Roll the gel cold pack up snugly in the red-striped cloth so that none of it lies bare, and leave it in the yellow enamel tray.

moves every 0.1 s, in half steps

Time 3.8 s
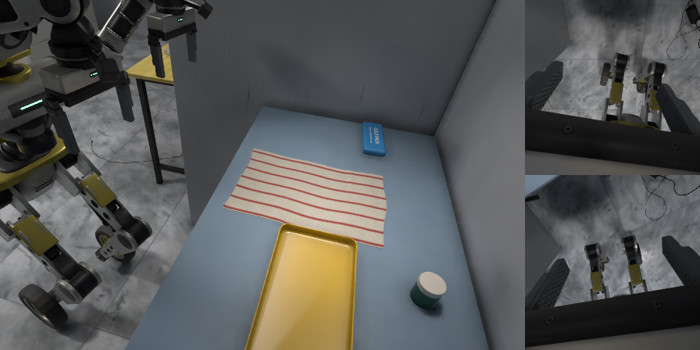C540 R437584373500600500453500412110e367545361 L454584449500600500453500412110e427548513

hold
B505500495
B516500483
B531499467
L504502495 B544498452
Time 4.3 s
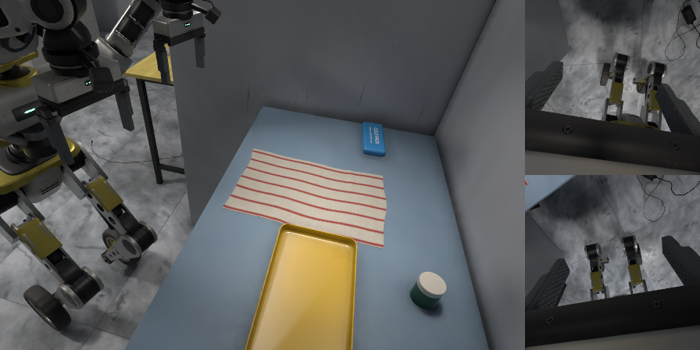C540 R439583362500600500447500415110e369545356 L462584437500600500447500415110e436548506

R501502494 B552497443
B555497440
B553497443
B546498450
B534499462
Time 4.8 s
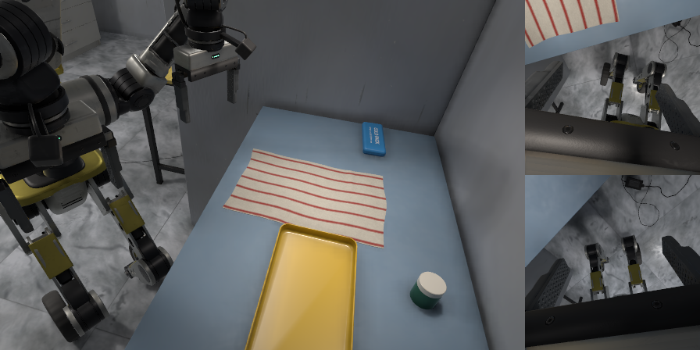C540 R443584328500600500430500429110e373545337 L481584396500600500430500428110e471548468

B520499478
R499498506 B508500495
L498498504 B509500510
L501500504 B521501522
R505502497 B536501533
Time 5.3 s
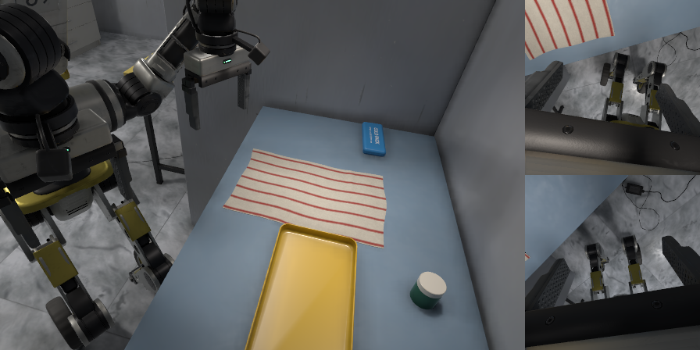C540 R451583323501600500432500427110e379545330 L488583392501600500432500427110e478548461

B548502542
R503502501 L501500502 B555502549
L501500502 B559503554
B561503555
R501500502 B559503553
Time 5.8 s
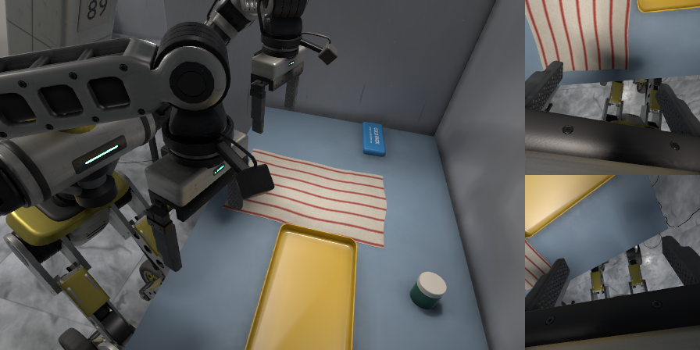C540 R494584319500600500447500415110e419545313 L516584394500600500447500415110e491549460

B553502549
B544502541
B533501531
R497498499 B521501520
hold
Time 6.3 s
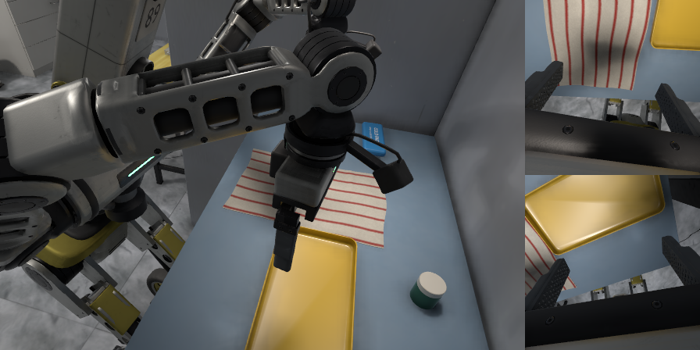C540 R520584322500600500458500409110e451545305 L533584399500600500458500409110e501549461

R497498499 L497498499
hold
hold
hold
hold
hold
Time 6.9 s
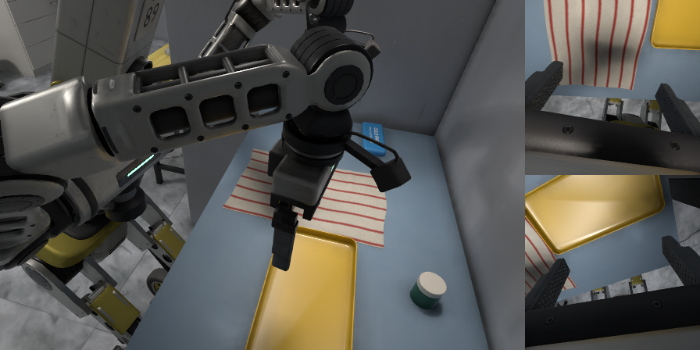C540 R519584322500600500458500409110e451545305 L532584399500600500458500409110e501548461

L508504509502494499500e507510507
L520510520502486496500e514520514
L537520538503474493500
L549526552503464491500e510528529
L559532564505456489500e512534533
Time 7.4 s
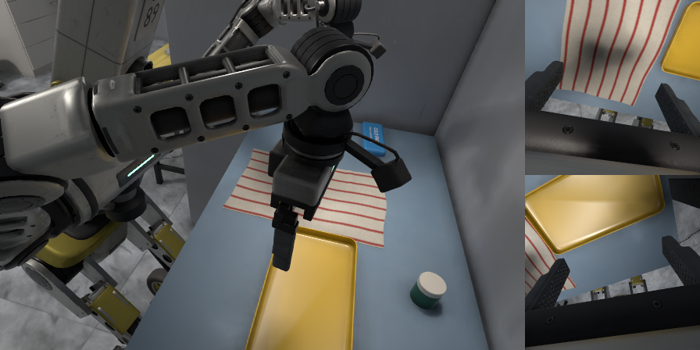C540 R519584322500600500458500409110e451545305 L539587407505600502476503403110e504554466

L566536571507450488500e508530531
L569536575507448488500e509532528
L569534575506448487500e512536526
L569536575507448486500e509530521
L567536573508450487500e506520513
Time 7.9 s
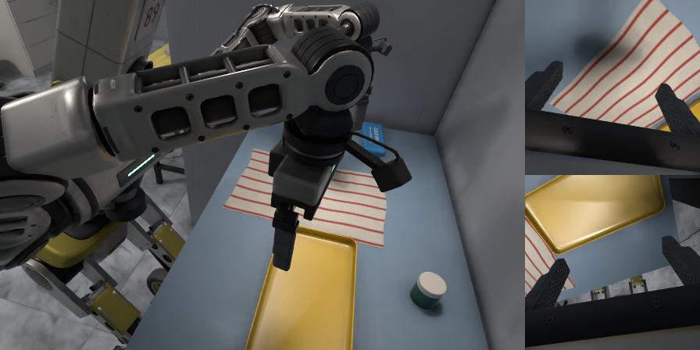C540 R519584322500600500458500409110e451545305 L560598429513598514530510405110e507563473

L567534573507450488500e511524509
L567534576506450487500e516528506
L567536576507448486500e516524502
L566536574507448486500e517518493
L567534573507450486500e524524489
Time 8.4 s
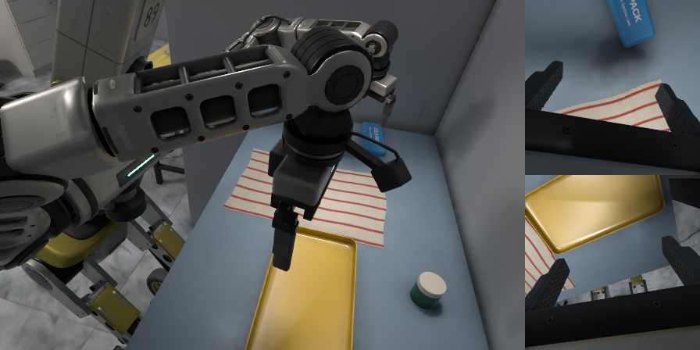C540 R519584322500600500458500409110e451545305 L578608450514595527573508432110e510569474

L567534573508450487500e528526481
L566536574507450488500e531526475
L564536571506452487500e534528468
L557542561506456487500
L545546547505466489500
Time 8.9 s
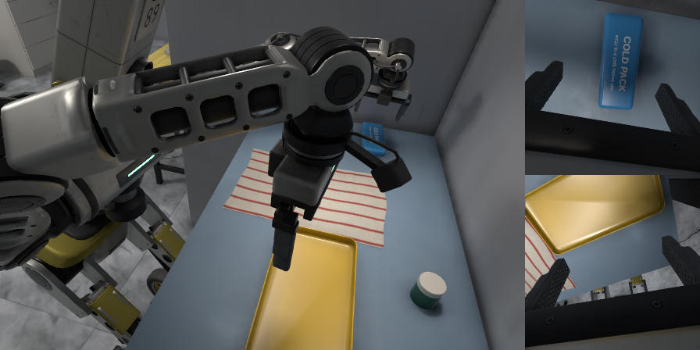C540 R519584322500600500458500409110e451545305 L594618468510592537595503468110e519577466

L531548532504478492500e524534482
L518548517502488496500
L509540506
L504526499
L499514498
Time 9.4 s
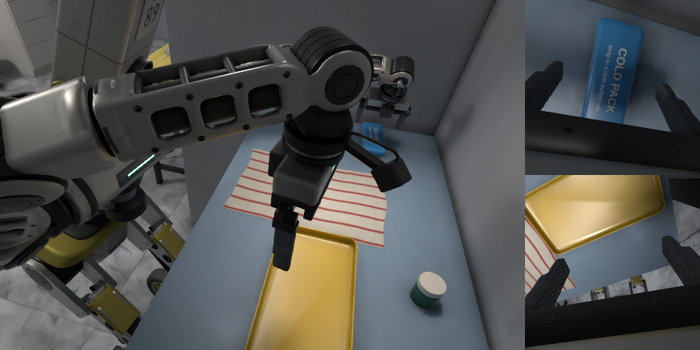C540 R519584322500600500458500409110e451545305 L598630473508591540598500479110e523583464

hold
L500500500
hold
L502500499500498500500
L502506499
L502514499500500500493
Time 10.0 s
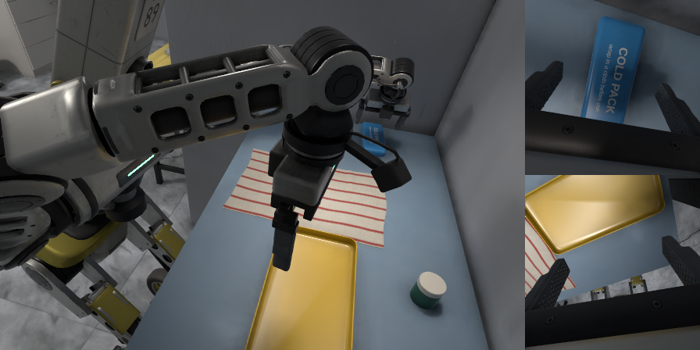C540 R519584322500600500458500409110e451545305 L598630473508591540598500480110e523584464

L503526501
L503536501500498500500
L503542501
L503540501501498497500
L500530500
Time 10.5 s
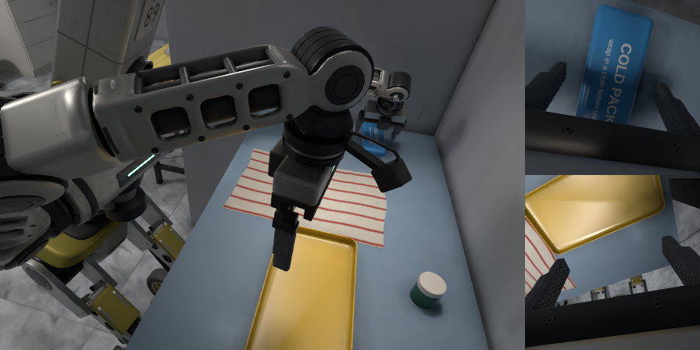C540 R519584322500600500458500409110e451545305 L599640473508591540598500481103e524587465

L500518500500500500500
hold
L499502498
hold
L500500500500500500460
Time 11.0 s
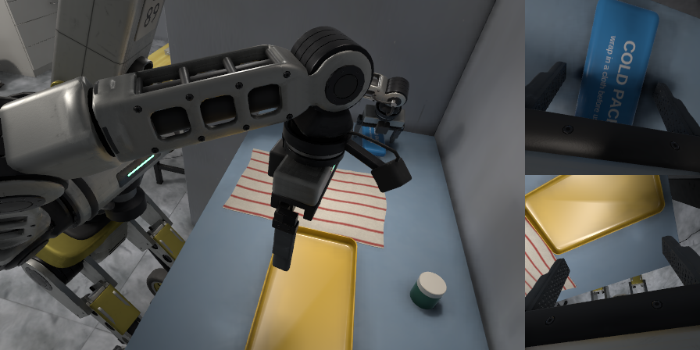C540 R519584322500600500458500409110e451545305 L599642473508591540598500481103e524588465

L501500502500500500460
L500500500500500500470
hold
L500494500
L500482500
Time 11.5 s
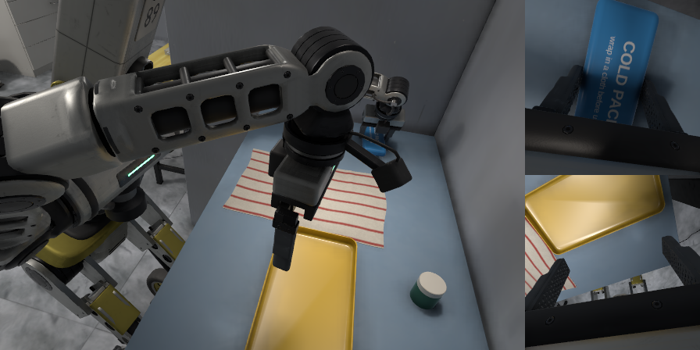C540 R519584322500600500458500409110e451545305 L599642473508591540598500481068e524588465

L494464494
L483450485
L470444472
L455448460
L441462448
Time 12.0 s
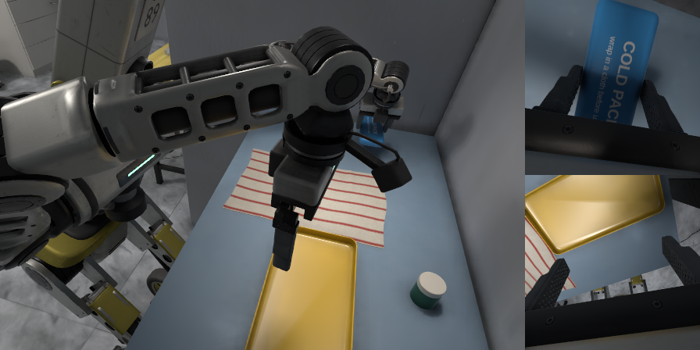C540 R519584322500600500458500409110e451545305 L591629465508591540598499481068e520583469

L431478440500502500500
L426492436
L425502434499502503500e485492517
L424506433499504503500
L423508431
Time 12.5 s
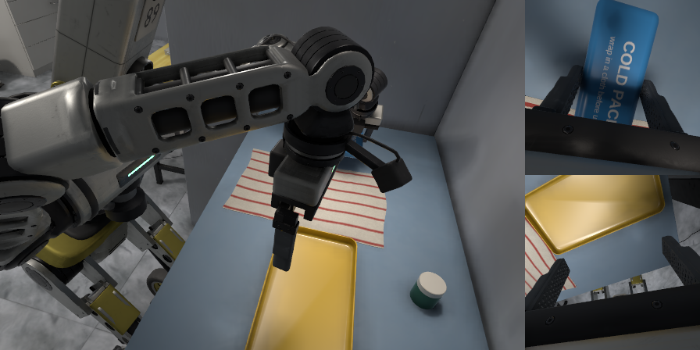C540 R519584322500600500458500409110e451545305 L571628447510591540598499478068e515580476

L424508433498502501500
L426508432498504501500
L425508430
L423508431501502502500e509482477
L423508431501504502500e512478471
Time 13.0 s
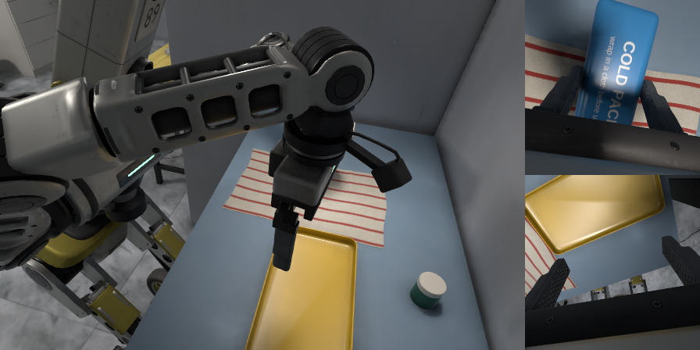C540 R519584322500600500458500409110e451545305 L550630429511591540597499475068e515579474

L425508430e515478464
L427508433498502501500e517480460
L434508440498502501500e516482458
L447506453e512484463
L465504468499502503500
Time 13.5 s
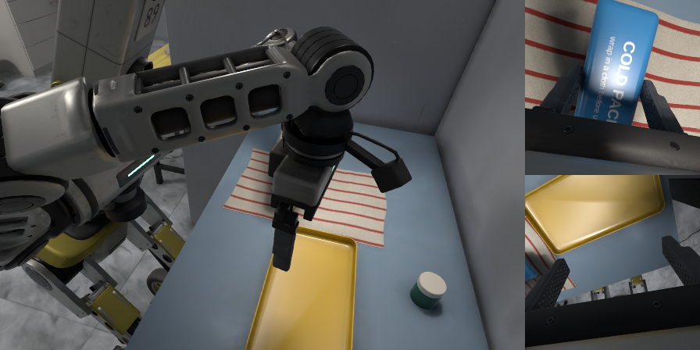C540 R519584322500600500458500409110e451545305 L534632414512591539596499473068e519573464

L481502482
hold
L498500497500500500500
hold
hold
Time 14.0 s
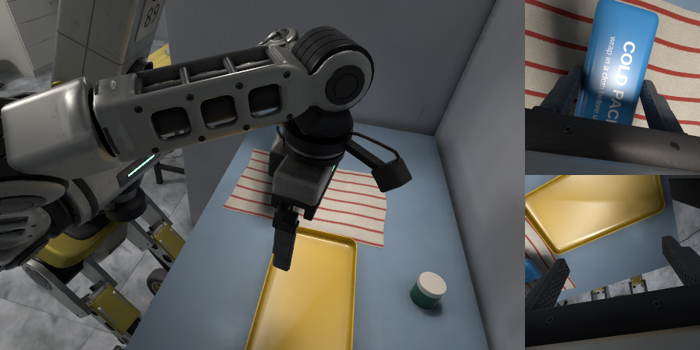C540 R519584322500600500458500409110e451545305 L531633412511591539596500472068e520573462

L500504500
L500510500
L498520501
L498526501
L499528503
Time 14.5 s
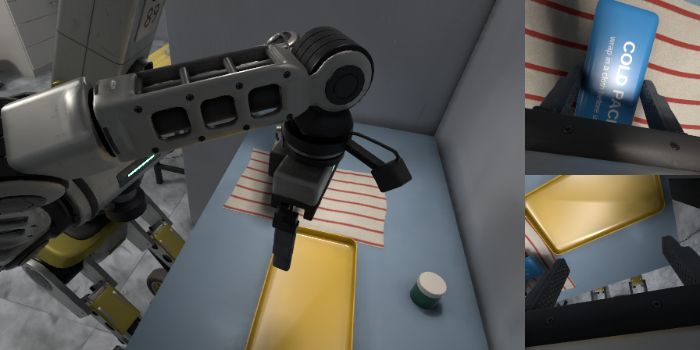C540 R519584322500600500458500409110e451545305 L531637412511591539596500472068e521574462

L499528503
L498522501
L500516500500500500525
hold
hold
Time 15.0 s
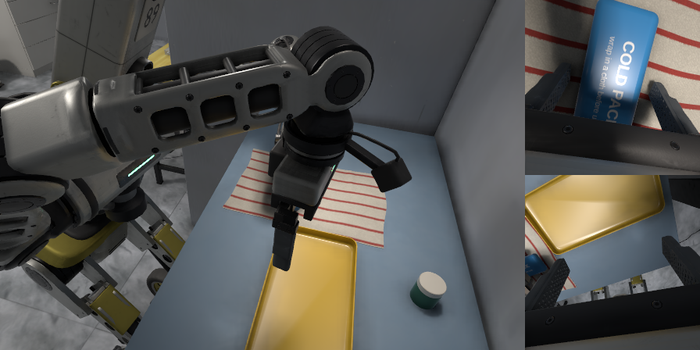C540 R519584322500600500458500409110e451545305 L531642412511591539596500472093e522577461

hold
L499498498
L500490500
L500478500500502500500
L498466501497510502500
L498458501494520506492
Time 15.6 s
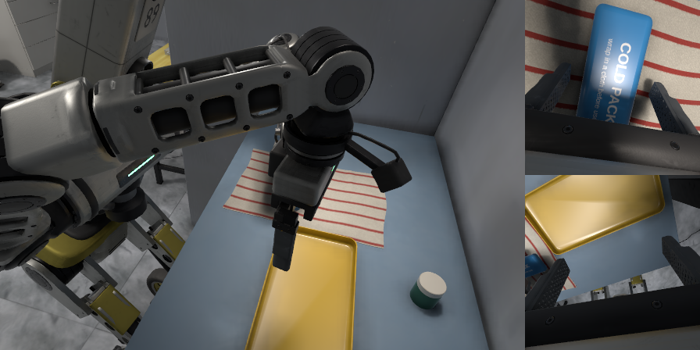C540 R519584322500600500458500409110e451545305 L531638412512592538595500469093e521575463

L498456501492532510500
L497458499487544513493e478496536
L497464499483556518500e477504544
L496472501482562519493e478516546
L496476501482566519500
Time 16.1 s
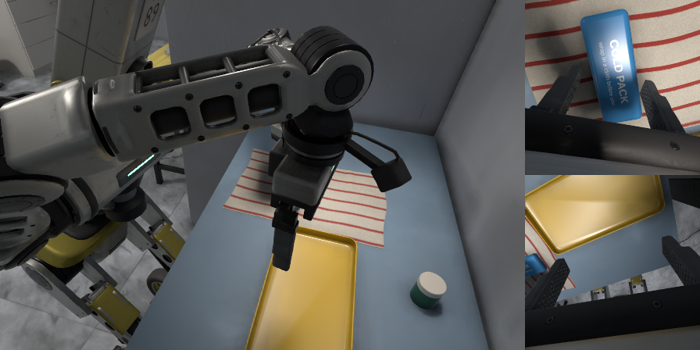C540 R519583322500600500458500409110e451545305 L530628412512597522576505435071e515576473

L493474500482566519494
L493476500483558518500
L494482502487548516500
L496488501491534511500
L497492499496522508500
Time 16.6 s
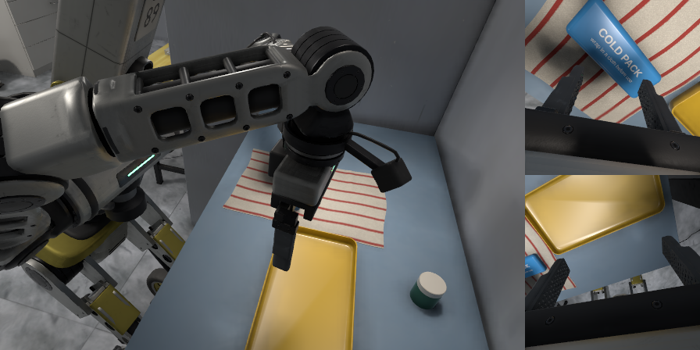C540 R519584322500600500458500409110e451545305 L528622413503600502531501405065e511582481

L500496500498512504500
L500498500
hold
L500500500
B499500501
B499500509
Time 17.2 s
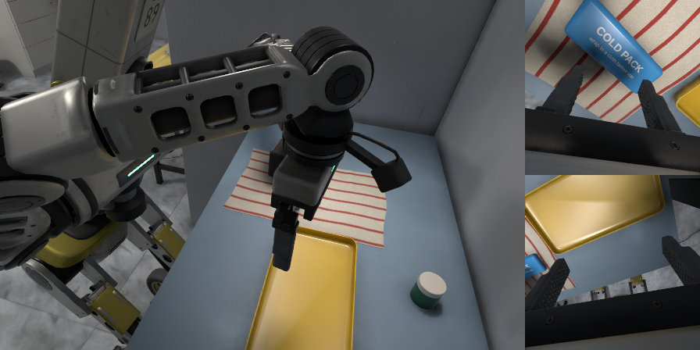C540 R519584322500600500458500409110e451545305 L528621413500600500524500403065e511582481

B499500523
R501500502 B498500540
L499500503 B498500553
B497500562
R501500502 B497500566
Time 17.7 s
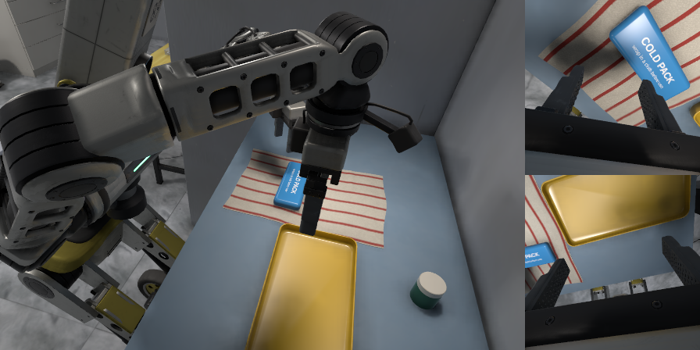C540 R528584339500600500473500404110e463545311 L522621430500600500539500408065e494582495

B497500566
B497500561
B498500551
B498500538
B499500522
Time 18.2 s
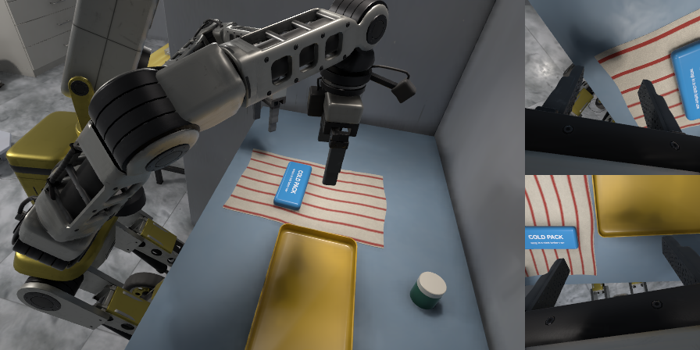C540 R534583362500600500493500400110e477545322 L510621449500600500557500418065e468582508

R499500498
R499500496 L501500497
R501500497
hold
hold
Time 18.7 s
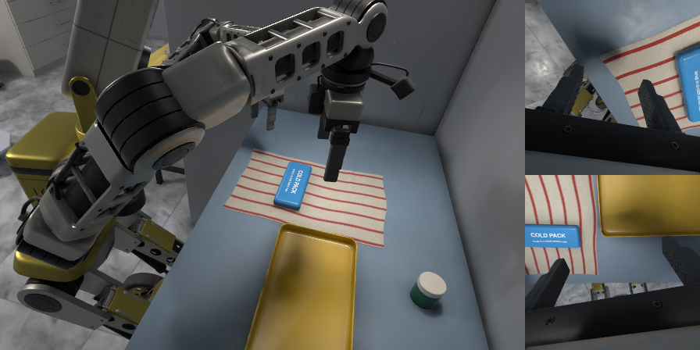C540 R534583364500600500495500400110e477545323 L508621451500600500559500419065e467582508

hold
R493510507500502500500 L499502498500506500500
R482522517501504502491 L499506496499512503500
R467536527501504504500 L498510494499520503500
R457550536501506504492 L499512491498526504497
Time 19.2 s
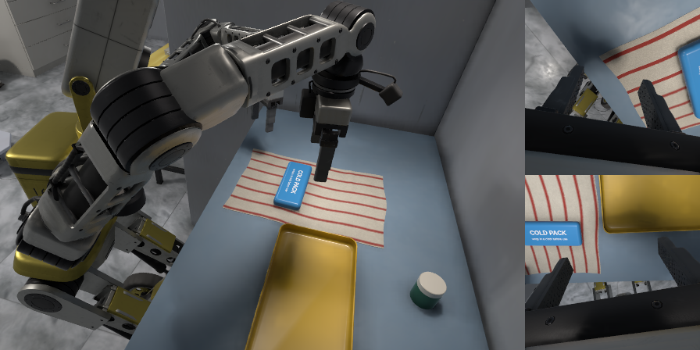C540 R531588367499600500493500400101e476544322 L508622450499600500551501414065e468582508

R447562547501510504500e488492501 L498516489499532506500
R442570553502510506492e490492507 L497518488500538507500
R440572554502510506500e496494512 L497518488500540507500
R440572551502510506492e499496517 L497516488499538506500
R439572552502510506500e502498525 L497518488499538506500
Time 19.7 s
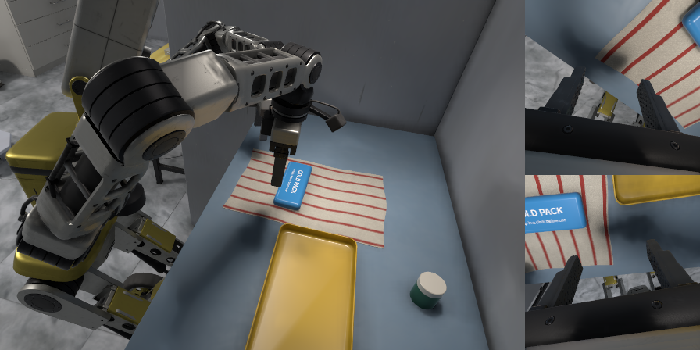C540 R515607381494600501484500401077e475542324 L507627447493600501519502402062e471583506

R440572554502510506492e505500530 L497518488499538506500
R442572553502510506500e507502536 L497518488497538507500
R440572551502510506492e508504541 L498518489497538507497
R445570548502510506500e510508544 L496524491499534506500
R453570541501508504500e511512543 L494528492501528504500
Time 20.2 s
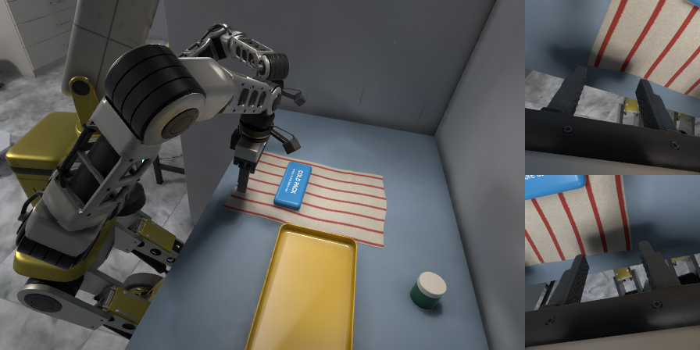C540 R500626394489599503475500403061e476543335 L507631444488599502485501401059e476584504

R464566529502504503500e513514537 L494536494499520503500
R476556518501502502500 L494538499498514501500
R487540509501502502500 L496532501
R493526504 L497524499
R498512501 L497514499
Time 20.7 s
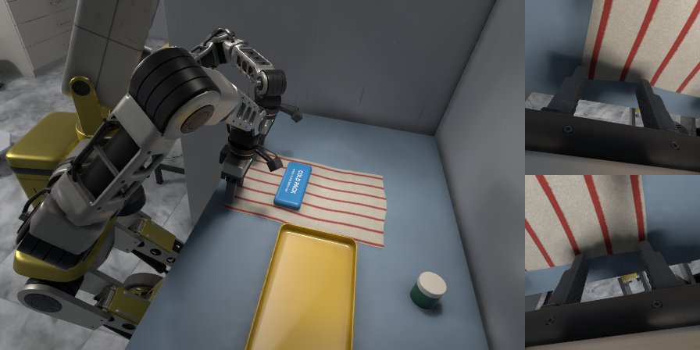C540 R492641400486599504471500404061e479547342 L505641443487599504471500404059e477587504

hold
hold
hold
R500502500 L500500500
R499506498 L499504498
R498510497 L499506498
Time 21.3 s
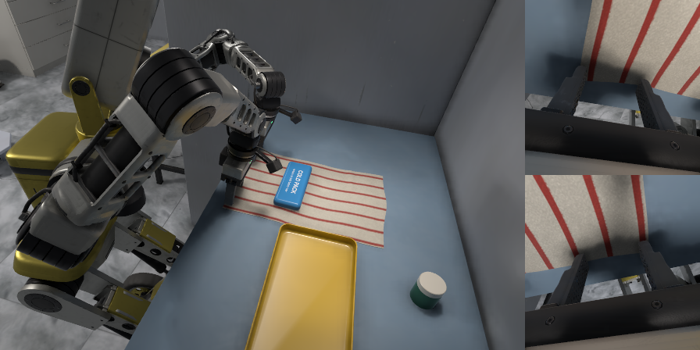C540 R492642400486599504472500404061e480547342 L505642443487599504472500404059e477588504

R498510497 L497506499501500502500
R498508497499500498500
R498506497 L499502498
L499502498
L500504500
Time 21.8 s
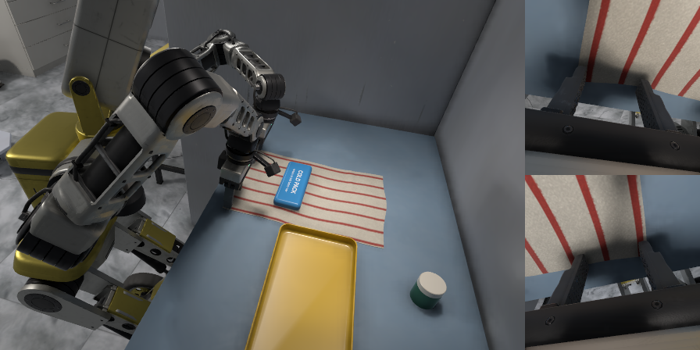C540 R492644400487599504472500404061e480547343 L504643443486599504472500404059e477588504

hold
R500502500 L500502500
R500504500
hold
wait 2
L500502500
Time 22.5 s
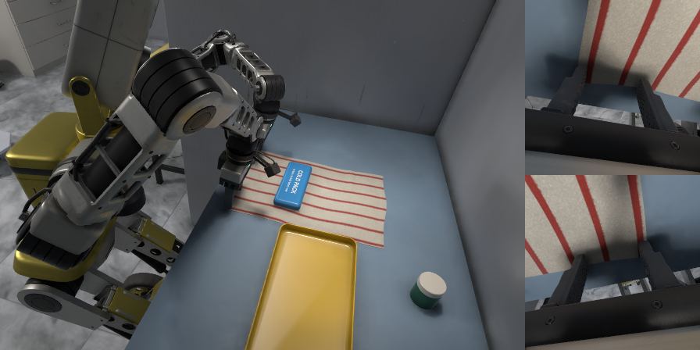C540 R492644400487599504472500404061e480547343 L504643443486599504472500404059e477588504

hold
L500502500
L500502500
hold
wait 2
L500502500
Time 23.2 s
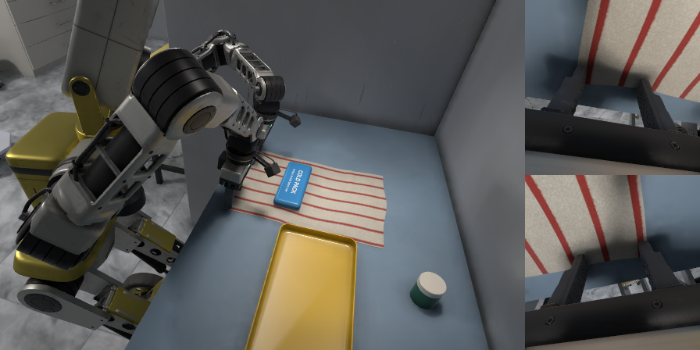C540 R492644400487599504472500404061e480547343 L504644443486599504472500404059e477588504

hold
L500502500
hold
L501502502
hold
hold
hold
R500504500
hold
hold
R500506500
hold
hold
L500502500
hold
L500504500
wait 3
R501506502500500500490 L499504498500500500490
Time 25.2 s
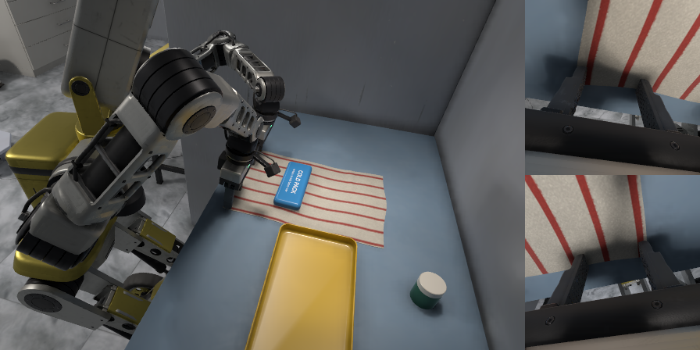C540 R492644400487599504472500404061e480547343 L504644443486599504472500404059e477589504

R501506502500500500490 L501506497500500500490
R502506503500500500490 L501506497500500500490
R502506503501500502490 L498506497500500500490
R501506504501500502490 L498506497500502500490
R501506504500500500490 L498506497501502502490
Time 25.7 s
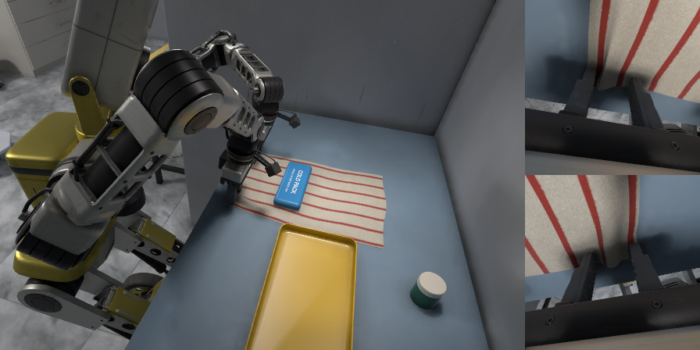C540 R492644400487599504471500404040e480548343 L504644442487599504472500404038e478588504

R501506504500500500490 L498506497501500502490
R499506503500500500490 L498506497500500500490
R499506503500500500490 L499506498498500501490
R498506501501500502490 L500506500499500503490
R500506500501498502490 L500506500501500502491
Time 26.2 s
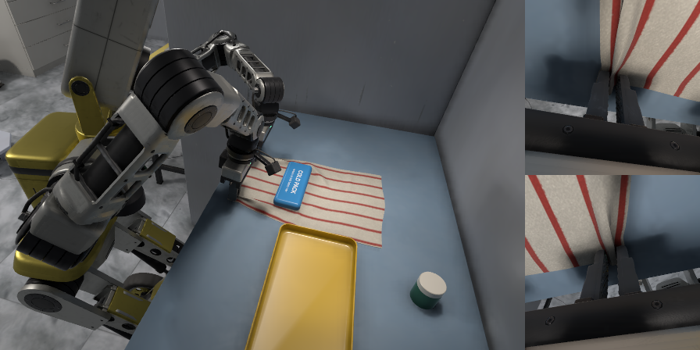C540 R492644401488599504471500404012e480548343 L504644442487599504472500404010e478588503

R500506500500498500494 L500506500500500500495
R500506500500500500495 L500506500500500500495
R498506497
hold
R498504497 L499504503
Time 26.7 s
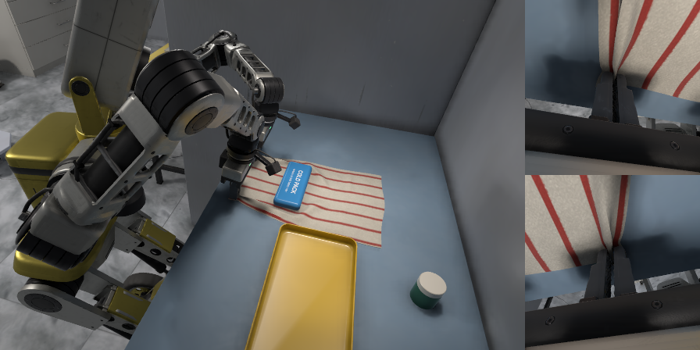C540 R492644401488599505471501404006e480548343 L504644441487599504472500404003e478588503

R502498496497500502490 L503498501
R508490494 L509488499
R516476492 L518472495
R524462489498500504500 L526460492501500502500
R536458486499500506500 L538456489502500503500
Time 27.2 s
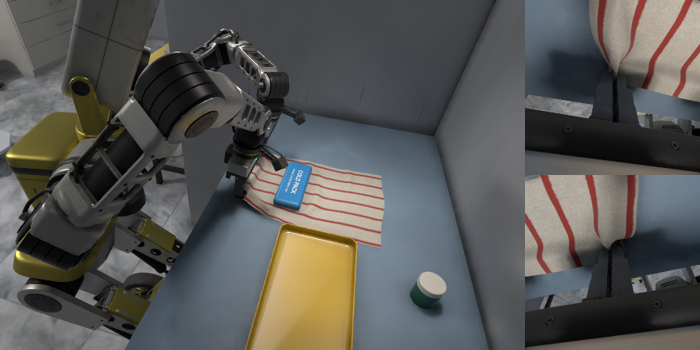C540 R496639401486599504471500404002e481548340 L508639440486599504472500404003e481586501

R548458485500498507500e513508480 L549458487503500508500
R557464481501498512500e519516482 L558464483504500509500
R561474479502500513500 L564472481505500511500
R565486479503500512500 L566484480506500513500
R565496479504500514500 L564496481504502514500e544494440
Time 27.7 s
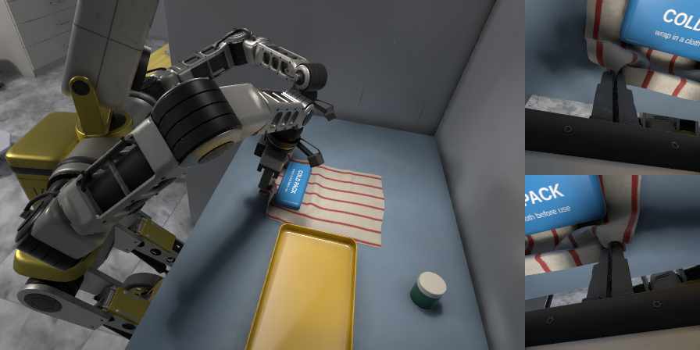C540 R512631396477597507472500404002e487554335 L523630435476597507472500404003e492582488

R561508479503500515500 L563508482504502514500e542498436
R556518482502500513500 L558518486505500511500
R546522486502500511500 L547524488504500509500
R537524487503500508500e529548497 L539524491503500508500
R525520491502500506500e522540497 L527518494503500505500
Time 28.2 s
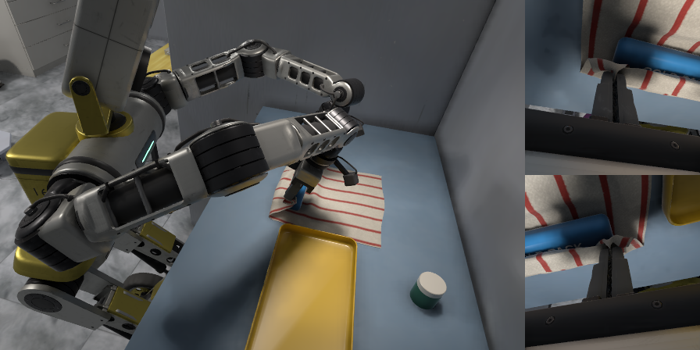C540 R526635392465593510472500404002e497567335 L538635431465593510471499404003e502584472

R517512493 L517512496
R508504497498500501500 L509506499503500501500
R502500499498500501528 L503500501500500500527
R499498498 L501498502
R500496500 L501494502
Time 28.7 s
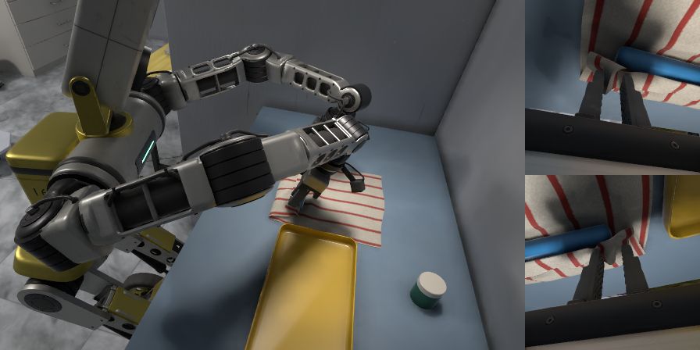C540 R528636391463592510471499404031e498570335 L540636430464593511471500404030e504585469

R506488498499500496500 L508488497501500497500
R516484495497500492505 L516484495500500493505
R537484487494500480500 L537484490494500480500
R560488482490498466510 L561488486488500464510
R583498474486498449500e488478501 L584498483485500448500
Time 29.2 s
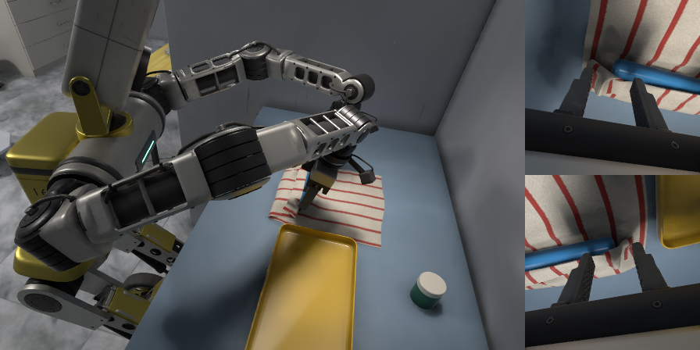C540 R536633388478597506471499404045e496567336 L548632428478597507472500404045e503583469

R601506467481500436510e489480495 L603508478481500436510
R607512463478500431500e491486494 L612514474480500429500
R608514464478500431505e498498494 L610516475479500432505
R599518468484498443500e509516492 L599518475481500443500
R585522473489498457500e517532493 L587520479486500457500
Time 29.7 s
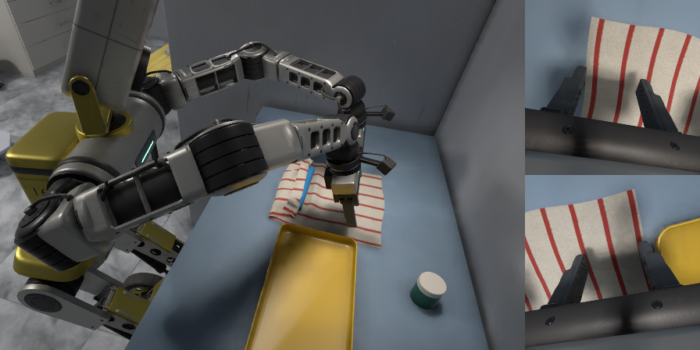C540 R564636379536593488472499404060e496566335 L577635422536592489472500404060e502586474

R568524479494500473500e520540494 L569526481492502474500
R551526486497500488500 L552526485497500488500
R534522490 L534522490
R520514494 L520516494
R508506497502500499500
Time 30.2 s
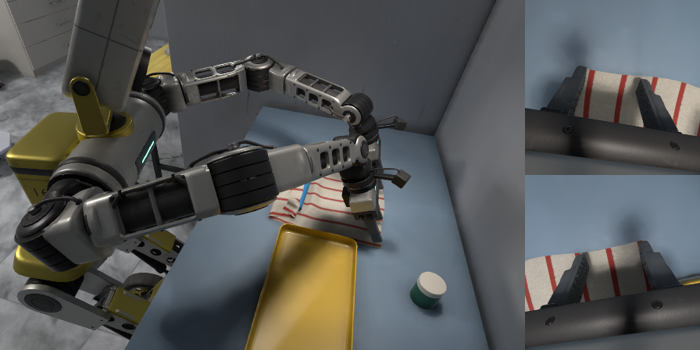C540 R577641375547587485472499404060e500575336 L590641418547587486472500404060e505592468

L502502499
hold
hold
R502504499 L502504499
R503506498 L506508498
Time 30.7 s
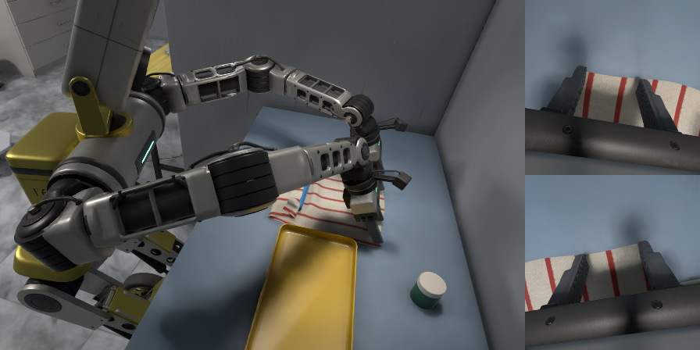C540 R577642375547587485471499404060e500575335 L590642418548587486472500404060e505592468

R503508498 L506508498499502498500
R503506498e506512494 L504508499
R502508499e504512492 L503508501
R500510500e503510493 L502508499
Re503508498 L500508500
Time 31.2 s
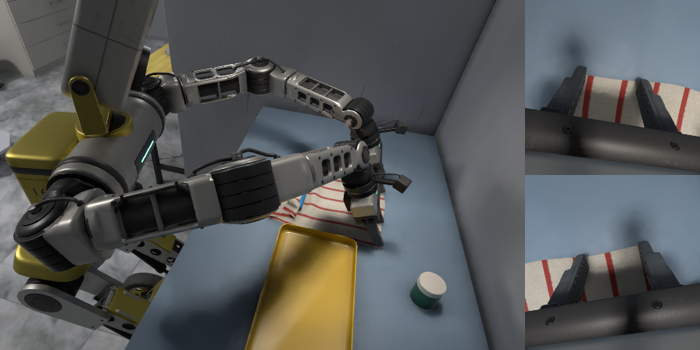C540 R578643374548587485471500404060e501577334 L591643418548586485471500404060e506593467

R500506500500500500500
hold
hold
R500506500500500500490 L499508498501500502490
R501508502500500500490 L499508498501500502490
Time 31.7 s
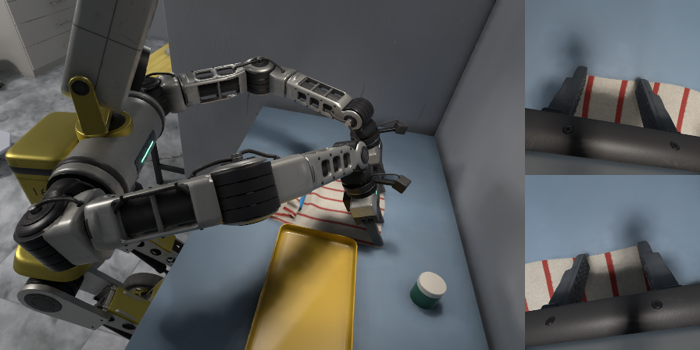C540 R578643374549586486471500404050e501578334 L591643418549586486471500404050e506593467

R501508504498500501490 L498508497499500503490
R501508504499500503490 L499508498498498501490
R501508504501500502490 L499508498500500500490
R501508502500500500490 L498508497501500502490
R502508503498500501490 L499508496501500502490
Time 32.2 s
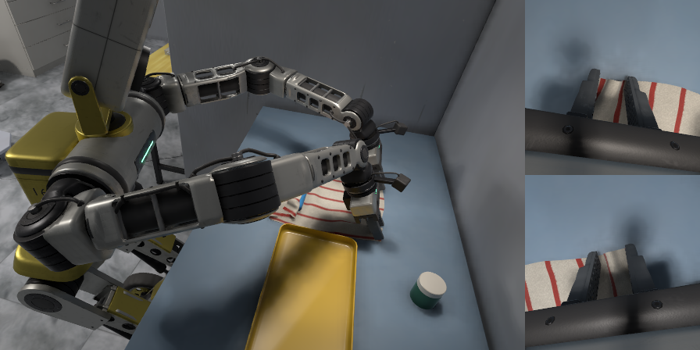C540 R578643375549586485471500404029e501578335 L591643417549586486471500404029e506593467

R501508504499500503490 L501508497501500502490
R499508503501500502490 L499508498499500503490
R500508500500500500490 L500508500499500503490
R499508498498500501490 L499508503501500502490
R499508498499500503494 L499508503501500502495
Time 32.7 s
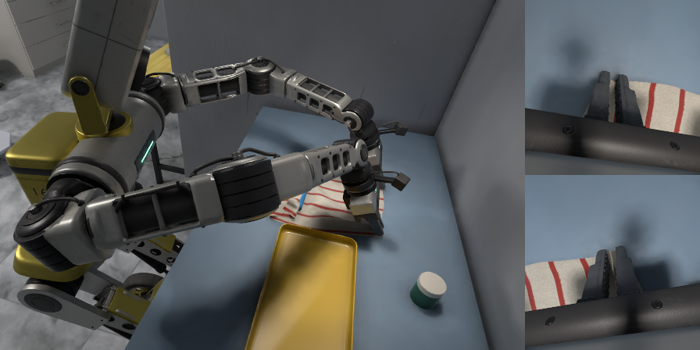C540 R578643376549586486471500404003e501578335 L591643416548586485471500404003e506593467

R499508498499500503495
hold
R499506496
R496498498 L497500507
R490488499 L490490507
R481470503 L481470510
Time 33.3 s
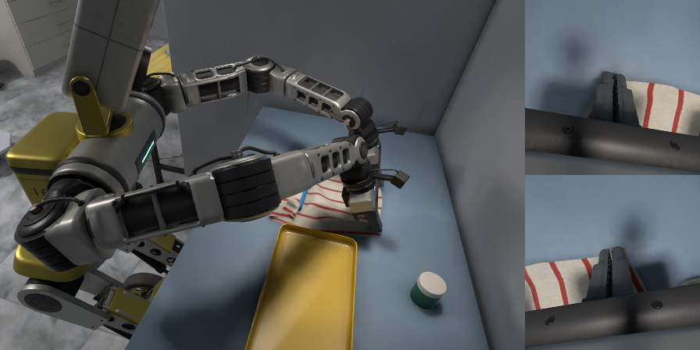C540 R577642377548587486471500404003e501577335 L589643416547587485471500404003e506592468

R468454507499500503500 L470452513501498502500
R457444511501500504500 L456444517502496503500
R443442516503500508500 L443442519503498505500
R429442520502500511500 L429442523504500509500
R419448522502502513500 L417446526504500514500e467460541
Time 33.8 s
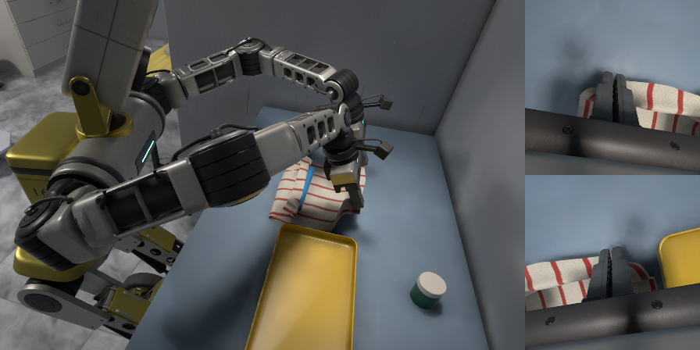C540 R561626381543590487472500404003e496566332 L574627421543589487471500404003e500584477

R413454524504502517500 L411452528504498517500
R408460525505500518500 L407458530505498518500
R405472527505500518500 L403470531506500520500
R402484529505500518500e479472497 L398482531508500519500
R400496530504500521500 L397496532506500520500
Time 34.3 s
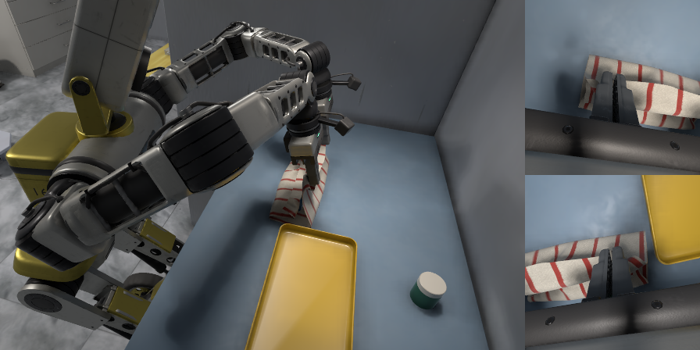C540 R535618389528596492472500404003e490557329 L547619428528596492472500404003e490578488

R400506530504500521500 L397506532507500522500e463496539
R407520526505500523500 L406518531507500522500e469502533
R414532523505500523500 L412530527508500523500e475508528
R428546521507502524500 L424546524507500524500e483514521
R438556519507502522500 L435556521507500524500
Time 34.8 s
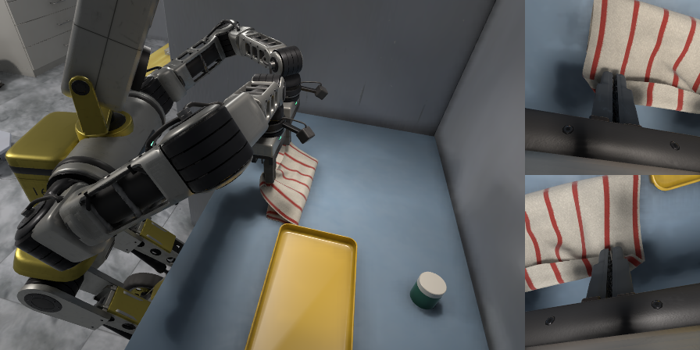C540 R512627396508600497471500404003e490557329 L524627435508600497472500404003e482579497

R449560514505500518500 L446560516506500520500
R457558511504500514500 L455558515506500513500
R466552510503500508500 L464552512
R476544507 L474542508499500503500
R483532504 L483530507
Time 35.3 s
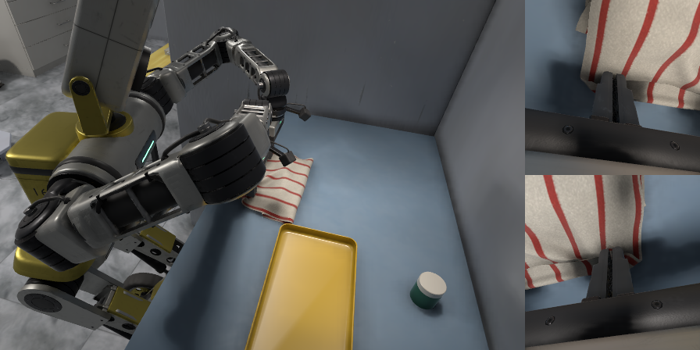C540 R503640399500600500471500404003e494563330 L514640438500600500472500404003e479585501

R489520502 L491520504
R496512501 L497510502
R499506498500500500527 L498504501503500501527
R500500500
R500494500 L500496500500500500500
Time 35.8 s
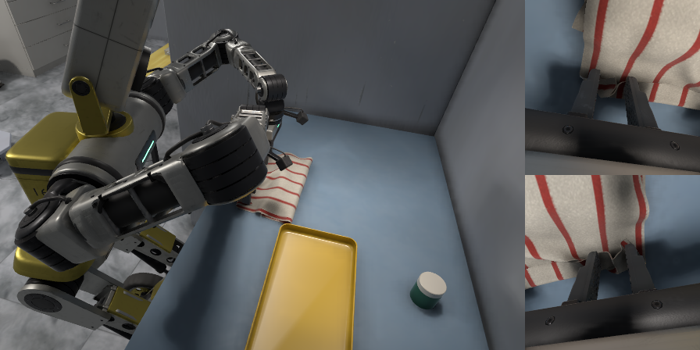C540 R502642399500600500471500404030e495564331 L513643439499600501472500404030e479587502

R501484502e493488500 L500484500
R503474501 L503472501
R504460499500506500500 L512456504500498500500
R509452499500514500516 L524446508500494500500e500476493
R514454500500526500500 L543442515500492500500e504474488
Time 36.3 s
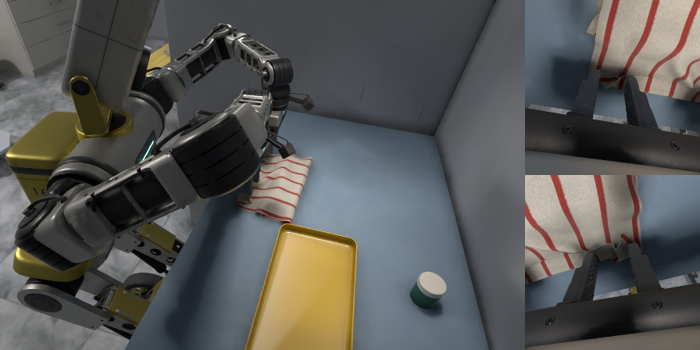C540 R503633399500600500464500407046e492560330 L517632440500600500475500403030e479583501

R522460500498536501523 L560442522500488500500e511478483
R527470501498544501500 L574448528500486500500e516482480
R531478503500550500513 L580454531500484500500
R533486507500556500500 L582462530501484497500
R538492513500560500511 L579468529499484496500
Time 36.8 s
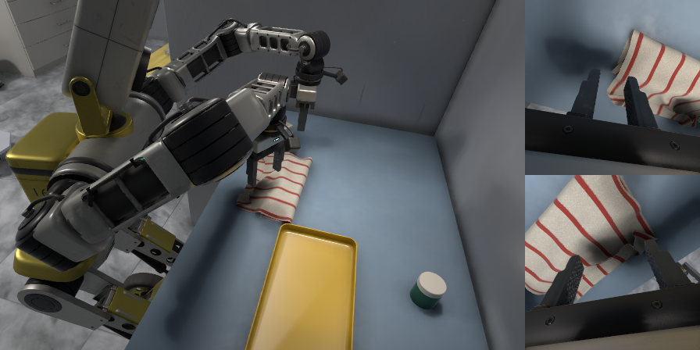C540 R511626400499600500429499429074e490557332 L536620447500600500487500401030e484578495

R540498521499568498500e495494539 L575474527497482492500
R542502527499574498510e495496547 L573478524498482489500
R544506531500576500500e498504552 L569480521498484489500
R545510532500576500510 L566482521498484489500
R541508533499570498500 L561484520498486489500
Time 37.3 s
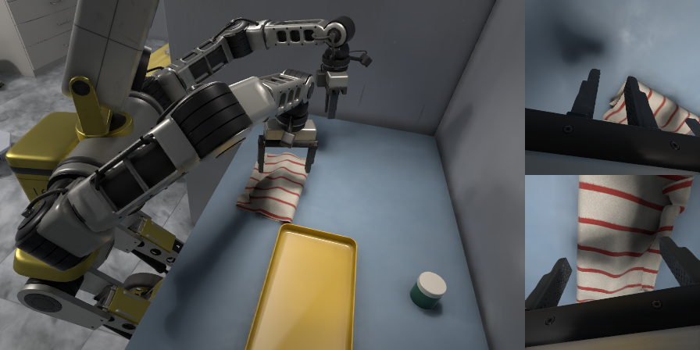C540 R524627408499600500400499499105e489558345 L557612454508600497505497400030e489576488

R535506527499560498500 L552486516497488492500
R527504518502544499500 L538490511498490494500
R515504512502528499500e510518508 L526494507498494494500
R506502506499514498500e510514501
Re504506499
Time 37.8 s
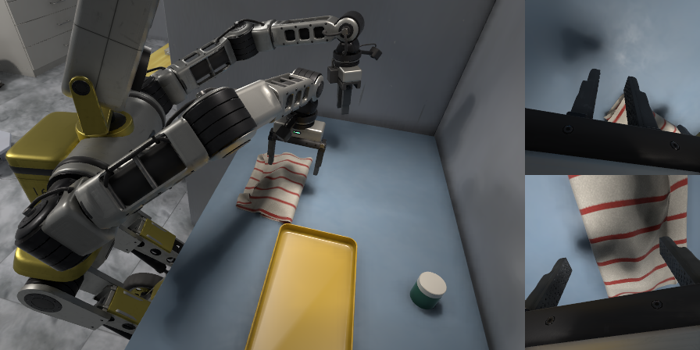C540 R529628412499600499404499529105e491562352 L564610456513599496510495401030e493576484

hold
R500500500 L501500502
hold
hold
R500506500
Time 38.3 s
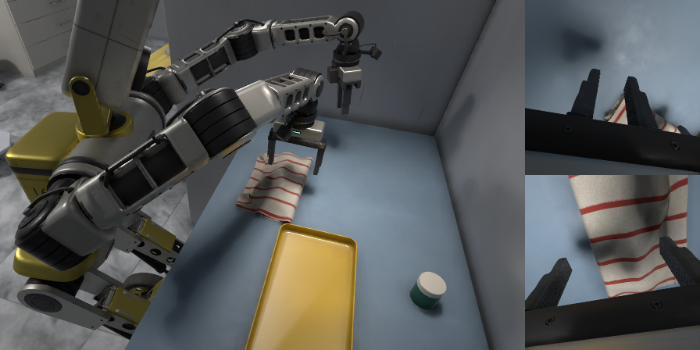C540 R529628412499600500404500529105e491563352 L565610457513599496510495401030e493576484

R498514501502500499496
R497524502
R497526502
R497524502
R497520502500500500494
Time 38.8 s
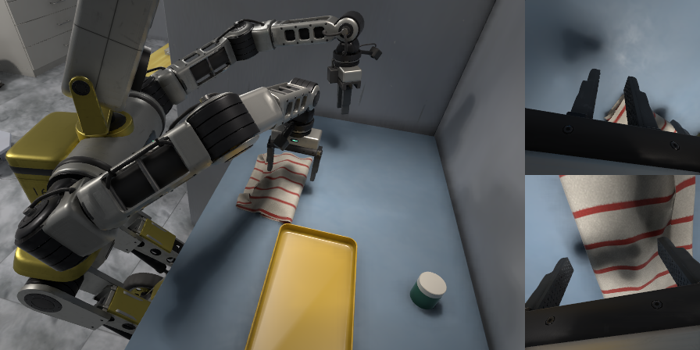C540 R528634412500600500404500529094e492564351 L565610457513599496510495401030e493576484

R498522501
R498526501500500500495
R500526500
R500522500500500500495
R500518500
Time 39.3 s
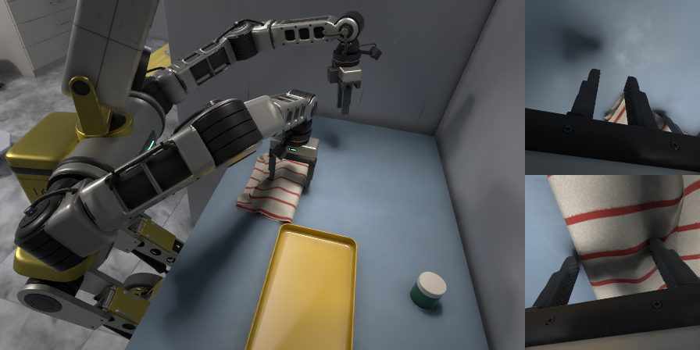C540 R528641413500600500404500529085e493567352 L565610457513599496510495401030e493576484

R500516500500500500494
R500512500
R500508500500500500490
R500506500500500500490
R498506501500500500490
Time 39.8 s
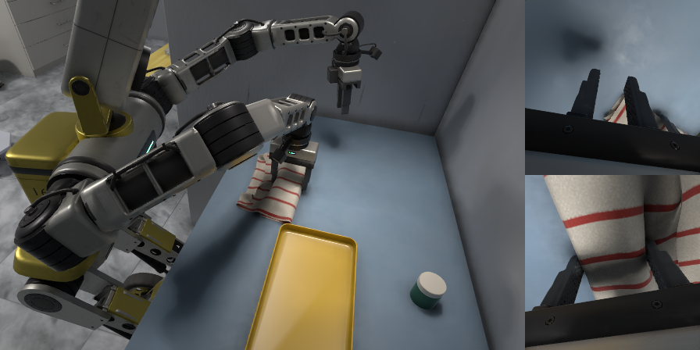C540 R528643412500600500404500529071e494568352 L564610457513599496510495401030e493576484

hold
R498502501
R498492501 L500500500
R500476500
R502450499
R501432494
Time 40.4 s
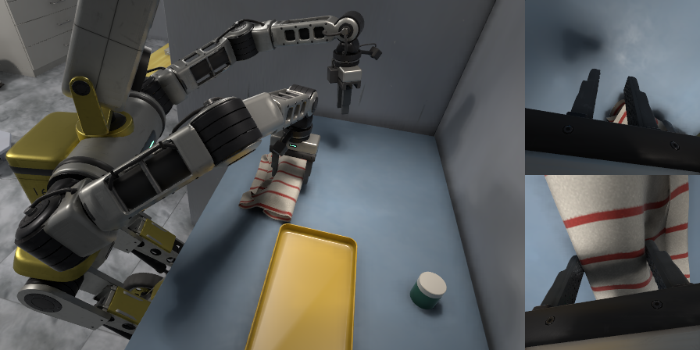C540 R528635412500600500404500529071e493566351 L564610457513599496510495401030e493576484

R505424482
R510424467
R514434448
R517448431
R520462417
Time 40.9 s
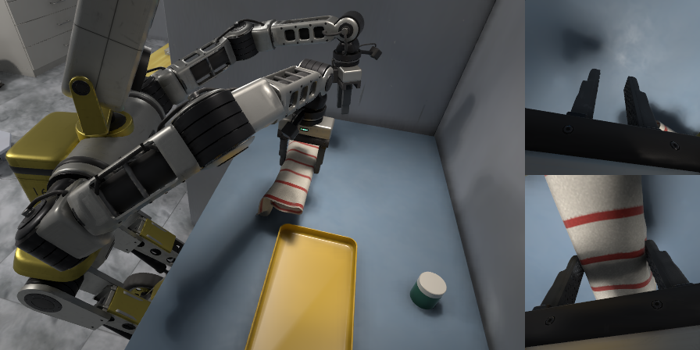C540 R531618399500600500404500529071e490558341 L564610457513599496510495401030e493576484

R523474411
R525484407500498500500
R524490405e491494432
R523496404e489496436
R524502405500498500500e491504436
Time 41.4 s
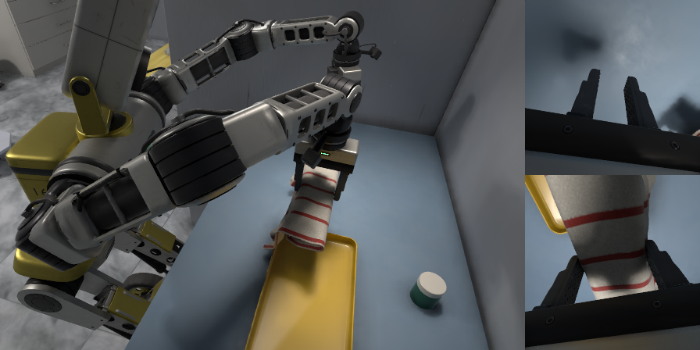C540 R538615373500600501404500528071e488556322 L564610457513599496510495401030e493576484

R525504404e491508439
R523504404498498501500
R523502404498498501500
R524504405
R525504404500498500500
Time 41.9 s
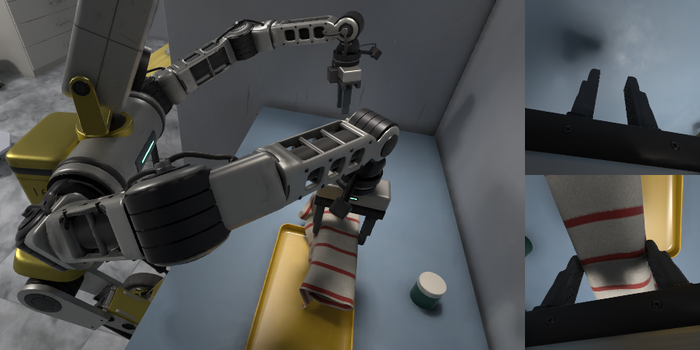C540 R544617346500600501403499526071e486560306 L564610457513599496510495401030e493576484

R524502405
R520502415500498500500e491510468
R519502427
R515500450
R508500468
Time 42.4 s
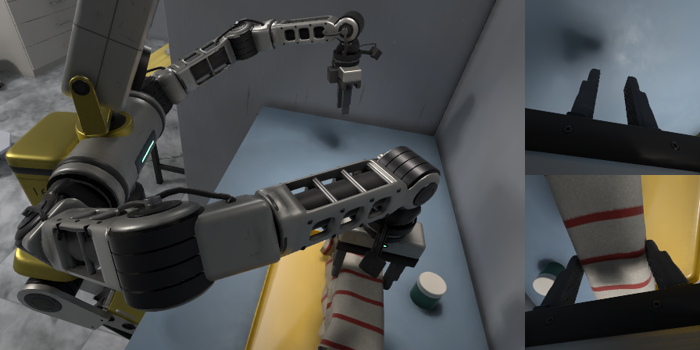C540 R549618327500600501403499525071e484564297 L565610457513599496510495401030e493576484

R503498483
hold
hold
hold
hold
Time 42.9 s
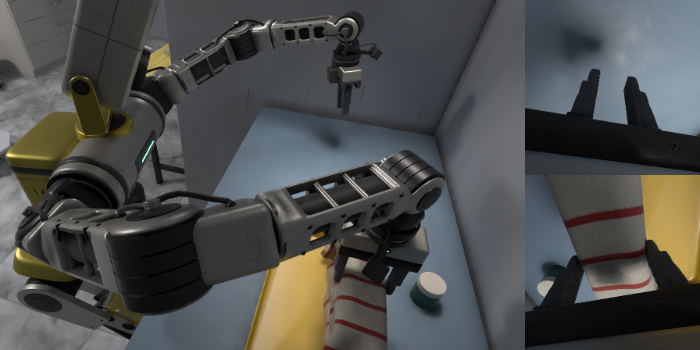C540 R550618325500600501403500525071e484564296 L564610457513599496510495401030e493576484

hold
hold
hold
hold
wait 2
R497508502
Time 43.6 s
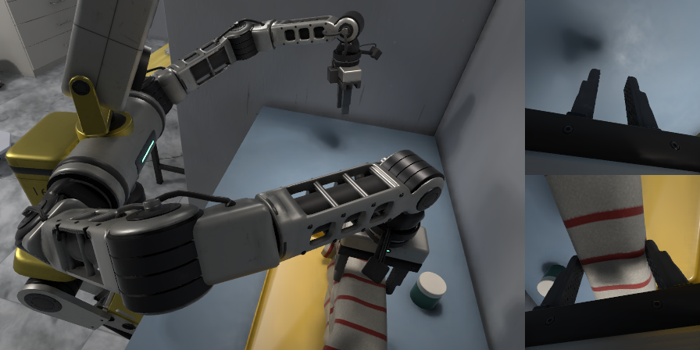C540 R550618325500600501403500525071e484564296 L564610457513599496510495401030e493576484

R494520502
R489536502
R484548505500498500500
R476552507e497530471
R467550508e492530467
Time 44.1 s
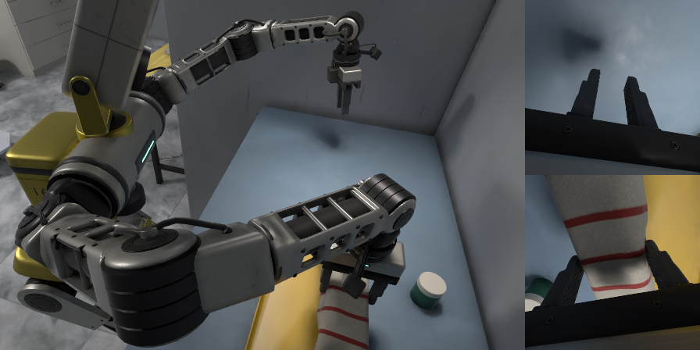C540 R545630327500600500403500524071e483568292 L565611457513599496510495401030e493576484

R461542509e486516471
R454532511
R453526512
R454524511
R461520509
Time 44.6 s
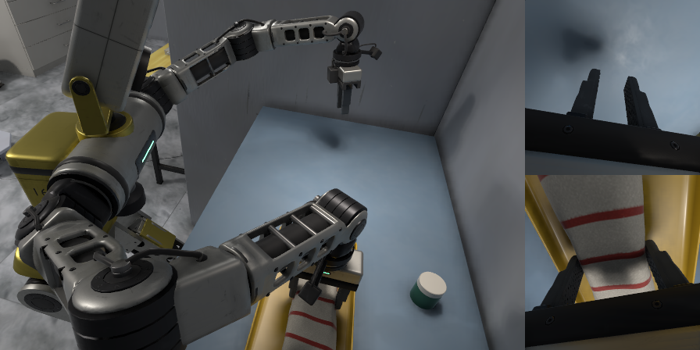C540 R533639329500600500403500524071e479571285 L564610457513599496510495401030e493576484

R469514508
R482508505
R489506502
R494504502
R498504501498500501521
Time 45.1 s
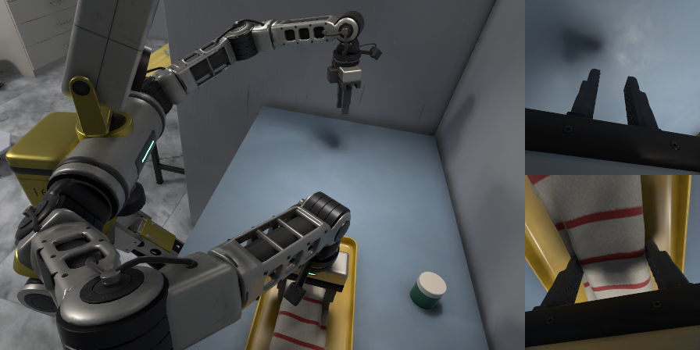C540 R529641330500600500403500524071e477571283 L564610457513599496510495401030e493576484

hold
R500498500500500500500
hold
R500494500
R500486500
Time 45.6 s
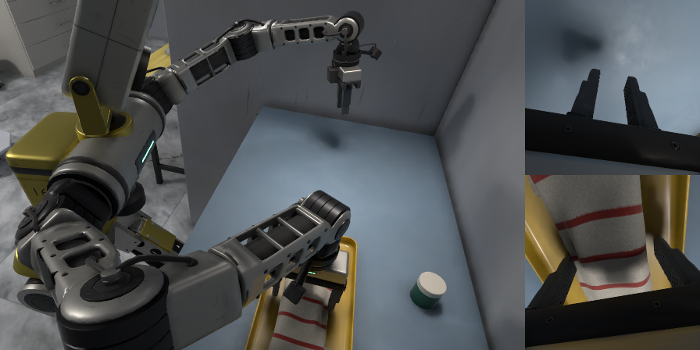C540 R529640331500600500403500524092e477571283 L564610457513599496510495401030e493576484

R500476500
R500458500
R502440503500500500503
R505426516e496468519
R509420525500500500507e501462531
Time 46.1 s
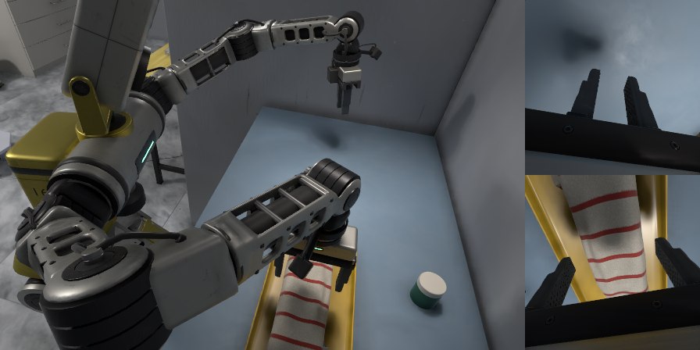C540 R530625333500600500403500524103e475566285 L564610457513599496510495401030e493576484

R515418538
R520420549500500500507
R520428552
R518436546
R515454533
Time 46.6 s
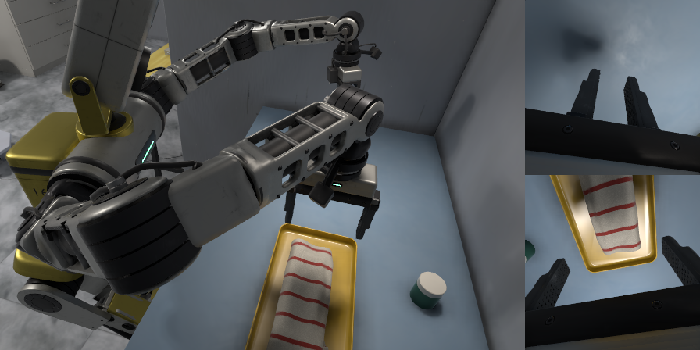C540 R535605345500600500403500524109e480558298 L564610457513599496510495401030e493576484

R510472522
R504488509
hold
R500500500
hold
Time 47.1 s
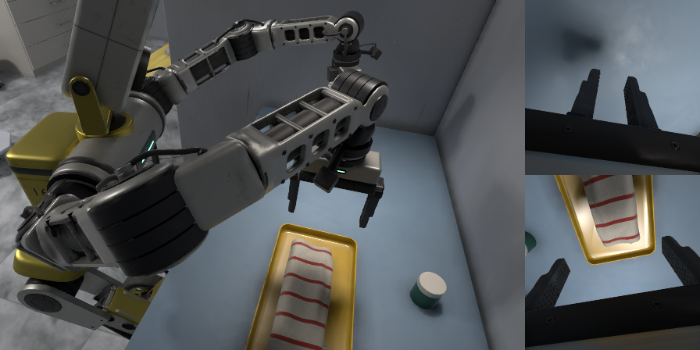C540 R536602347500600500403500524109e481557301 L564610457513599496510495401030e493576484

hold
hold
hold
hold
hold
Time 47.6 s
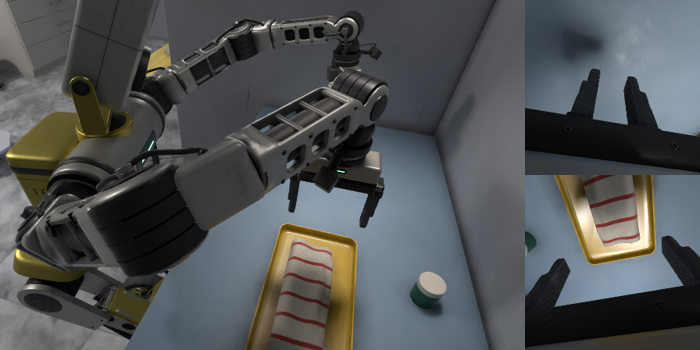C540 R536602347500600500403500524109e481557301 L564610457513599496510495401030e493576484

done
